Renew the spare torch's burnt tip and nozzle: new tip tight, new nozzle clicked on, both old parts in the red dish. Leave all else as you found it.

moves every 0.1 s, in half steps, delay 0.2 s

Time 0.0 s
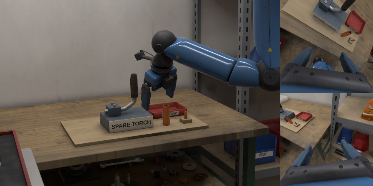C515 R639603670439556556561488578094e688572558 L509606616492589545578478558094e587573562

hold
L497496507501500502500
L493494519502500503491
L486488537504502510500
L477480557505502516488
L470476573506502517500
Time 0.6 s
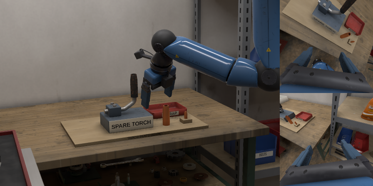C515 R639603670439556556561488578094e688572558 L508605619490588546579479558085e586573562

L468472584508502521491
L466470588509502522500
L466470588509502522493
L467472582507502522500
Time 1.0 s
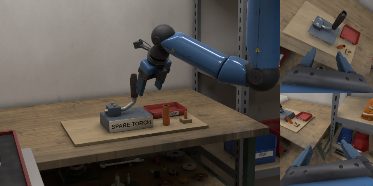C515 R639603670439556556561488578094e688572558 L502599636478583551582488555067e580574564

L470472576507502519500
L476478560507502515500
L484486538505500511500
L491492520
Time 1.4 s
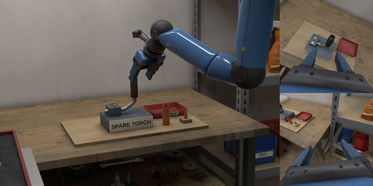C515 R639603670439556556561488578094e688572558 L495593654467576556584497554060e572573570

L499494506501500502497
L500498500
hold
hold
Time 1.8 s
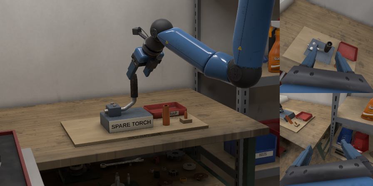C515 R639603670439556556561488578094e688572558 L493592658464574557584500554060e570573573

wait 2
L496510509500500500496
L492522521500500500488
L488536534
L483546541
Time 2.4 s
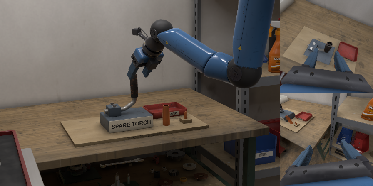C515 R639603670439556556561488578094e688572558 L493593659464574557584500554053e570573573

L485538533
L490522518
L495508508
L501500502501500502497
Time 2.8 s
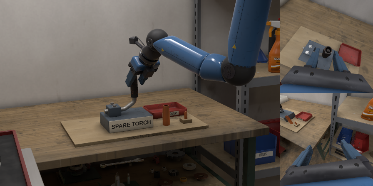C515 R639603670439556556561488578094e688572558 L490602667464574557584500554045e566572577

L502500499
hold
L500500500499500498460
L500500500499500498460
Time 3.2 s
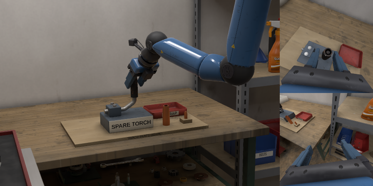C515 R639603670439556556561488578094e688572558 L489603668464574557584500554042e566572578

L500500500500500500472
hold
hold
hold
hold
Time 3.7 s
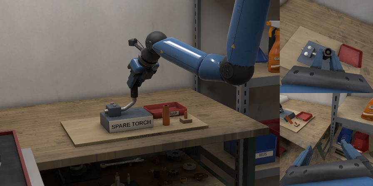C515 R639603670439556556561488578094e688572558 L489603668464574557584500554026e566572578

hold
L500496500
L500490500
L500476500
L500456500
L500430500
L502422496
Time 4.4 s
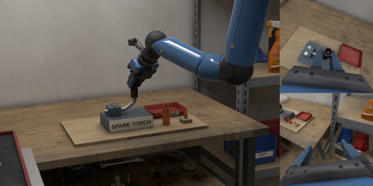C515 R639603670439556556561488578094e688573558 L489602668465575556584500554026e565572578

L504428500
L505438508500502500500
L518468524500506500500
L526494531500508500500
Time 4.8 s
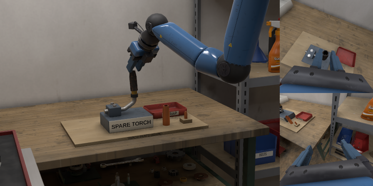C515 R640603670439556556561488578094e688572558 L490586667464574557584500554023e563571581

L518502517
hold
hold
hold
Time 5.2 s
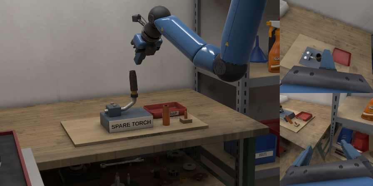C515 R639603670439556556561488578094e688572558 L493582672466574558586500550000e562570583

L500502486500500500514
L502506473500498500540
L504514455500498500540
L505522445500498500540
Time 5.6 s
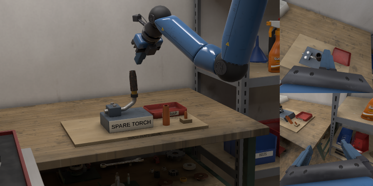C515 R639603670439556556561488578094e688572558 L494582671466574558586500550000e563571582

L504526455500498500538
L502522473
L500514486
hold
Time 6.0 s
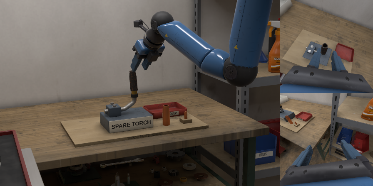C515 R639603670439556556561488578094e688572558 L495586661465574558586500552044e568573575

hold
hold
hold
hold
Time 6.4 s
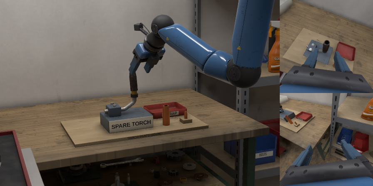C515 R639603670439556556561488578094e688572558 L495588659465574558586500552053e569573573

hold
L493510511496500498497
L485524521492500495500
L480540532491500494500
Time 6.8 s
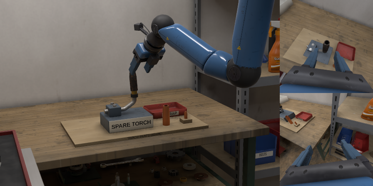C515 R639603670439556556561488578094e688572558 L495588659465574558586500552053e569573574

L476548537492500495493
L480538529496500498500
L489524516
hold
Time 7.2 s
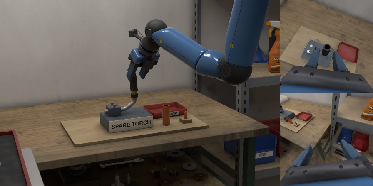C515 R639603670439556556561488578094e688572558 L490596666468578553586500552043e564571580

L500500500
hold
L500500500500500500460
L500500500500500500460
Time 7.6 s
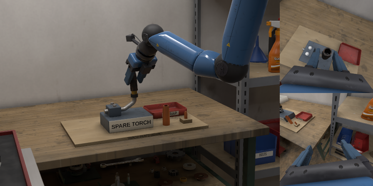C515 R639603670439556556561488578094e688572558 L489600668468579553586500552043e562571581

L500500500500500500460
hold
L500498500500500500466
hold
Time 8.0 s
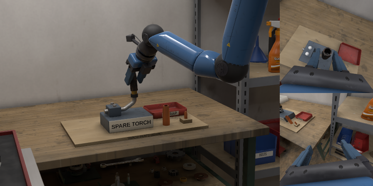C515 R639603670439556556561488578094e688572558 L489600668468579553586500552034e562571581

hold
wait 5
L500496500
hold
hold
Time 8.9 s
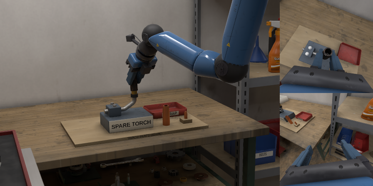C515 R639603670439556556561488578094e688572558 L489600668468579553586500552026e562571581

hold
L500488500
L500472500501500502500
L501450497504500502500
L503434498507500503500
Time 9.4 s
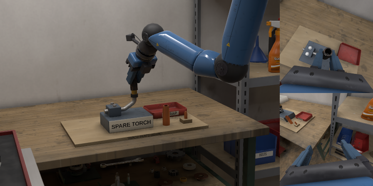C515 R639603670439556556561488578094e688572558 L489598668468579553586500552026e562571582

L504428500507500503500
L508434505505502504500
L519464519504504502500
L530498533503506501500
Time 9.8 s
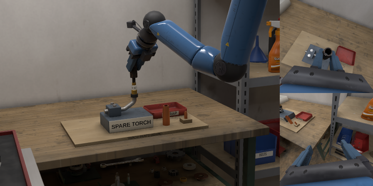C515 R639603670439556556561488578094e688572558 L489585668466576556586500552026e561570582

L542534547503510501500
L551560555501512502500
L551572555500512500500
L548578550500512500500
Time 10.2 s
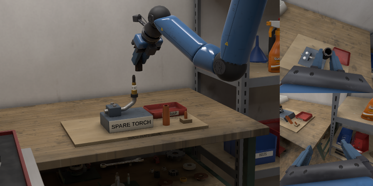C515 R639603670439556556561488578094e688572558 L496584675468574559588500547026e562570584

L545584545502510499500
L540588541502510499500
L535584537500508500500
L532578532500508500500
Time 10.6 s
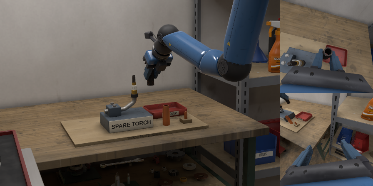C515 R639603670439556556561488578094e688572558 L506601686473574561592500540026e565571584

L525558524
L516534514
L509514506501502502500
L503504501
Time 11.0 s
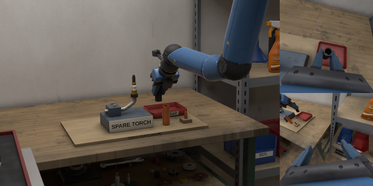C515 R639603670439556556561488578094e688572558 L513617693477574563594500535026e566570587

hold
hold
L497514502
L496530505
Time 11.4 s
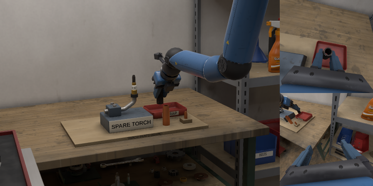C515 R639603670439556556561488578094e688572558 L514620695477574563594500534026e566570587

L495542508
L495548508
L498534504
L500518500
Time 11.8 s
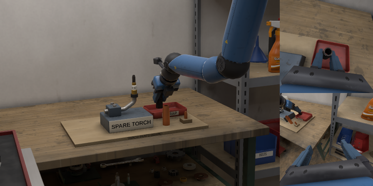C515 R639603670439556556561488578094e688572558 L513626696477574563594500534026e565569589

hold
hold
hold
hold
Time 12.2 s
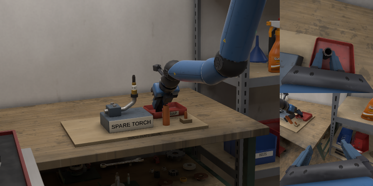C515 R639603670439556556561488578094e688572558 L513632696477574563594500534026e564569591

L500500500499500498514
hold
hold
hold
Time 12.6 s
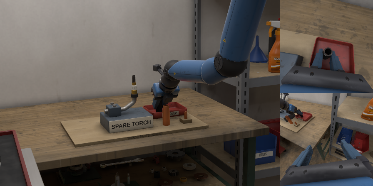C515 R639603670439556556561488578094e688572558 L513632696478574563594500534026e564569591

hold
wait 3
L500502500
hold
hold
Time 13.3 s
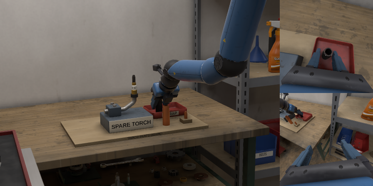C515 R639603670439556556561488578094e688572558 L513632696478574563594500534040e564569591

hold
L501488494
L504476488
L507460477
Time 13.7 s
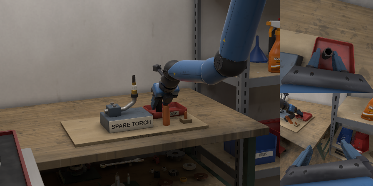C515 R639603670439556556561488578094e688572558 L513632696478574563594500534040e564569591

L507444470498504504500
L502438466489516512500
L491440468480528520500
L479446471468544527500
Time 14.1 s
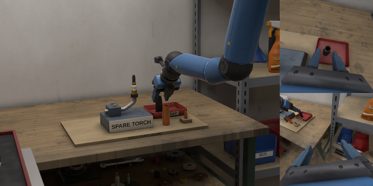C515 R639603670439556556561488578094e688572558 L514622691478575562595503531040e566571586

L469450470459556533500
L465452470456564532500
L463454471457568529497
L463452471458572524500
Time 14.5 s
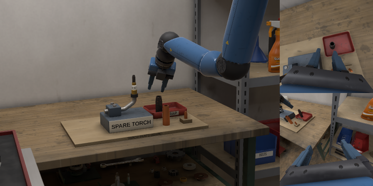C515 R639603670439556556561488578094e688572558 L510610684480585550596527492040e565570587

L465450470459574521500
L465450468460576516500
L465450468461576513497
L465454470465578508500
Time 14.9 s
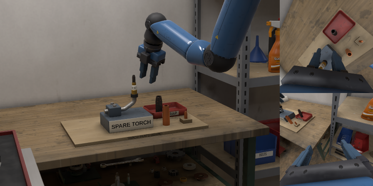C515 R639603670439556556561488578094e688572558 L502599677486594531570532436037e556566595

L465462470466580502500
L467476471468576499500
L471492473473568495500
L478502481482550495500
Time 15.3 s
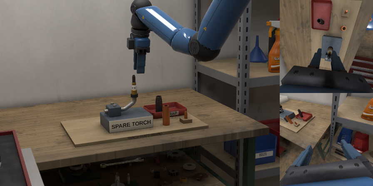C515 R639603670439556556561488578094e688572558 L494590670494599511518512402034e546559604

L488504489490530495500
L494502494494514499500
hold
hold
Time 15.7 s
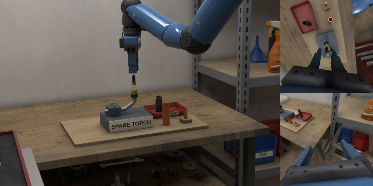C515 R639603670439556556561488578094e688572558 L490590667500600500485500401034e540554608

L502508499500500500497
L502516499
L500528500
L500536500
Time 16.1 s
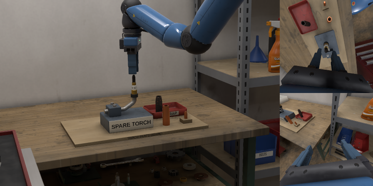C515 R639603670439556556561488578094e688572558 L490592666500600500485500401034e540554608

L500530500
L500518500500500500494
L500508500
hold
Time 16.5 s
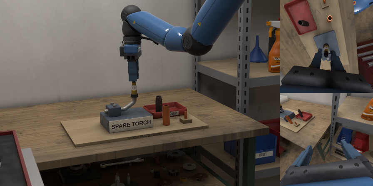C515 R639603670439556556561488578094e688572558 L490598666500600499485499401025e541554607

hold
L500500500500500500475
hold
hold
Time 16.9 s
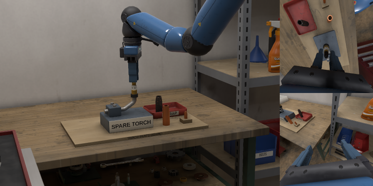C515 R639603670439556556561488578094e688572558 L490599666500600500485500401018e541555607

hold
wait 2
L502498499500458500500
L502498499500418500500
L502498499500404500500
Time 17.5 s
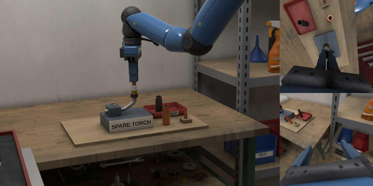C515 R639603670439556556561488578094e688572558 L490599667500600500489500401010e541555607

L502498499500402500500
L502498499500402500500
L502498499500404500500
L502498499500404500500
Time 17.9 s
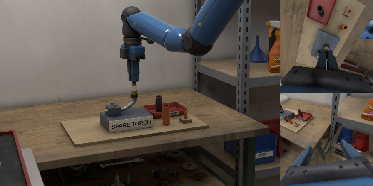C515 R639603670439556556561488578094e688572558 L490599667500600500551500414010e541555607

L502498499500404500500
L502498499500402500500
L502498499500402500500
L502498499500404500500
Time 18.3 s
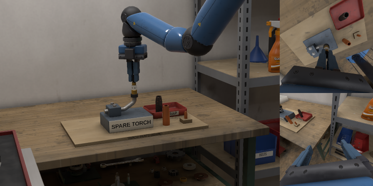C515 R639603670439556556561488578094e688572558 L490599667500600500598500480010e541555607

L502498499500410500500
L502498499500444500500
L502498499500482500500
hold
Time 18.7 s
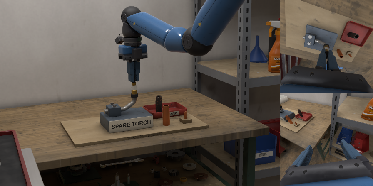C515 R639603670439556556561488578094e688572558 L490599667500600500589500546010e541555607

hold
L502498499500500500510
hold
hold
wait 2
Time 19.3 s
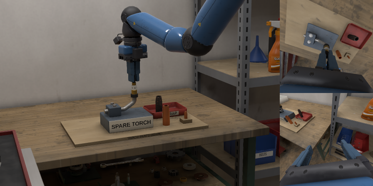C515 R639603670439556556561488578094e688572558 L490599667500600500587500549011e542555607

hold
L500500500500526500500
L500500500500570500500
L499500498500598500500
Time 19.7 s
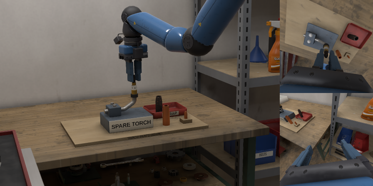C515 R639603670439556556561488578094e688572558 L490599666500600500587500549020e542555607

L499500498500608500500
L500498500500608500500
L500498500500608500500
L500500500500610500500
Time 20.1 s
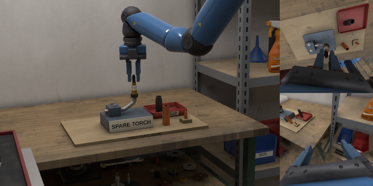C515 R639603670439556556561488578094e688572558 L490599666500600500599500485020e542555607

L500500500500608500500
L500500500500608500500
L500498500500608500500
L500498500500608500500
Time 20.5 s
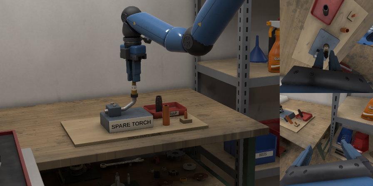C515 R639603670439556556561488578094e688572558 L490599666500600500555500417020e541555607

L500500500500608500500
L500500500500608500500
L500500500500608500500
L500500500500610500500
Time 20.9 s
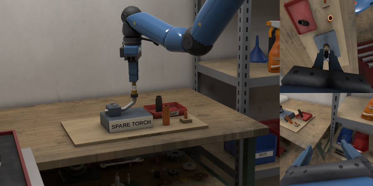C515 R639603670439556556561488578094e688572558 L490599667500600500475500403020e541555607

L499498498500610500500
L499498498500608500500
L500500500500608500500
L502500499501608502500
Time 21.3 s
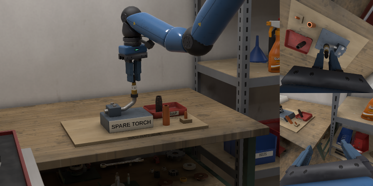C515 R639603670439556556561488578094e688572558 L490599666500600500411500454020e541555607

L502500499501608502500
L500500500500608500500
L500498500498608501500
L500498500500608500500
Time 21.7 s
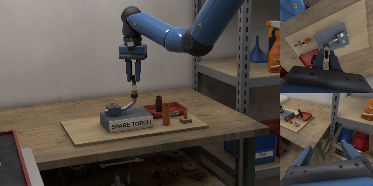C515 R639603670439556556561488578094e688572558 L490599666500600500403500525020e542555607

L500500500500608500500
L500500500501608502500
L500500500500610500500
L500498500500610500500
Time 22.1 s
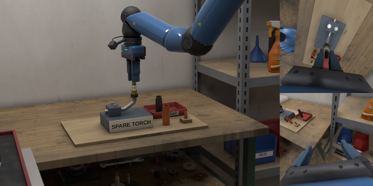C515 R639603670439556556561488578094e688572558 L490599666500600500462500593020e541555607

L500498500500608500500
L502500499500582500500
L500500500500540500500
hold
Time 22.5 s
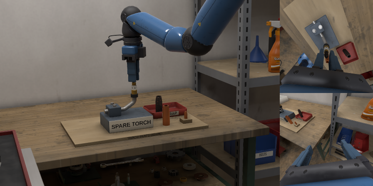C515 R639603670439556556561488578094e688572558 L490599667500600500544500590020e541555607

hold
L502500499500498500480
hold
L500498500
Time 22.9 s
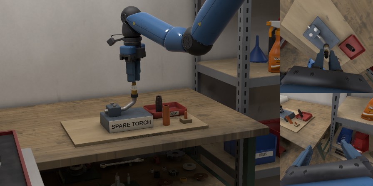C515 R639603670439556556561488578094e688572558 L490599667500600500559500581020e541554607

hold
hold
hold
hold
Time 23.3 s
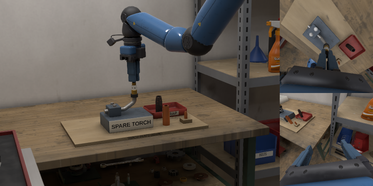C515 R639603670439556556561488578094e688572558 L490599666501600500559500581010e541555607

hold
L500498500501454502500
L500498500501408502500
L500498500500394500500
L499498498500392500500
L499498498500392500500
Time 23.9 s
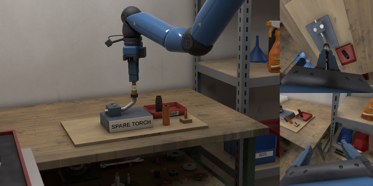C515 R639603670439556556561488578094e688572558 L490599667500600500517500598010e542555607

L499498498500392500500
L499498498500392500500
L499498498500390500500
L499498498500390500500
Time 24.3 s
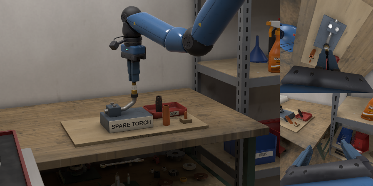C515 R639603670439556556561488578094e688572558 L490599667500600500439500579010e542555607

L499498498500392500500
L499498498500392500500
L501498497500392500500
L501498497500392500500
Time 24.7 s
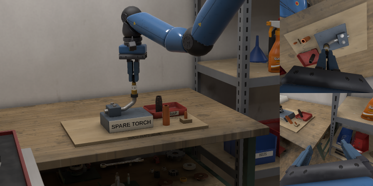C515 R639603670439556556561488578094e688572558 L490599667500600500402500518010e542555607

L501498497500390500500
L501498497500390500500
L501498497500392500500
L501498497500392500500
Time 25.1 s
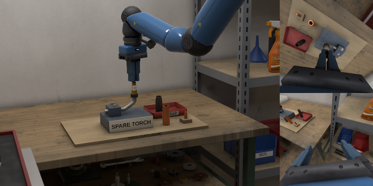C515 R639603670439556556561488578094e688572558 L490599667500600500428500431010e542555607

L501498497500392500500
L502498499502392499500
L502498499502392499500
L502498499500392500500
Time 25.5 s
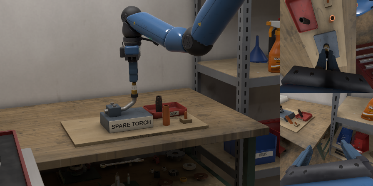C515 R639603670439556556561488578094e688572558 L490599667500600500503500400010e541555607

L502498499500392500500
L502498499502392499500
L500498500502392499500
L500498500500392500500
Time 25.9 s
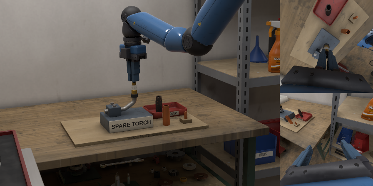C515 R639603670439556556561488578094e688572558 L490599666500600500576500435010e541555607

L500498500500390500500
L500498500500390500500
L500498500500400500500
L500498500500438500500
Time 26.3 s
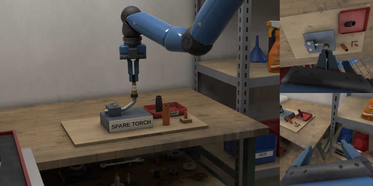C515 R639603670439556556561488578094e688572558 L490599666500600500599500513010e541555607

hold
hold
hold
L500498500501500502510
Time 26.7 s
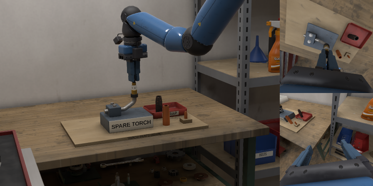C515 R639603670439556556561488578094e688572558 L490599666500600500587500549010e541555607

hold
hold
hold
L500500500500526500500
L500500500500570500500
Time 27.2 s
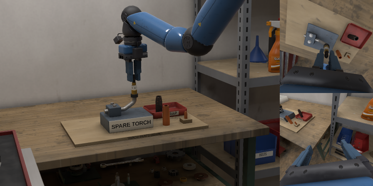C515 R639603670439556556561488578094e688572558 L490598666500600500587500549020e542555607

L500500500500598500500
L502500499500606500500
L502500499500608500500
L500498500500608500500
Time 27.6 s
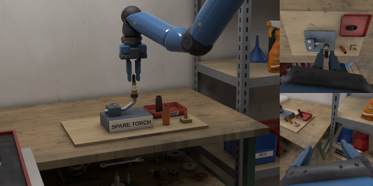C515 R639603670439556556561488578094e688572558 L490598667500600500600500506020e541555607

L500498500500610500500
L500500500500608500500
L500500500500608500500
L499500498500608500500
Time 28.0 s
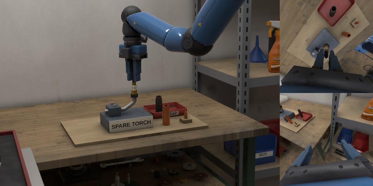C515 R639603670439556556561488578094e688572558 L490598667500600500571500430020e541555607

L499500498498608501500
L502500499498608501500
L503498501500610500500
L500498500500610500500
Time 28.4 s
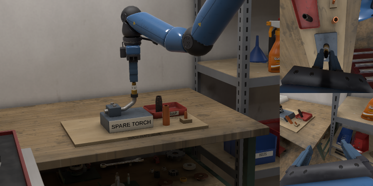C515 R639603670439556556561488578094e688572558 L490599666500600500496500400020e541555607

L500500500500608500500
L500500500500608500500
L500500500500608500500
L500498500500608500500
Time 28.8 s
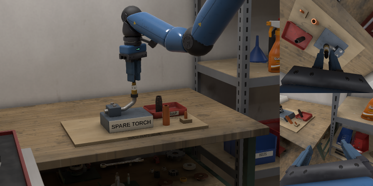C515 R639603670439556556561488578094e688572558 L490599666500600500423500436020e542555607

L500498500500608500500
L500500500500608500500
L500500500501608502500
L502498499501610502500
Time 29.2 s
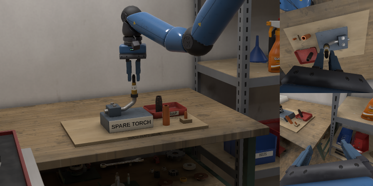C515 R639603670439556556561488578094e688572558 L490598667500600500401500515020e541555607

L501500497500608500500
L500500500500608500500
L500498500500608500500
L500498500498608501500
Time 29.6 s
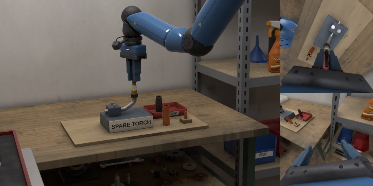C515 R639603670439556556561488578094e688572558 L490599666500600500445500583020e542555607

L500500500501608502500
L500500500501608502500
L501500497500584500500
L500498500500540500500
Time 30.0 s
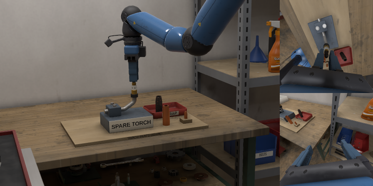C515 R639603670439556556561488578094e688572558 L490598667500600500524500597020e542555607

hold
L500500500
L502500499500500500480
hold
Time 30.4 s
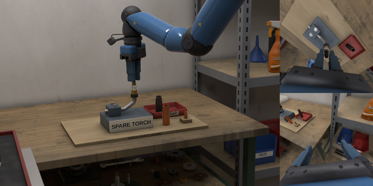C515 R639603670439556556561488578094e688572558 L490598666500600500559500581020e542555607

hold
hold
hold
hold
hold
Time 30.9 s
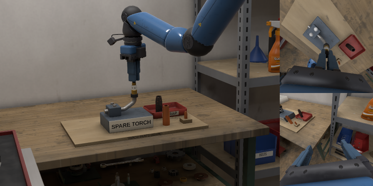C515 R639603670439556556561488578094e688572558 L490598666500600500559500581010e542555607

hold
L500500500500454500500
L500500500500406500500
L500500500500392500500
L500500500500392500500
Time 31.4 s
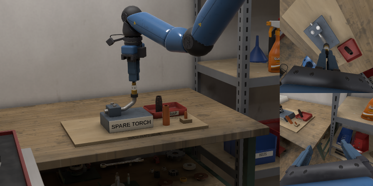C515 R639603670439556556561488578094e688572558 L490598666500600500537500593010e542555607

L499500498500392500500
L499500498500392500500
L499500498500392500500
L499500498502392499500
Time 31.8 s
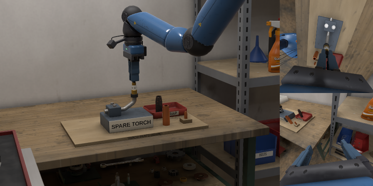C515 R639603670439556556561488578094e688572558 L490598667500600500457500590010e542555607

L501500497502392499500
L501500497500392500500
L501500497500390500500
L502500496500390500500
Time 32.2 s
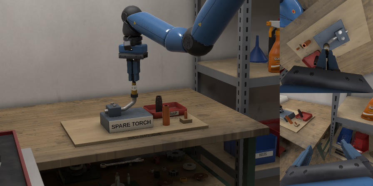C515 R639603670439556556561488578094e688572558 L490598667500600500404500528010e542555607

L502500496500392500500
L502500496502392499500
L502500496502392499500
L502500496499392498500
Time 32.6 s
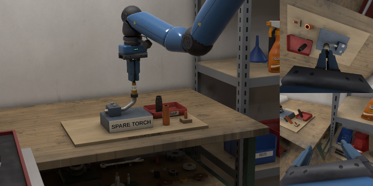C515 R639603670439556556561488578094e688572558 L490598667499600500415499448010e542555607

L502500496499392498500
L503500498500392500500
L503500498500392500500
L503500498502390499500
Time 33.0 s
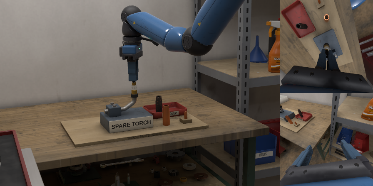C515 R639603670439556556561488578094e688572558 L490598667500600500481500402010e541555607

L503500498502390499500
L504500500500392500500
L504500500502392499500
L503500501502392499500
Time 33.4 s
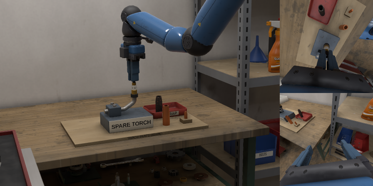C515 R639603670439556556561488578094e688572558 L490598666500600500561500421010e541555607

L503500501500392500500
L503500501502392499500
L503500501502392499500
L501500502500400500500
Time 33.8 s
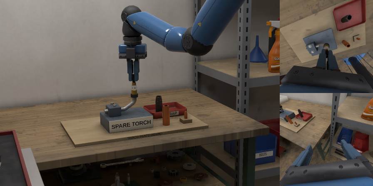C515 R639603670439556556561488578094e688572558 L490598666500600500600500492010e541555607

L501500502500438500500
hold
hold
L501500502502500499500
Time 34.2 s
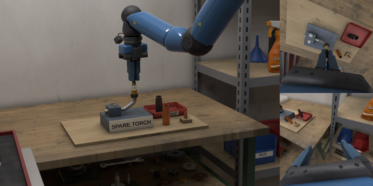C515 R639603670439556556561488578094e688572558 L490598666500600500587500549010e542555607

hold
L501500502500500500500
hold
L500500500500500500510
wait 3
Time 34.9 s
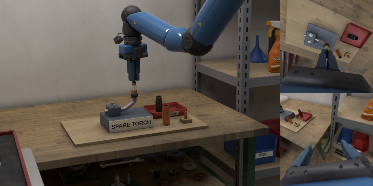C515 R639603670439556556561488578094e688572558 L490598666500600500587500549010e542555607

L500498500500508500500
L500498500500546500500
L500500500500588500500
L500500500500604500500
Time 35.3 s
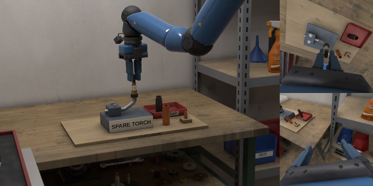C515 R639603670439556556561488578094e688572558 L490598666500600500588500548020e542555607

L500500500500608500500
L500498500500608500500
L500498500500608500500
L500500500500608500500
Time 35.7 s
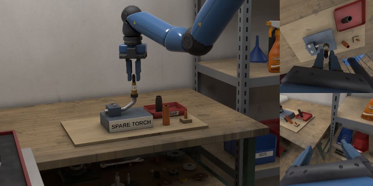C515 R639603670439556556561488578094e688572558 L490598666500600500597500474020e542555607

L500500500500608500500
L501500497500608500500
L502500499500608500500
L500500500500608500500
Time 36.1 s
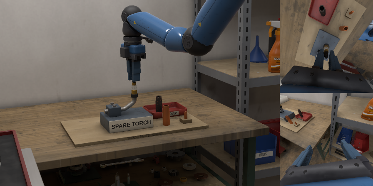C515 R639603670439556556561488578094e688572558 L490598667500600500546500411020e542555607

L500498500500610500500
L500498500500610500500
L500500500500608500500
L500500500500608500500
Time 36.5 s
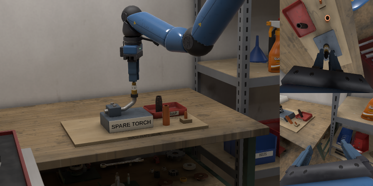C515 R639603670439556556561488578094e688572558 L490598666500600500465500406020e542555607

L500498500498608501500
L500498500498608501500
L500500500500608500500
L500500500500608500500
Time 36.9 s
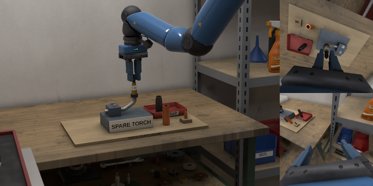C515 R639603670439556556561488578094e688572558 L490598666500600500407500463020e542555607

L500500500500608500500
L500500500500608500500
L499500498500610500500
L499498498500608500500
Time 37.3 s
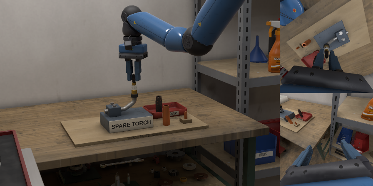C515 R639603670439556556561488578094e688572558 L490598667500600500410500544020e541555607

L502498499500608500500
L502500499501608502500
L500500500501608502500
L500498500500610500500
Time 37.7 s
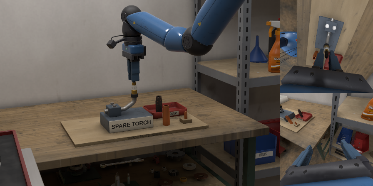C515 R639603670439556556561488578094e688572558 L490598666500600500473500596020e541555607

L500498500500602500500
L500500500500562500500
hold
L500500500500502500500
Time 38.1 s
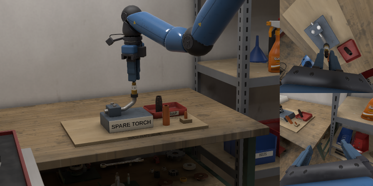C515 R639603670439556556561488578094e688572558 L490598666500600500552500586020e542555607

L500500500500500500480
hold
hold
hold
hold
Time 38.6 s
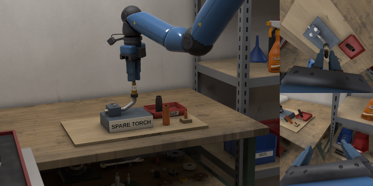C515 R639603670439556556561488578094e688572558 L490598666500600500559500581019e541555607

hold
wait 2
L500498500500454500500
L500498500500406500500
L500498500500392500500
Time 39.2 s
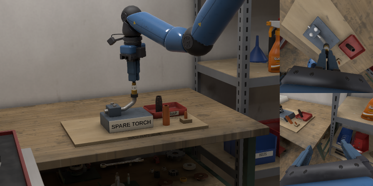C515 R639603670439556556561488578094e688572558 L490598666500600500555500584010e541555607

L500498500500392500500
L500498500500392500500
L500498500500392500500
L499498498500392500500
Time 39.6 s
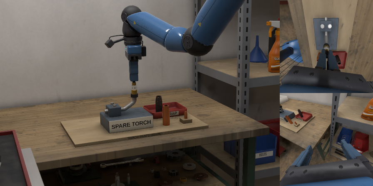C515 R639603670439556556561488578094e688572558 L490598667500600500486500599010e542555607

L501498497500392500500
L501498497500390500500
L501498497500392500500
L501498497500392500500
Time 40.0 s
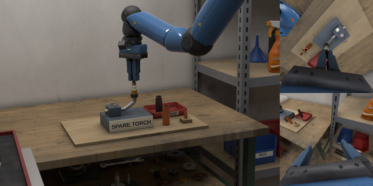C515 R639603670439556556561488578094e688572558 L490598667500600500412500547010e542555607

L501498497500390500500
L502498499500392500500
L502498499500392500500
L502498499500392500500
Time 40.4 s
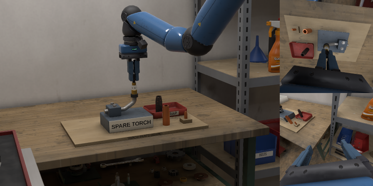C515 R639603670439556556561488578094e688572558 L490598667500600500406500466010e541555607

L501498497500392500500
L502498499500392500500
L502498499500392500500
L502498499500392500500
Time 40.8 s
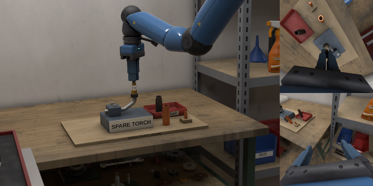C515 R639603670439556556561488578094e688572558 L490598667500600500462500408010e541554607

L502498499500390500500
L502498499500390500500
L502498499500392500500
L502498499500392500500
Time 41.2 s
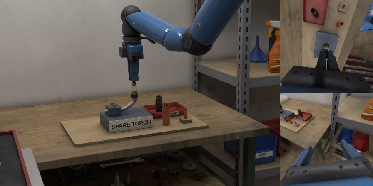C515 R639603670439556556561488578094e688572558 L490598666500600499543499410010e541554608

L502498499500392500500
L502498499500392500500
L502498499500392500500
L503498501500392500500
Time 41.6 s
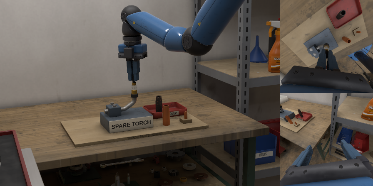C515 R639603670439556556561488578094e688572558 L490598666500600500596500471010e541555607

L503498501500398500500
L500498500500438500500
L500498500500480500500
hold
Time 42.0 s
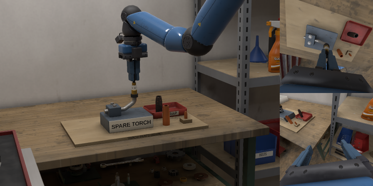C515 R639603670439556556561488578094e688572558 L490598666500600500589500546010e541555607

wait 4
L500496500
hold
hold
L500496500500500500510
hold
hold
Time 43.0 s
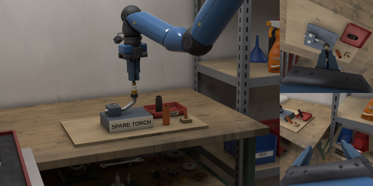C515 R639603670439556556561488578094e688572558 L490598666500600500587500549010e541555607

hold
hold
hold
L502500499500524500500
L502500499500570500500
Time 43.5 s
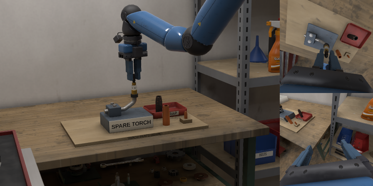C515 R639603670439556556561488578094e688572558 L490597666500600500587500549020e541554607

L500500500500600500500
L500500500500608500500
L500500500500608500500
L500500500500608500500
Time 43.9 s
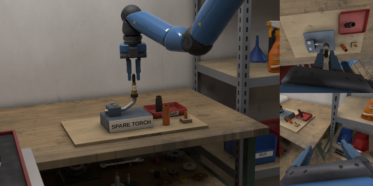C515 R639603670439556556561488578094e688572558 L490598666500600500600500495020e541555607

L500498500500608500500
L500498500500608500500
L502500499500608500500
L502500499500608500500
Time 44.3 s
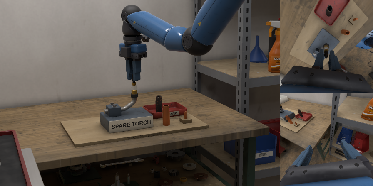C515 R639603670439556556561488578094e688572558 L490598667500600500564500423020e541554607

L500500500500608500500
L500498500500608500500
L500498500500610500500
L499500498500610500500
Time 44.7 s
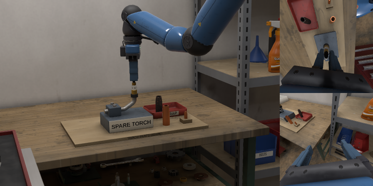C515 R639603670439556556561488578094e688572558 L490598666500600500485500401020e541555607

L499500498500608500500
L500500500500608500500
L500500500500608500500
L500498500500608500500
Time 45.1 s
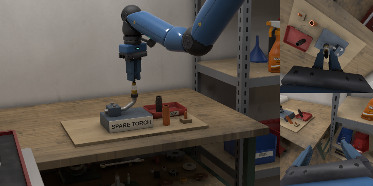C515 R639603670439556556561488578094e688572558 L490598666500600500417500445020e541555607

L500498500500608500500
L500500500501608502500
L500500500501608502500
L502500499500608500500
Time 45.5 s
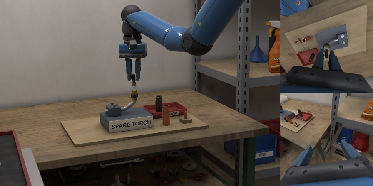C515 R639603670439556556561488578094e688572558 L490598666500600500403500525020e541555607

L502498499500608500500
L500498500500608500500
L500500500500608500500
L500500500501610502500
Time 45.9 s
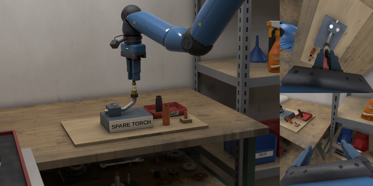C515 R639603670439556556561488578094e688572558 L490598666500600500453500588020e541555607

L500500500501610502500
L500500500500608500500
L500498500500582500500
L500498500500538500500
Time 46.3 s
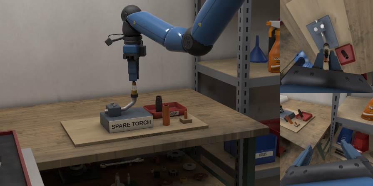C515 R639603670439556556561488578094e688572558 L490598666500600500535500594020e541555607

L500500500500510500500
hold
L502500499500500500480
hold
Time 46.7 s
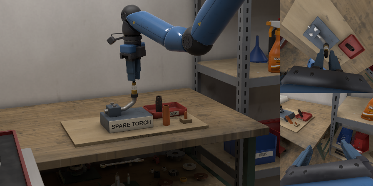C515 R639603670439556556561488578094e688572558 L490598667501600500559500581020e541554607

hold
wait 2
L500498500
hold
hold
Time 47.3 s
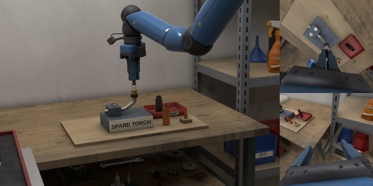C515 R639603670439556556561488578094e688572558 L490598666501600500559500581010e541555607

L500498500501452502500
L500498500500406500500
L500498500500394500500
L500498500500392500500
L500498500500392500500
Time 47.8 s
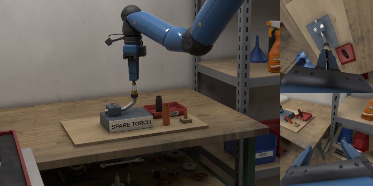C515 R639603670439556556561488578094e688572558 L490598666500600500527500596010e541555607

L499498498500392500500
L499496498500392500500
L499496498500390500500
L501496497500392500500
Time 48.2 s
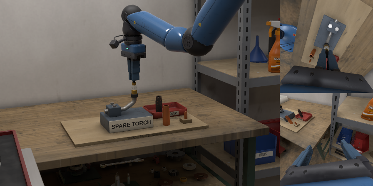C515 R639603670439556556561488578094e688572558 L490598667500600500439500579010e542555607

L501496497500392500500
L501496497500390500500
L501496497500392500500
L502496496500392500500
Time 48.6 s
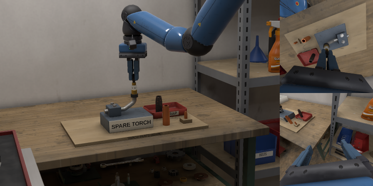C515 R639603670439556556561488578094e688572558 L490598667500600500400500507010e542555607

L502496496500392500500
L502494496502392499500
L502494496502392499500
L503494498500392500500
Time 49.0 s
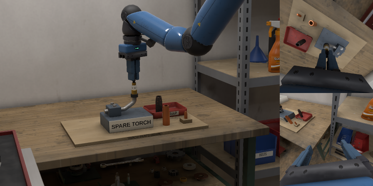C515 R639603670439556556561488578094e688572558 L490598667500600500428500431010e541555607

L503494498500392500500
L503494498500392500500
L503494498500390500500
L504494500502392499500
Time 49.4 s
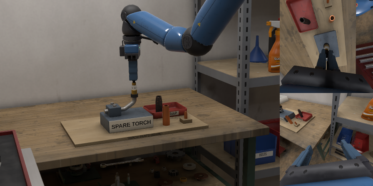C515 R639603670439556556561488578094e688572558 L490598667500600500503500400010e541555607

L504494500502392499500
L504492500500392500500
L503492501500392500500
L503492501502392499500
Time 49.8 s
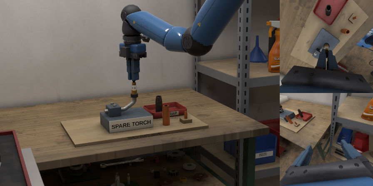C515 R639603670439556556561488578094e688572558 L490597666500600500576500435010e541555607

L503492501502392499500
L503492501500392500500
L501492502500398500500
L502500499500438500500
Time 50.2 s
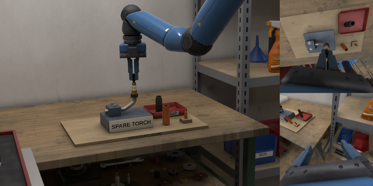C515 R639603670439556556561488578094e688572558 L490597666500600500599500513010e541555607

L502502499500480500500
L499500498500496500500
hold
hold
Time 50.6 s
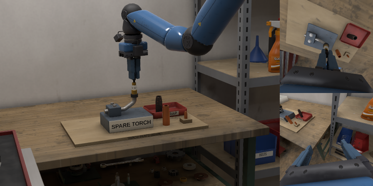C515 R639603670439556556561488578094e688572558 L490596667500600500587500549010e541555607

L502494499
L503488501
L510484505504502502500
L519486512509506504500
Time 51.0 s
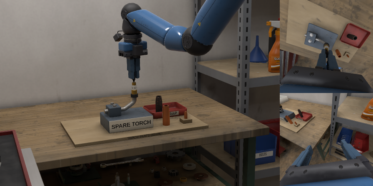C515 R639603670439556556561488578094e688572558 L490596666500600500587500549010e541554607

L536496520517510508500
L550506527522512512500
L561512533527514513500
L566514537532516513500
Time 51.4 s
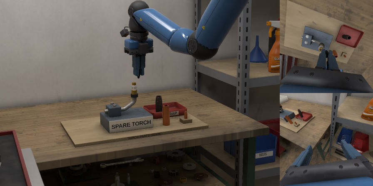C515 R639603670439556556561488578094e688572558 L496594670495599510590500544010e545558605

L565520539532518513500
L561526540531518511500
L553540547531516509500
L546556554530514507500
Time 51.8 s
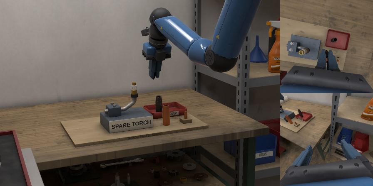C515 R639603670439556556561488578094e688572558 L510598678488594533595500533010e557566596

L541568557530514507500
L537576559530514507500
L533574560530514507500
L529568553527514505500
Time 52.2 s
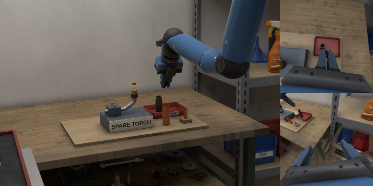C515 R639603670439556556561488578094e688572558 L521611690488583555598500522010e565570589

L522550538518510503500
L514530522513504501500
L506514510506502501500
hold
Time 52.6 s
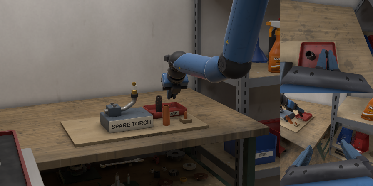C515 R639603670439556556561488578094e688572558 L526624701491572569599500513010e566570589

hold
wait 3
L500502500
hold
L500500500
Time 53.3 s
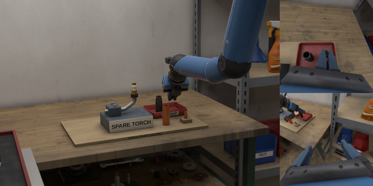C515 R639603670439556556561488578094e688572558 L527625701491571570599500513010e566570589

hold
hold
L500512504
L501528509
L502540511
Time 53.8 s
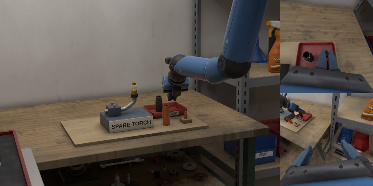C515 R639603670439556556561488578094e688572558 L527626702491571570599500513010e566570590

L502546511
L501536509
L499520503
L501508497
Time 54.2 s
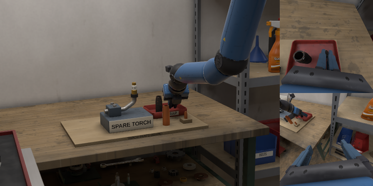C515 R639603670439556556561488578094e688572558 L527635704491571570599500512010e565568594

hold
L500498500
hold
L500500500502500499510
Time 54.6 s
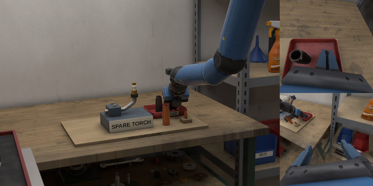C515 R639603670439556556561488578094e688572558 L527637704491571570599500512010e564568595

L500500500
hold
hold
hold
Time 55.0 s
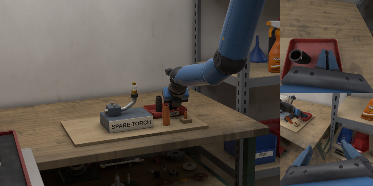C515 R639603670439556556561488578094e688572558 L527637704492571570599499513010e564568595

hold
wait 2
L501492494496500500500
L502482489491500501504
L503468479485500498500
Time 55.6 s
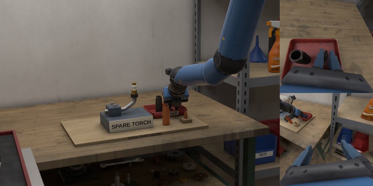C515 R639603670439556556561488578094e688572558 L527637704492571570599499512020e564568595

L507462467479500497506
L509466459473500495500
L513476454469500496500
L517488452466498495500
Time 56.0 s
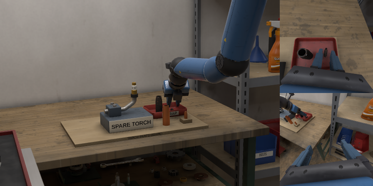C515 R639603670439556556561488578094e688572558 L528630700492578562599500512026e566569592

L518496451466498495504
L518498451466500495500
L519500448465500494500
L519498448465498494500
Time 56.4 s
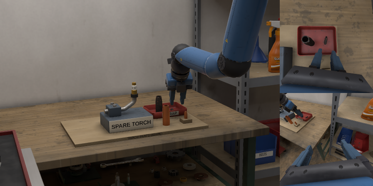C515 R639603670439556556561488578094e688572558 L531627689494591541599500514030e567569591

L519496448466498495503
L520496452469498496500
L517496459471500495500
L511496469478500495500
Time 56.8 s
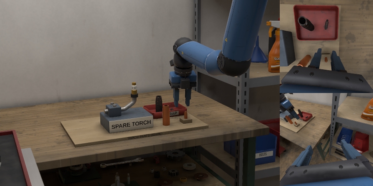C515 R639603670439556556561488578094e688572558 L535626677498598517599500515033e567569593

L506498480487500499500
L504500491493500500500
hold
hold
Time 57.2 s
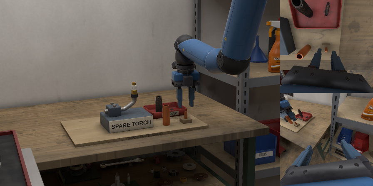C515 R639603670439556556561488578094e688572558 L538626671500600502599500515033e567568595

hold
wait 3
L502508499
L501520497500500500493
L499534498
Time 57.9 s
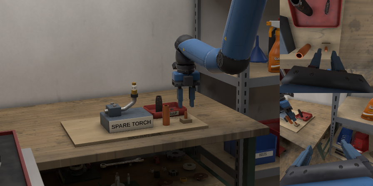C515 R639603670439556556561488578094e688572558 L538626670500600500599500515033e566568595

L499542498500500500491
L499536498
L500524500
L500510500
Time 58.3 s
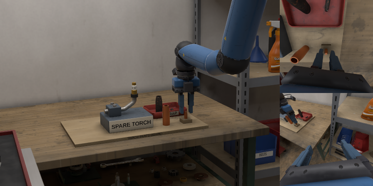C515 R639603670439556556561488578094e688572558 L538633670500600500599500515024e566568596

hold
hold
L500500500500498500476
L500500500
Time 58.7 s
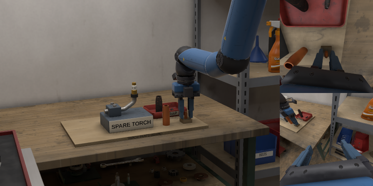C515 R639603670439556556561488578094e688572558 L538636670500600500599500515024e566568596

hold
hold
hold
hold
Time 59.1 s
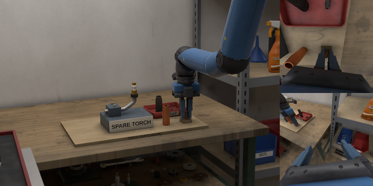C515 R639603670439556556561488578094e688572558 L538636670500600500599500516011e566568596

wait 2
L500492500
L498482501
L490466499
L477450498500496500500
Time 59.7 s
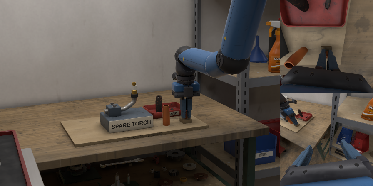C515 R639603670439556556561488578094e688572558 L538636670500600500599500516010e566568596

L457440496500490500500
L440432495500488500500
L430430494500486500500
L425430493500484500500
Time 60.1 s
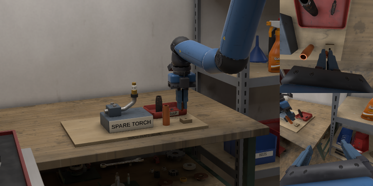C515 R639603670439556556561488578094e688572558 L533625669500600500598500520010e564567596

L423428494498484501500
L423426494498484501500
L423428494500484500500
L423434494500484500500
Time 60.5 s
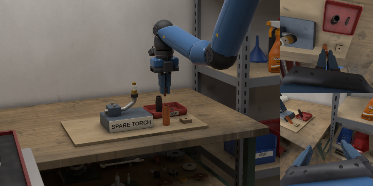C515 R639603670439556556561488578094e688572558 L516610668500600500595500531010e557564600

L425448493499484498500
L427466494500484500500
L443484496498488501500
L464498499498492501500
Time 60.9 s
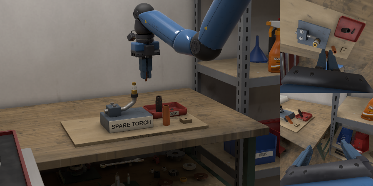C515 R639603670439556556561488578094e688572558 L499595667501600500591499542010e546558606

L483502499
hold
L502498499
hold
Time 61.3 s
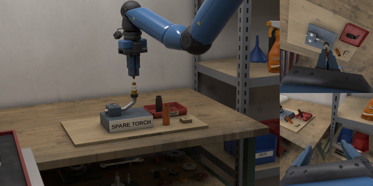C515 R639603670439556556561488578094e688572558 L490594666501600500587500548010e541554608

hold
hold
L500510500
L500520500
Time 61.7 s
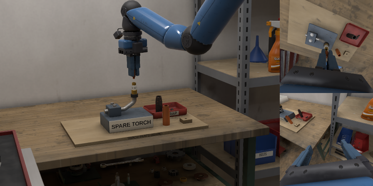C515 R639603670439556556561488578094e688572558 L490594666500600500588500548010e541554608

L500520500
L502516499
L502508499
L500504500
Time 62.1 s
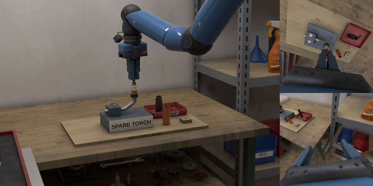C515 R639603670439556556561488578094e688572558 L490597666500600499588500548010e541554608

hold
hold
L500504500500546500500
L500504500500592500500
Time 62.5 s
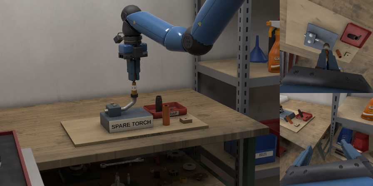C515 R639603670439556556561488578094e688572558 L490598666500600500588500548010e541554607

L500504500500608500500
L500504500500610500500
L502504499500610500500
L503504501500610500500
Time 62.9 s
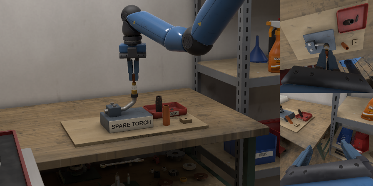C515 R639603670439556556561488578094e688572558 L490598666500600500599500485010e541554607

L503504501500608500500
L503504501500608500500
L502504499500610500500
L502504499500610500500
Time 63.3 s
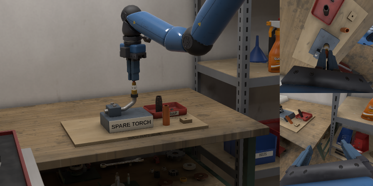C515 R639603670439556556561488578094e688572558 L490598666500600500556500417010e541555607

L502504499500610500500
L503504498500610500500
L503504498500610500500
L503504498500610500500
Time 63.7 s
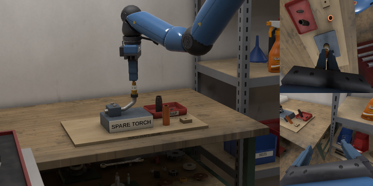C515 R639603670439556556561488578094e688572558 L490598667500600500475500403010e541555607

L503504498500610500500
L503504498500610500500
L503504498500610500500
L502504496500610500500
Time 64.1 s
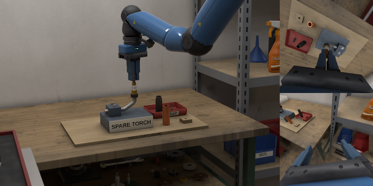C515 R639603670439556556561488578094e688572558 L490598667500600500412500453010e541555607

L501504497500610500500
L501504497498610501500
L501504497501610502500
L501504497500610500500
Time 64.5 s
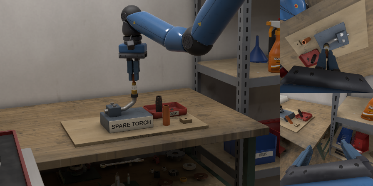C515 R639603670439556556561488578094e688572558 L490598667500600500406500535010e541555607

L501504497498610501500
L501504497498610501500
L501504497500610500500
L499504498501610502500
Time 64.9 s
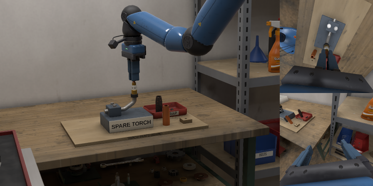C515 R639603670439556556561488578094e688572558 L490598667500600500463500593010e541555607

L499504498501610502500
L499504498500602500500
L500504500500562500500
L500504500500522500500
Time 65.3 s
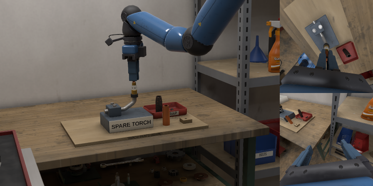C515 R639603670439556556561488578094e688572558 L490598666500600500544500590010e541555607

hold
hold
L500504500500500500510
hold
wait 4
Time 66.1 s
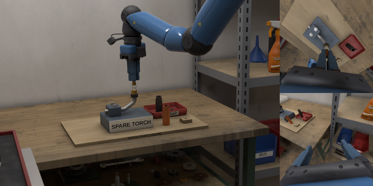C515 R639603670439556556561488578094e688572558 L490598666500600500560500580010e541555607

hold
hold
L500498500500492500500
L502498499500454500500
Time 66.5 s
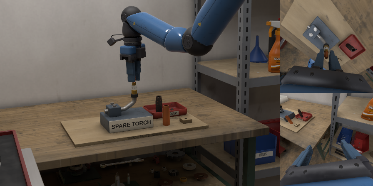C515 R639603670439556556561488578094e688572558 L490599667501600500559500580020e541555607

L500498500500412500500
L500500500500394500500
L499500498500392500500
L499500498500392500500
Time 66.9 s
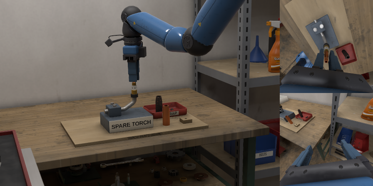C515 R639603670439556556561488578094e688572558 L490599667500600500518500598020e541555607

L500498500500392500500
L500498500500392500500
L500498500500392500500
L500498500500392500500
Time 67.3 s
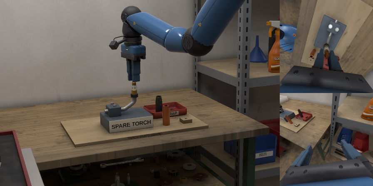C515 R639603670439556556561488578094e688572558 L490599666500600500439500579020e542555607

L500500500500392500500
L500500500500392500500
L502500499500390500500
L502498499500390500500
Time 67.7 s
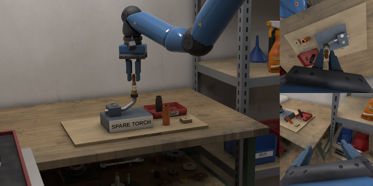C515 R639603670439556556561488578094e688572558 L490598666500600500400499509020e542555607

L500498500502392499500
L500500500502392499500
L500500500499392498500
L500500500499392498500
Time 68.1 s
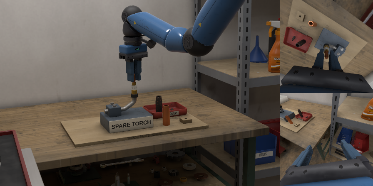C515 R639603670439556556561488578094e688572558 L490598666499600500427500431020e542555607

L500498500500392500500
L500500500500392500500
L500500500500392500500
L500498500500390500500
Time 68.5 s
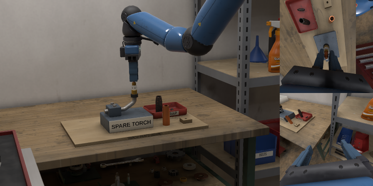C515 R639603670439556556561488578094e688572558 L490598666500600499502499400020e541555607

L502498499500390500500
L500500500500392500500
L500500500500392500500
L500498500501392502500
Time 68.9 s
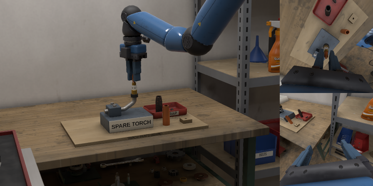C515 R639603670439556556561488578094e688572558 L490598666500600499576499435020e541554607

L499500498500392500500
L500500500500392500500
L500498500500400500500
L502498499500438500500
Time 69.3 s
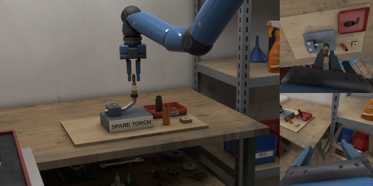C515 R639603670439556556561488578094e688572558 L490598666500600500600500502020e541555607

L500500500500478500500
L500500500
L500498500500502500480
hold
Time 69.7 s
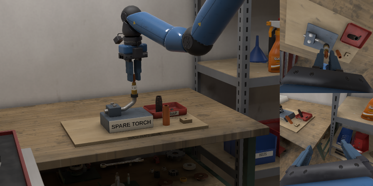C515 R639603670439556556561488578094e688572558 L490598667500600500587500549020e541555607

hold
hold
hold
hold
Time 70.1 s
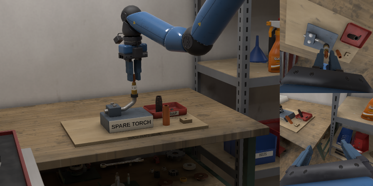C515 R639603670439556556561488578094e688572558 L490598666500600500588500548018e541555607

hold
hold
L500500500500546500500
L500500500500592500500
L502500499500606500500
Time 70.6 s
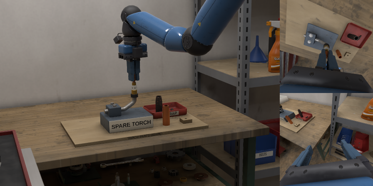C515 R639603670439556556561488578094e688572558 L490598666500600500590500544010e541555607

L502500499500608500500
L502500499500608500500
L502500499500608500500
L502500499500610500500
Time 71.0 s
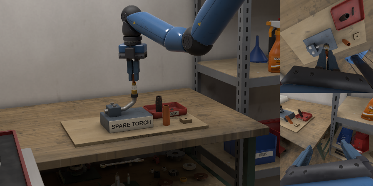C515 R639603670439556556561488578094e688572558 L490598666500600500593500464010e541555607

L502500499500610500500
L502500499500608500500
L502500499500608500500
L502500499500608500500
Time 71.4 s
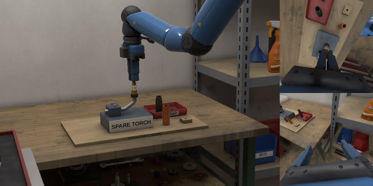C515 R639603670439556556561488578094e688572558 L490598666500600500536500407010e541555607

L502500499500608500500
L502500499500608500500
L502500499500608500500
L502500499500610500500
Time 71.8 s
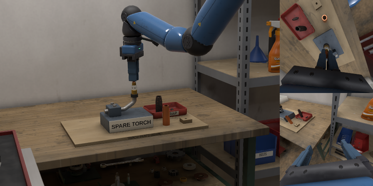C515 R639603670439556556561488578094e688572558 L490598667500600500455500411010e541555607

L502500499500608500500
L502500499500608500500
L502500499500608500500
L502500499500608500500
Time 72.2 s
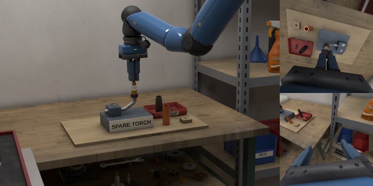C515 R639603670439556556561488578094e688572558 L490598667500600500404500474010e541555607

L502500499500608500500
L502500499500608500500
L502500499500610500500
L502500499500608500500
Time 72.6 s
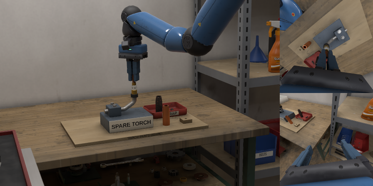C515 R639603670439556556561488578094e688572558 L490598667500600500416500554010e541555607

L502500499500608500500
L502500499500608500500
L500500500500610500500
L500500500500610500500
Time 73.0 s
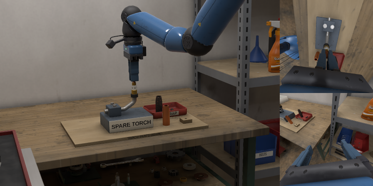C515 R639603670439556556561488578094e688572558 L490598667500600500483500599010e541555607

L500500500500600500500
L500500500500562500500
hold
hold
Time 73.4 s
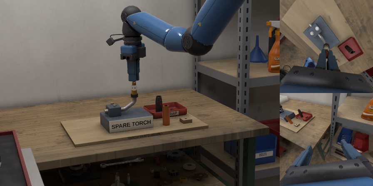C515 R639603670439556556561488578094e688572558 L490598666500600500556500583010e541555607

hold
L500500500500500500510
hold
hold
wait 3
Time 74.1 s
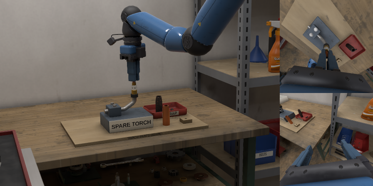C515 R639603670439556556561488578094e688572558 L490598666500600500559500580013e541555607

L502500499500476500500
L502498499500430500500
L500498500500400500500
L500500500500394500500
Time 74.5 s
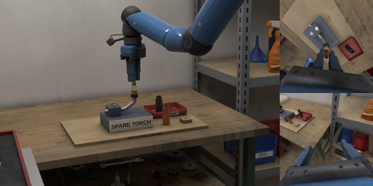C515 R639603670439556556561488578094e688572558 L490599666500600500546500589020e541555607

L500500500500392500500
L500500500500392500500
L499498498500392500500
L499498498500392500500
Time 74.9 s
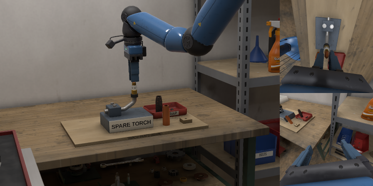C515 R639603670439556556561488578094e688572558 L490599667500600500467500594020e541555607

L500500500500390500500
L500500500500390500500
L500500500500392500500
L500498500500392500500
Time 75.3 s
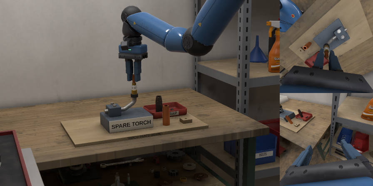C515 R639603670439556556561488578094e688572558 L490599666500600500408500538020e542555607

L502498499500392500500
L500500500500392500500
L500500500500392500500
L500498500500390500500
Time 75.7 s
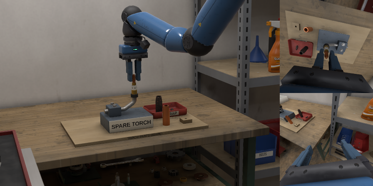C515 R639603670439556556561488578094e688572558 L490598666500600500410500457020e542555607

L500500500502392499500
L500500500502392499500
L499500498500390500500
L500498500500392500500
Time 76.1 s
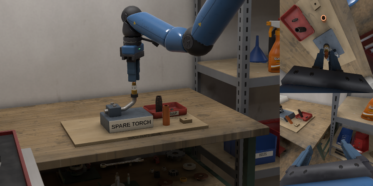C515 R639603670439556556561488578094e688572558 L490599666500600500471500404020e542555607

L502498499500392500500
L502500499500392500500
L500500500500392500500
L500500500500392500500
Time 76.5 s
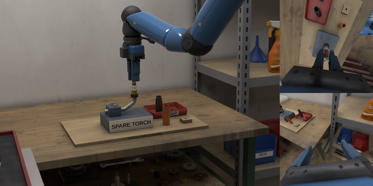C515 R639603670439556556561488578094e688572558 L490598666500600500552500414020e542555607

L500500500502392499500
L500500500502390499500
L500498500500390500500
L500498500500392500500
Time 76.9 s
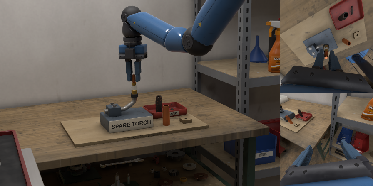C515 R639603670439556556561488578094e688572558 L490599666500600500598500481020e541555607

L500500500500418500500
L499500498500462500500
hold
hold
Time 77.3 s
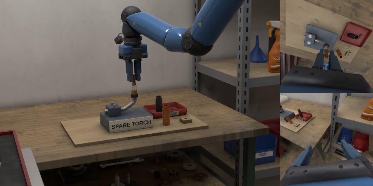C515 R639603670439556556561488578094e688572558 L490599666500600500588500547020e541555607

L502500499500500500480
hold
hold
hold
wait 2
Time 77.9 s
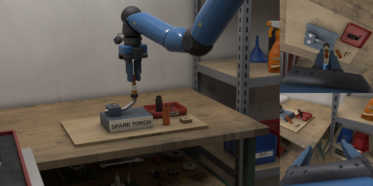C515 R639603670439556556561488578094e688572558 L490599666500600500587500549016e542555607

hold
hold
L500498500500546500500
L500498500500594500500
L500498500500608500500
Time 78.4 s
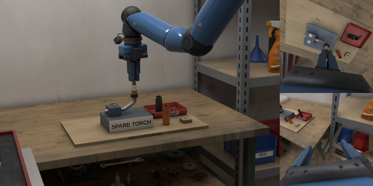C515 R639603670439556556561488578094e688572558 L490599666500600500590500544010e542555607

L500498500500608500500
L500498500500608500500
L501498502500608500500
L503498501500610500500
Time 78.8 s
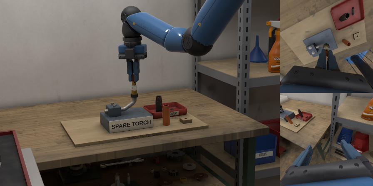C515 R639603670439556556561488578094e688572558 L490599666500600500593500464010e541555607

L503498501501610502500
L502498499500608500500
L502498499500608500500
L502498499500608500500
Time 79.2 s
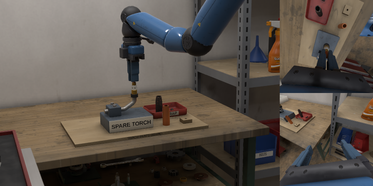C515 R639603670439556556561488578094e688572558 L490599666500600500536500407010e541555607

L503498498500608500500
L503498498500610500500
L503498498500608500500
L503498498500608500500
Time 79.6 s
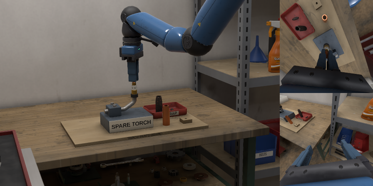C515 R639603670439556556561488578094e688572558 L490599667500600500455500411010e541555607

L503498498501608502500
L502498496501610502500
L502498496500610500500
L501498497500608500500
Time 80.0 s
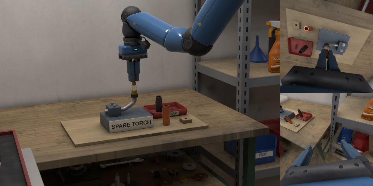C515 R639603670439556556561488578094e688572558 L490599667500600500404500474010e542555607

L501498497500608500500
L501498497500608500500
L501498497500608500500
L501498497500608500500
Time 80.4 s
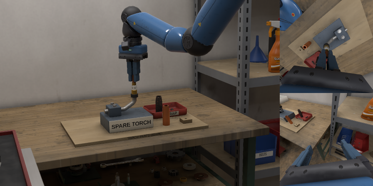C515 R639603670439556556561488578094e688572558 L490599667500600500416500554010e541555607

L499498498501608502500
L499498498501608502500
L499498498500608500500
L499498498500608500500
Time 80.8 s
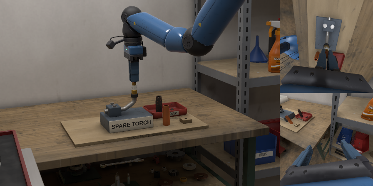C515 R639603670439556556561488578094e688572558 L490599667500600500483500599010e542555607

L499498498501602502500
L499498498501562502500
L500498500500520500500
hold
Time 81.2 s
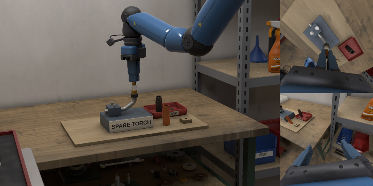C515 R639603670439556556561488578094e688572558 L490599666500600500556500583010e542555607

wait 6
L500496500500500500510
hold
hold
hold
hold
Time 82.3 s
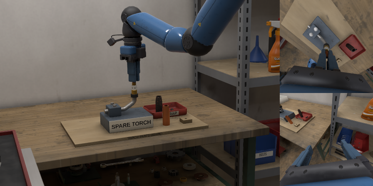C515 R639603670439556556561488578094e688572558 L490599666500600500559500581010e542555607

hold
L499502498500476500500
L499502498500432500500
L500500500500402500500
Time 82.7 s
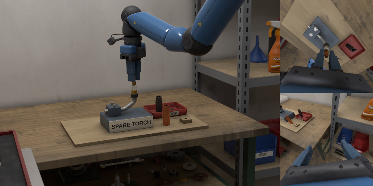C515 R639603670439556556561488578094e688572558 L490598666500600500559500581020e541555607

L500498500500392500500
L502498499500390500500
L502500499500392500500
L500500500500392500500
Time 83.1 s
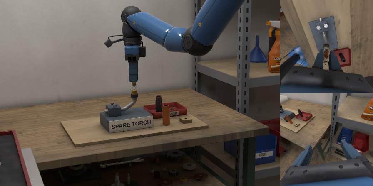C515 R639603670439556556561488578094e688572558 L490599666500600500497500600020e541555607

L500500500500392500500
L500500500500392500500
L500500500500392500500
L500498500500390500500
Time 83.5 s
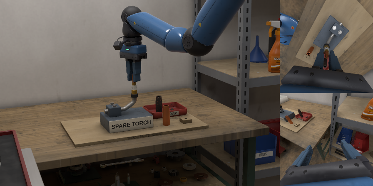C515 R639603670439556556561488578094e688572558 L490599666500600500424500565020e542555607

L500498500500392500500
L500498500500392500500
L500500500502392499500
L500500500502392499500
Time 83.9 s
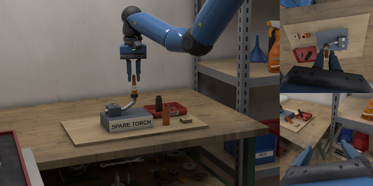C515 R639603670439556556561488578094e688572558 L490599666500600500401500487020e542555607

L501500497500392500500
L502500499500392500500
L500500500500390500500
L500498500500392500500
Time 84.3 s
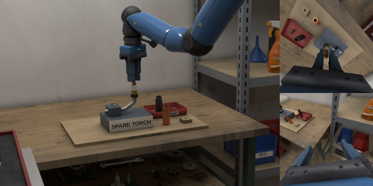C515 R639603670439556556561488578094e688572558 L490599666500600500443500418020e542555607

L500498500502392499500
L500500500502392499500
L500500500500390500500
L500498500500390500500
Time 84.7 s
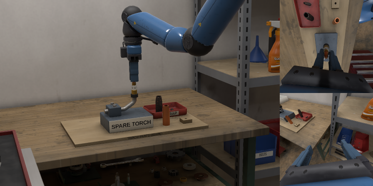C515 R639603670439556556561488578094e688572558 L490599666500600500523500403020e542555607

L502498499500392500500
L502500499500392500500
L500500500500392500500
L500500500502392499500
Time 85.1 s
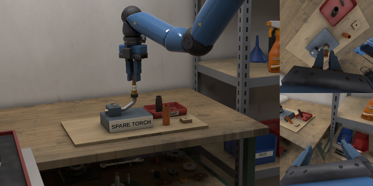C515 R639603670439556556561488578094e688572558 L490598666500600500588500452020e542555607

L500500500502392499500
L499500498500416500500
L500498500500460500500
L500498500
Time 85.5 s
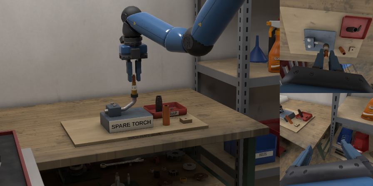C515 R639603670439556556561488578094e688572558 L490599666500600500595500533020e542555607

hold
L500500500500502500480
hold
hold
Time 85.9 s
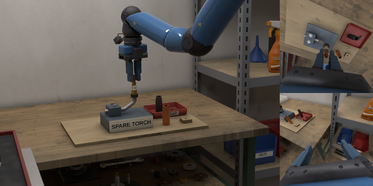C515 R639603670439556556561488578094e688572558 L490599666500600500587500549020e542555607

hold
hold
hold
hold
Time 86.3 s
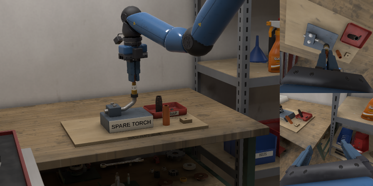C515 R639603670439556556561488578094e688572558 L490599666500600500588500548010e542555607

hold
L500498500500546500500
L500498500500592500500
L502498499500606500500
L502498499500608500500
L502498499500610500500
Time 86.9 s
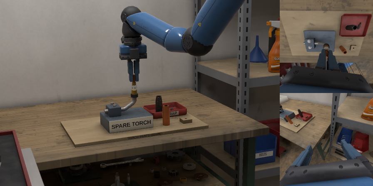C515 R639603670439556556561488578094e688572558 L490599666500600500600500505010e541555607

L502498499500608500500
L502498499500608500500
L502498499501610502500
L502498499501610502500
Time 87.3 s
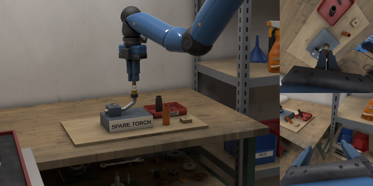C515 R639603670439556556561488578094e688572558 L490599666500600500571500430010e541555607

L502498499500608500500
L502498499500608500500
L503498498500608500500
L503498498500608500500
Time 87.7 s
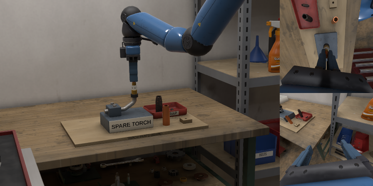C515 R639603670439556556561488578094e688572558 L490599667500600500495500400010e541555607

L503498498500610500500
L503498498501610502500
L503498498501608502500
L503498498500608500500
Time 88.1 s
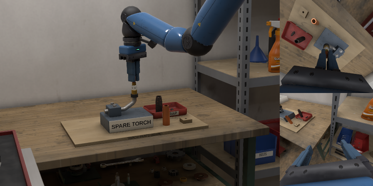C515 R639603670439556556561488578094e688572558 L490599667500600500422500437010e541555607

L502498496500608500500
L501498497500608500500
L501498497500608500500
L501498497501610502500
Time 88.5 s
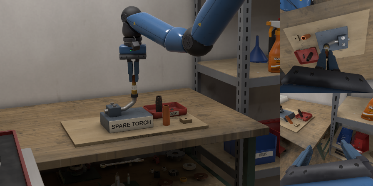C515 R639603670439556556561488578094e688572558 L490599667500600500400500505010e542555607

L501498497501608502500
L501498497500608500500
L501498497500610500500
L501498497501608502500
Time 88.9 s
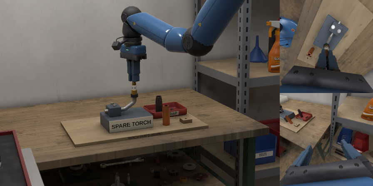C515 R639603670439556556561488578094e688572558 L490599667500600500445500583010e542555607

L501498497500608500500
L499498498500608500500
L499498498501600502500
L500498500500562500500
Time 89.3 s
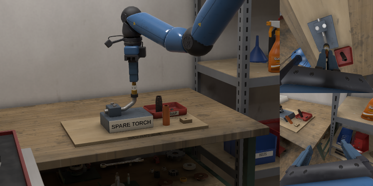C515 R639603670439556556561488578094e688572558 L490599666500600500525500597010e542555607

L500498500500522500500
hold
hold
L500498500500500500510
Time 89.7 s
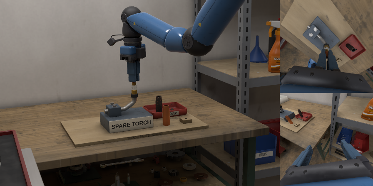C515 R639603670439556556561488578094e688572558 L490599666500600500560500580010e541555607

hold
hold
hold
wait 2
L502500499500492500500
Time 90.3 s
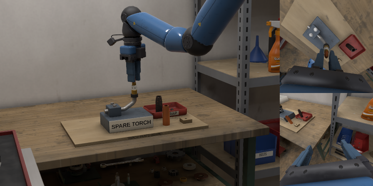C515 R639603670439556556561488578094e688572558 L490599666500600500560500580020e541555607

L502500499500458500500
L500500500500424500500
L500500500500408500500
L499500498500406500500
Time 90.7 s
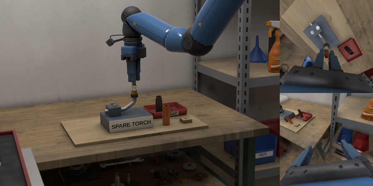C515 R639603670439556556561488578094e688572558 L490599666500600500540500591020e542555607

L499500498500406500500
L500498500500404500500
L500498500500404500500
L500500500500406500500
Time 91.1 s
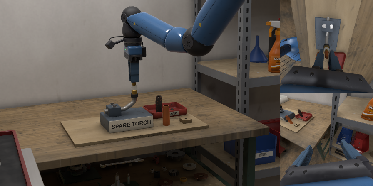C515 R639603670439556556561488578094e688572558 L490599666500600500469500595020e542555607

L500500500500406500500
L502500499500404500500
L502498499500406500500
L500498500500406500500
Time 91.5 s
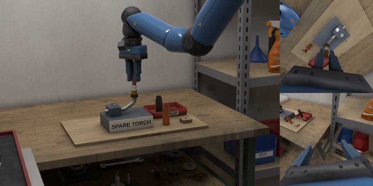C515 R639603670439556556561488578094e688572558 L490599666500600500414500550020e542555607

L500500500500404500500
L500500500500404500500
L500500500502406499500
L500498500502412499500
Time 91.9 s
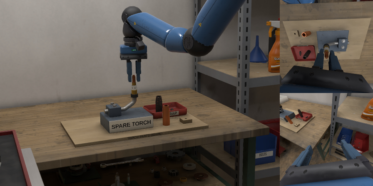C515 R639603670439556556561488578094e688572558 L490599666499600500402499479020e542555607

L500500500500446500500
L500500500500482500500
hold
L499498498500500500480
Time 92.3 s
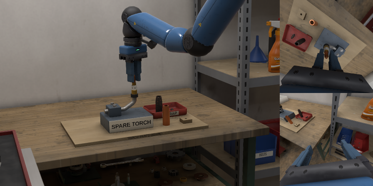C515 R639603670439556556561488578094e688572558 L490599666500600500424500435020e542555607

hold
hold
hold
hold
hold
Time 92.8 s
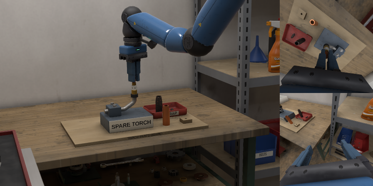C515 R639603670439556556561488578094e688572558 L490599666500600500425500433011e542555607

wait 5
L499500498
hold
hold
L499500498500542500500
L499500498500582500500
L499500498500594500500
L500500500500594500500
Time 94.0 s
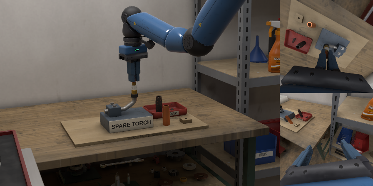C515 R639603670439556556561488578094e688572558 L490599666500600500412500452010e542555607

L500500500500594500500
L500500500500596500500
L502500499500596500500
L502500499500596500500
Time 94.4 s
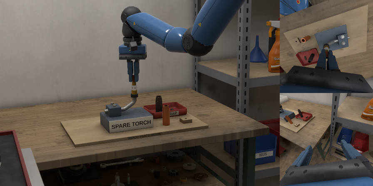C515 R639603670439556556561488578094e688572558 L490599666500600500403500523010e542555607

L502500499500596500500
L502500499501596502500
L502500499501596502500
L502500499500596500500
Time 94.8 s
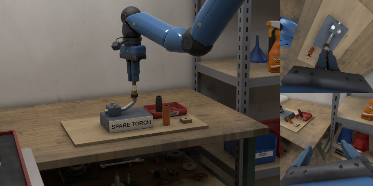C515 R639603670439556556561488578094e688572558 L490599666500600500443500582010e541555607

L502500499500596500500
L501500497500596500500
L501500497501596502500
L501500497501592502516
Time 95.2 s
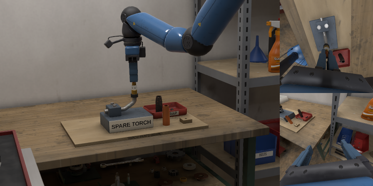C515 R639603670439556556561488578094e688572558 L490599666501600500513500599011e541555607

L501500497500556500500
L499500498500520500500
L499500498500504500500
hold
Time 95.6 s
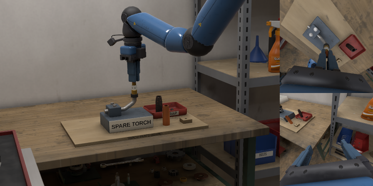C515 R639603670439556556561488578094e688572558 L490599666500600500561500580017e542555607

hold
hold
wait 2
L504492495502500503503
L509484492507500507508
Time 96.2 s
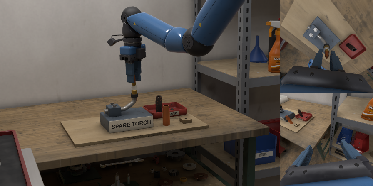C515 R639603670439556556561488578094e688572558 L490599666500600500561500579027e542555607

L522486486511502514500
L535492480515506519513
L547514480519510523500
L556538484522512527504
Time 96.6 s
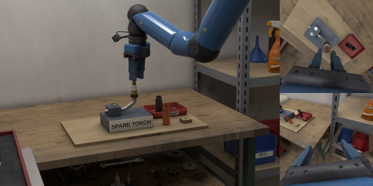C515 R639603670439556556561488578094e688572558 L493597664492599507562500578038e546559603

L561550488523514526500
L562554489523514526504
L564556488525514524500
L564556488527514523504
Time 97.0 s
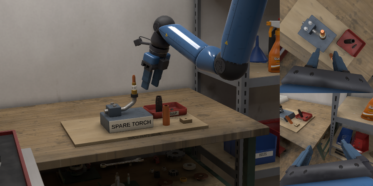C515 R639603670439556556561488578094e688572558 L506605661475594525569500572048e563570586

L560552490526514522500
L556548491524514520500
L542534492519510514500
L527522495511506510500
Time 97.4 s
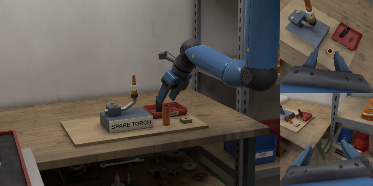C515 R639603670439556556561488578094e688572558 L519617658463581545577500564052e578574564

L511512498
hold
L500500500502500499500
hold
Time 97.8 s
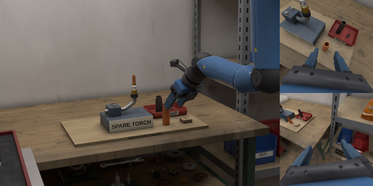C515 R639603670439556556561488578094e688572558 L524621657460576552579500561052e583573555

hold
hold
L493512507
L485528517500500500494
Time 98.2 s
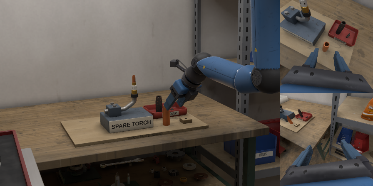C515 R639603670439556556561488578094e688572558 L525621657460575552579500561052e583573555

L477542524
L473550529500500500492
L478540526
L486522516
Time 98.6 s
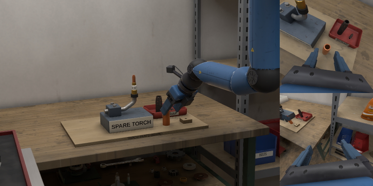C515 R639603670439556556561488578094e688572558 L521628661460575552579500561046e581573559

L494508506
hold
hold
L502500499500500500460
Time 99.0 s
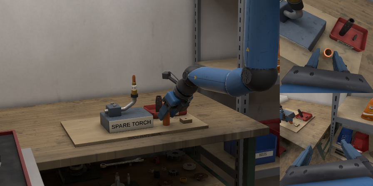C515 R639603670439556556561488578094e688572558 L518633664460575552579500561044e578574564

L500500500500500500460
L500500500500500500460
hold
hold
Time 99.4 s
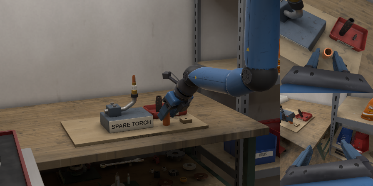C515 R639603670439556556561488578094e688572558 L518633664460575552579500561044e579574564

L500498500500500500472
hold
hold
hold
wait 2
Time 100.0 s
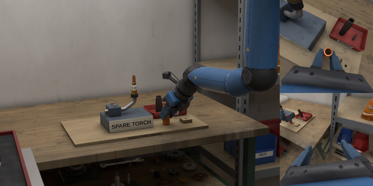C515 R639603670439556556561488578094e688572558 L518633664460575552579500561026e579574564

L500490500
L500480500
L496462498500498500500
L490442495500496500500
L481424493500492500500
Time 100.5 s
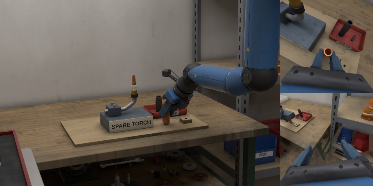C515 R639603670439556556561488578094e688572558 L518630664460575552579500561026e579574564

L473414491500490500500
L466408488500488500500
L464404487500486500500
L461402487498484501500
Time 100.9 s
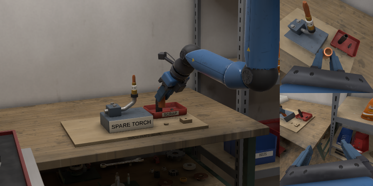C515 R639603670439556556561488578094e688572558 L513612662457575550575499566026e579574564

L462404489498484501500
L465410489500486500500
L468418490500488500500
L476440492500490500500
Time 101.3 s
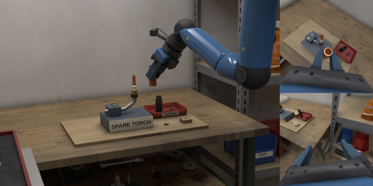C515 R639603670439556556561488578094e688572558 L505591660452576544567500574026e575574569

L484462493
L493482497
L500494500500498500500
hold
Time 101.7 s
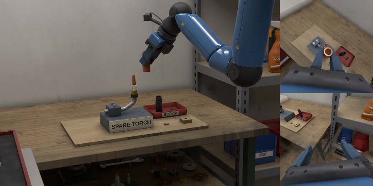C515 R639603670439556556561488578094e688572558 L501580658449576542563500578026e571573575

hold
L500500500
hold
hold
L500500500
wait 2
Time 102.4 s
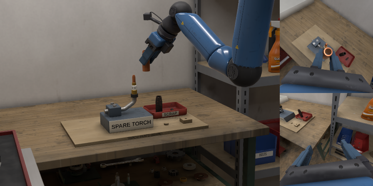C515 R639603670439556556561488578094e688572558 L501580658449576541562500578026e571573576

L491498508
L477500519
L461502532
L451508538
L460522530
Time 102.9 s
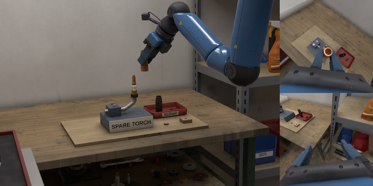C515 R639603670439556556561488578094e688572558 L498580660449576541562500578026e569572578

L476538518
L490550506
L500556500
L503554498
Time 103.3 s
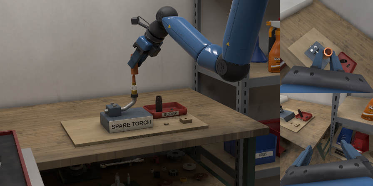C515 R639603670439556556561488578094e688572558 L490585667449576541562500578026e564571584

L502548499
L500540500
L498534501
L500528500
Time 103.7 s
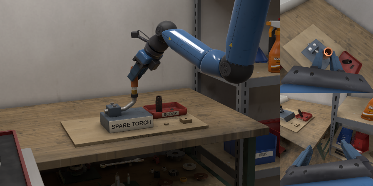C515 R639603670439556556561488578094e688572558 L489597667449576541562500578026e566571581

L498524501
L498524501
L497524502
L498524504
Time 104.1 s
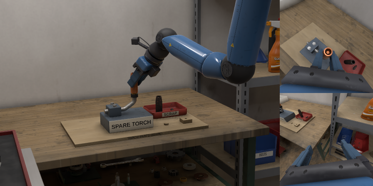C515 R640603670439556556561487578094e688572558 L489602667448575542562500578026e567572580

hold
hold
L500506500
L503498498
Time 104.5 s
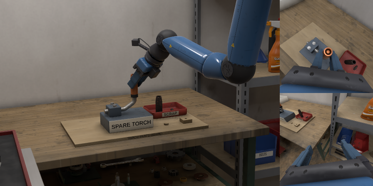C515 R640603670439556556561488578094e688572558 L489603667448575541562500578026e567572580

L503496498
hold
hold
L503496498500500500526
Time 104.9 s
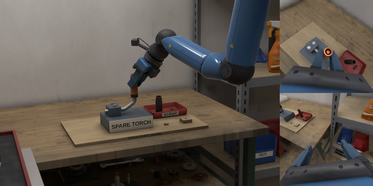C515 R639603670439556556561488578094e688573558 L489603667449575541562500578026e567572580

hold
hold
hold
hold
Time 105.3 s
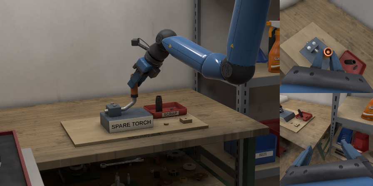C515 R639603670439556556561488578094e688572558 L489603667449575541562500578030e567572580

hold
L500498500500500500510
L509484492
L522468482500500500523
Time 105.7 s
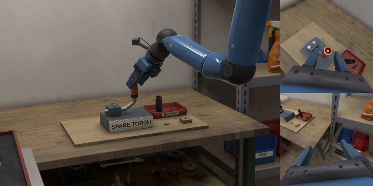C515 R639603670439556556561488578094e688572558 L490602667449575541562500578059e567572580

L538446471
L549428462500500500518
L542438466
L528460477
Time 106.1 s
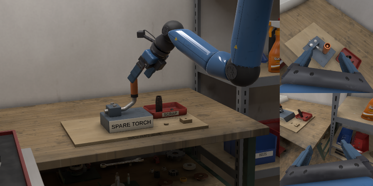C515 R639603670439556556561488578094e688572558 L496593662449575541563500578092e570573577

L512480490
hold
hold
hold
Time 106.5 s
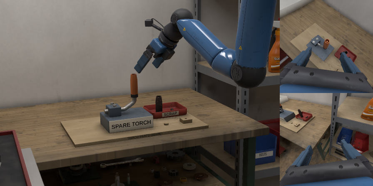C515 R639603670439556556561488578094e688572558 L501585658449575541563500578094e573573573

hold
hold
hold
hold
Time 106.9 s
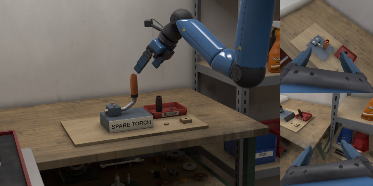C515 R639603670439556556561488578094e688572558 L501585658449575541562500578094e573573573

hold
hold
hold
hold
hold
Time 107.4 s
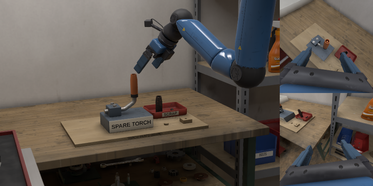C515 R639603670439556556561488578094e688572558 L501586658449575541562500578094e573573573

hold
hold
hold
hold
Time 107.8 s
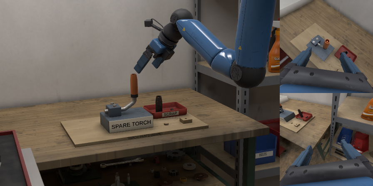C515 R639603670439556556561488578094e688572558 L501585658449575541562500578094e573573573

hold
hold
hold
hold
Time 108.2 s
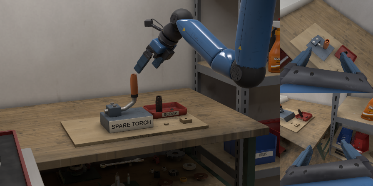C515 R639603670439556556561488578094e688572558 L501585658449575541562500578094e573573573

done
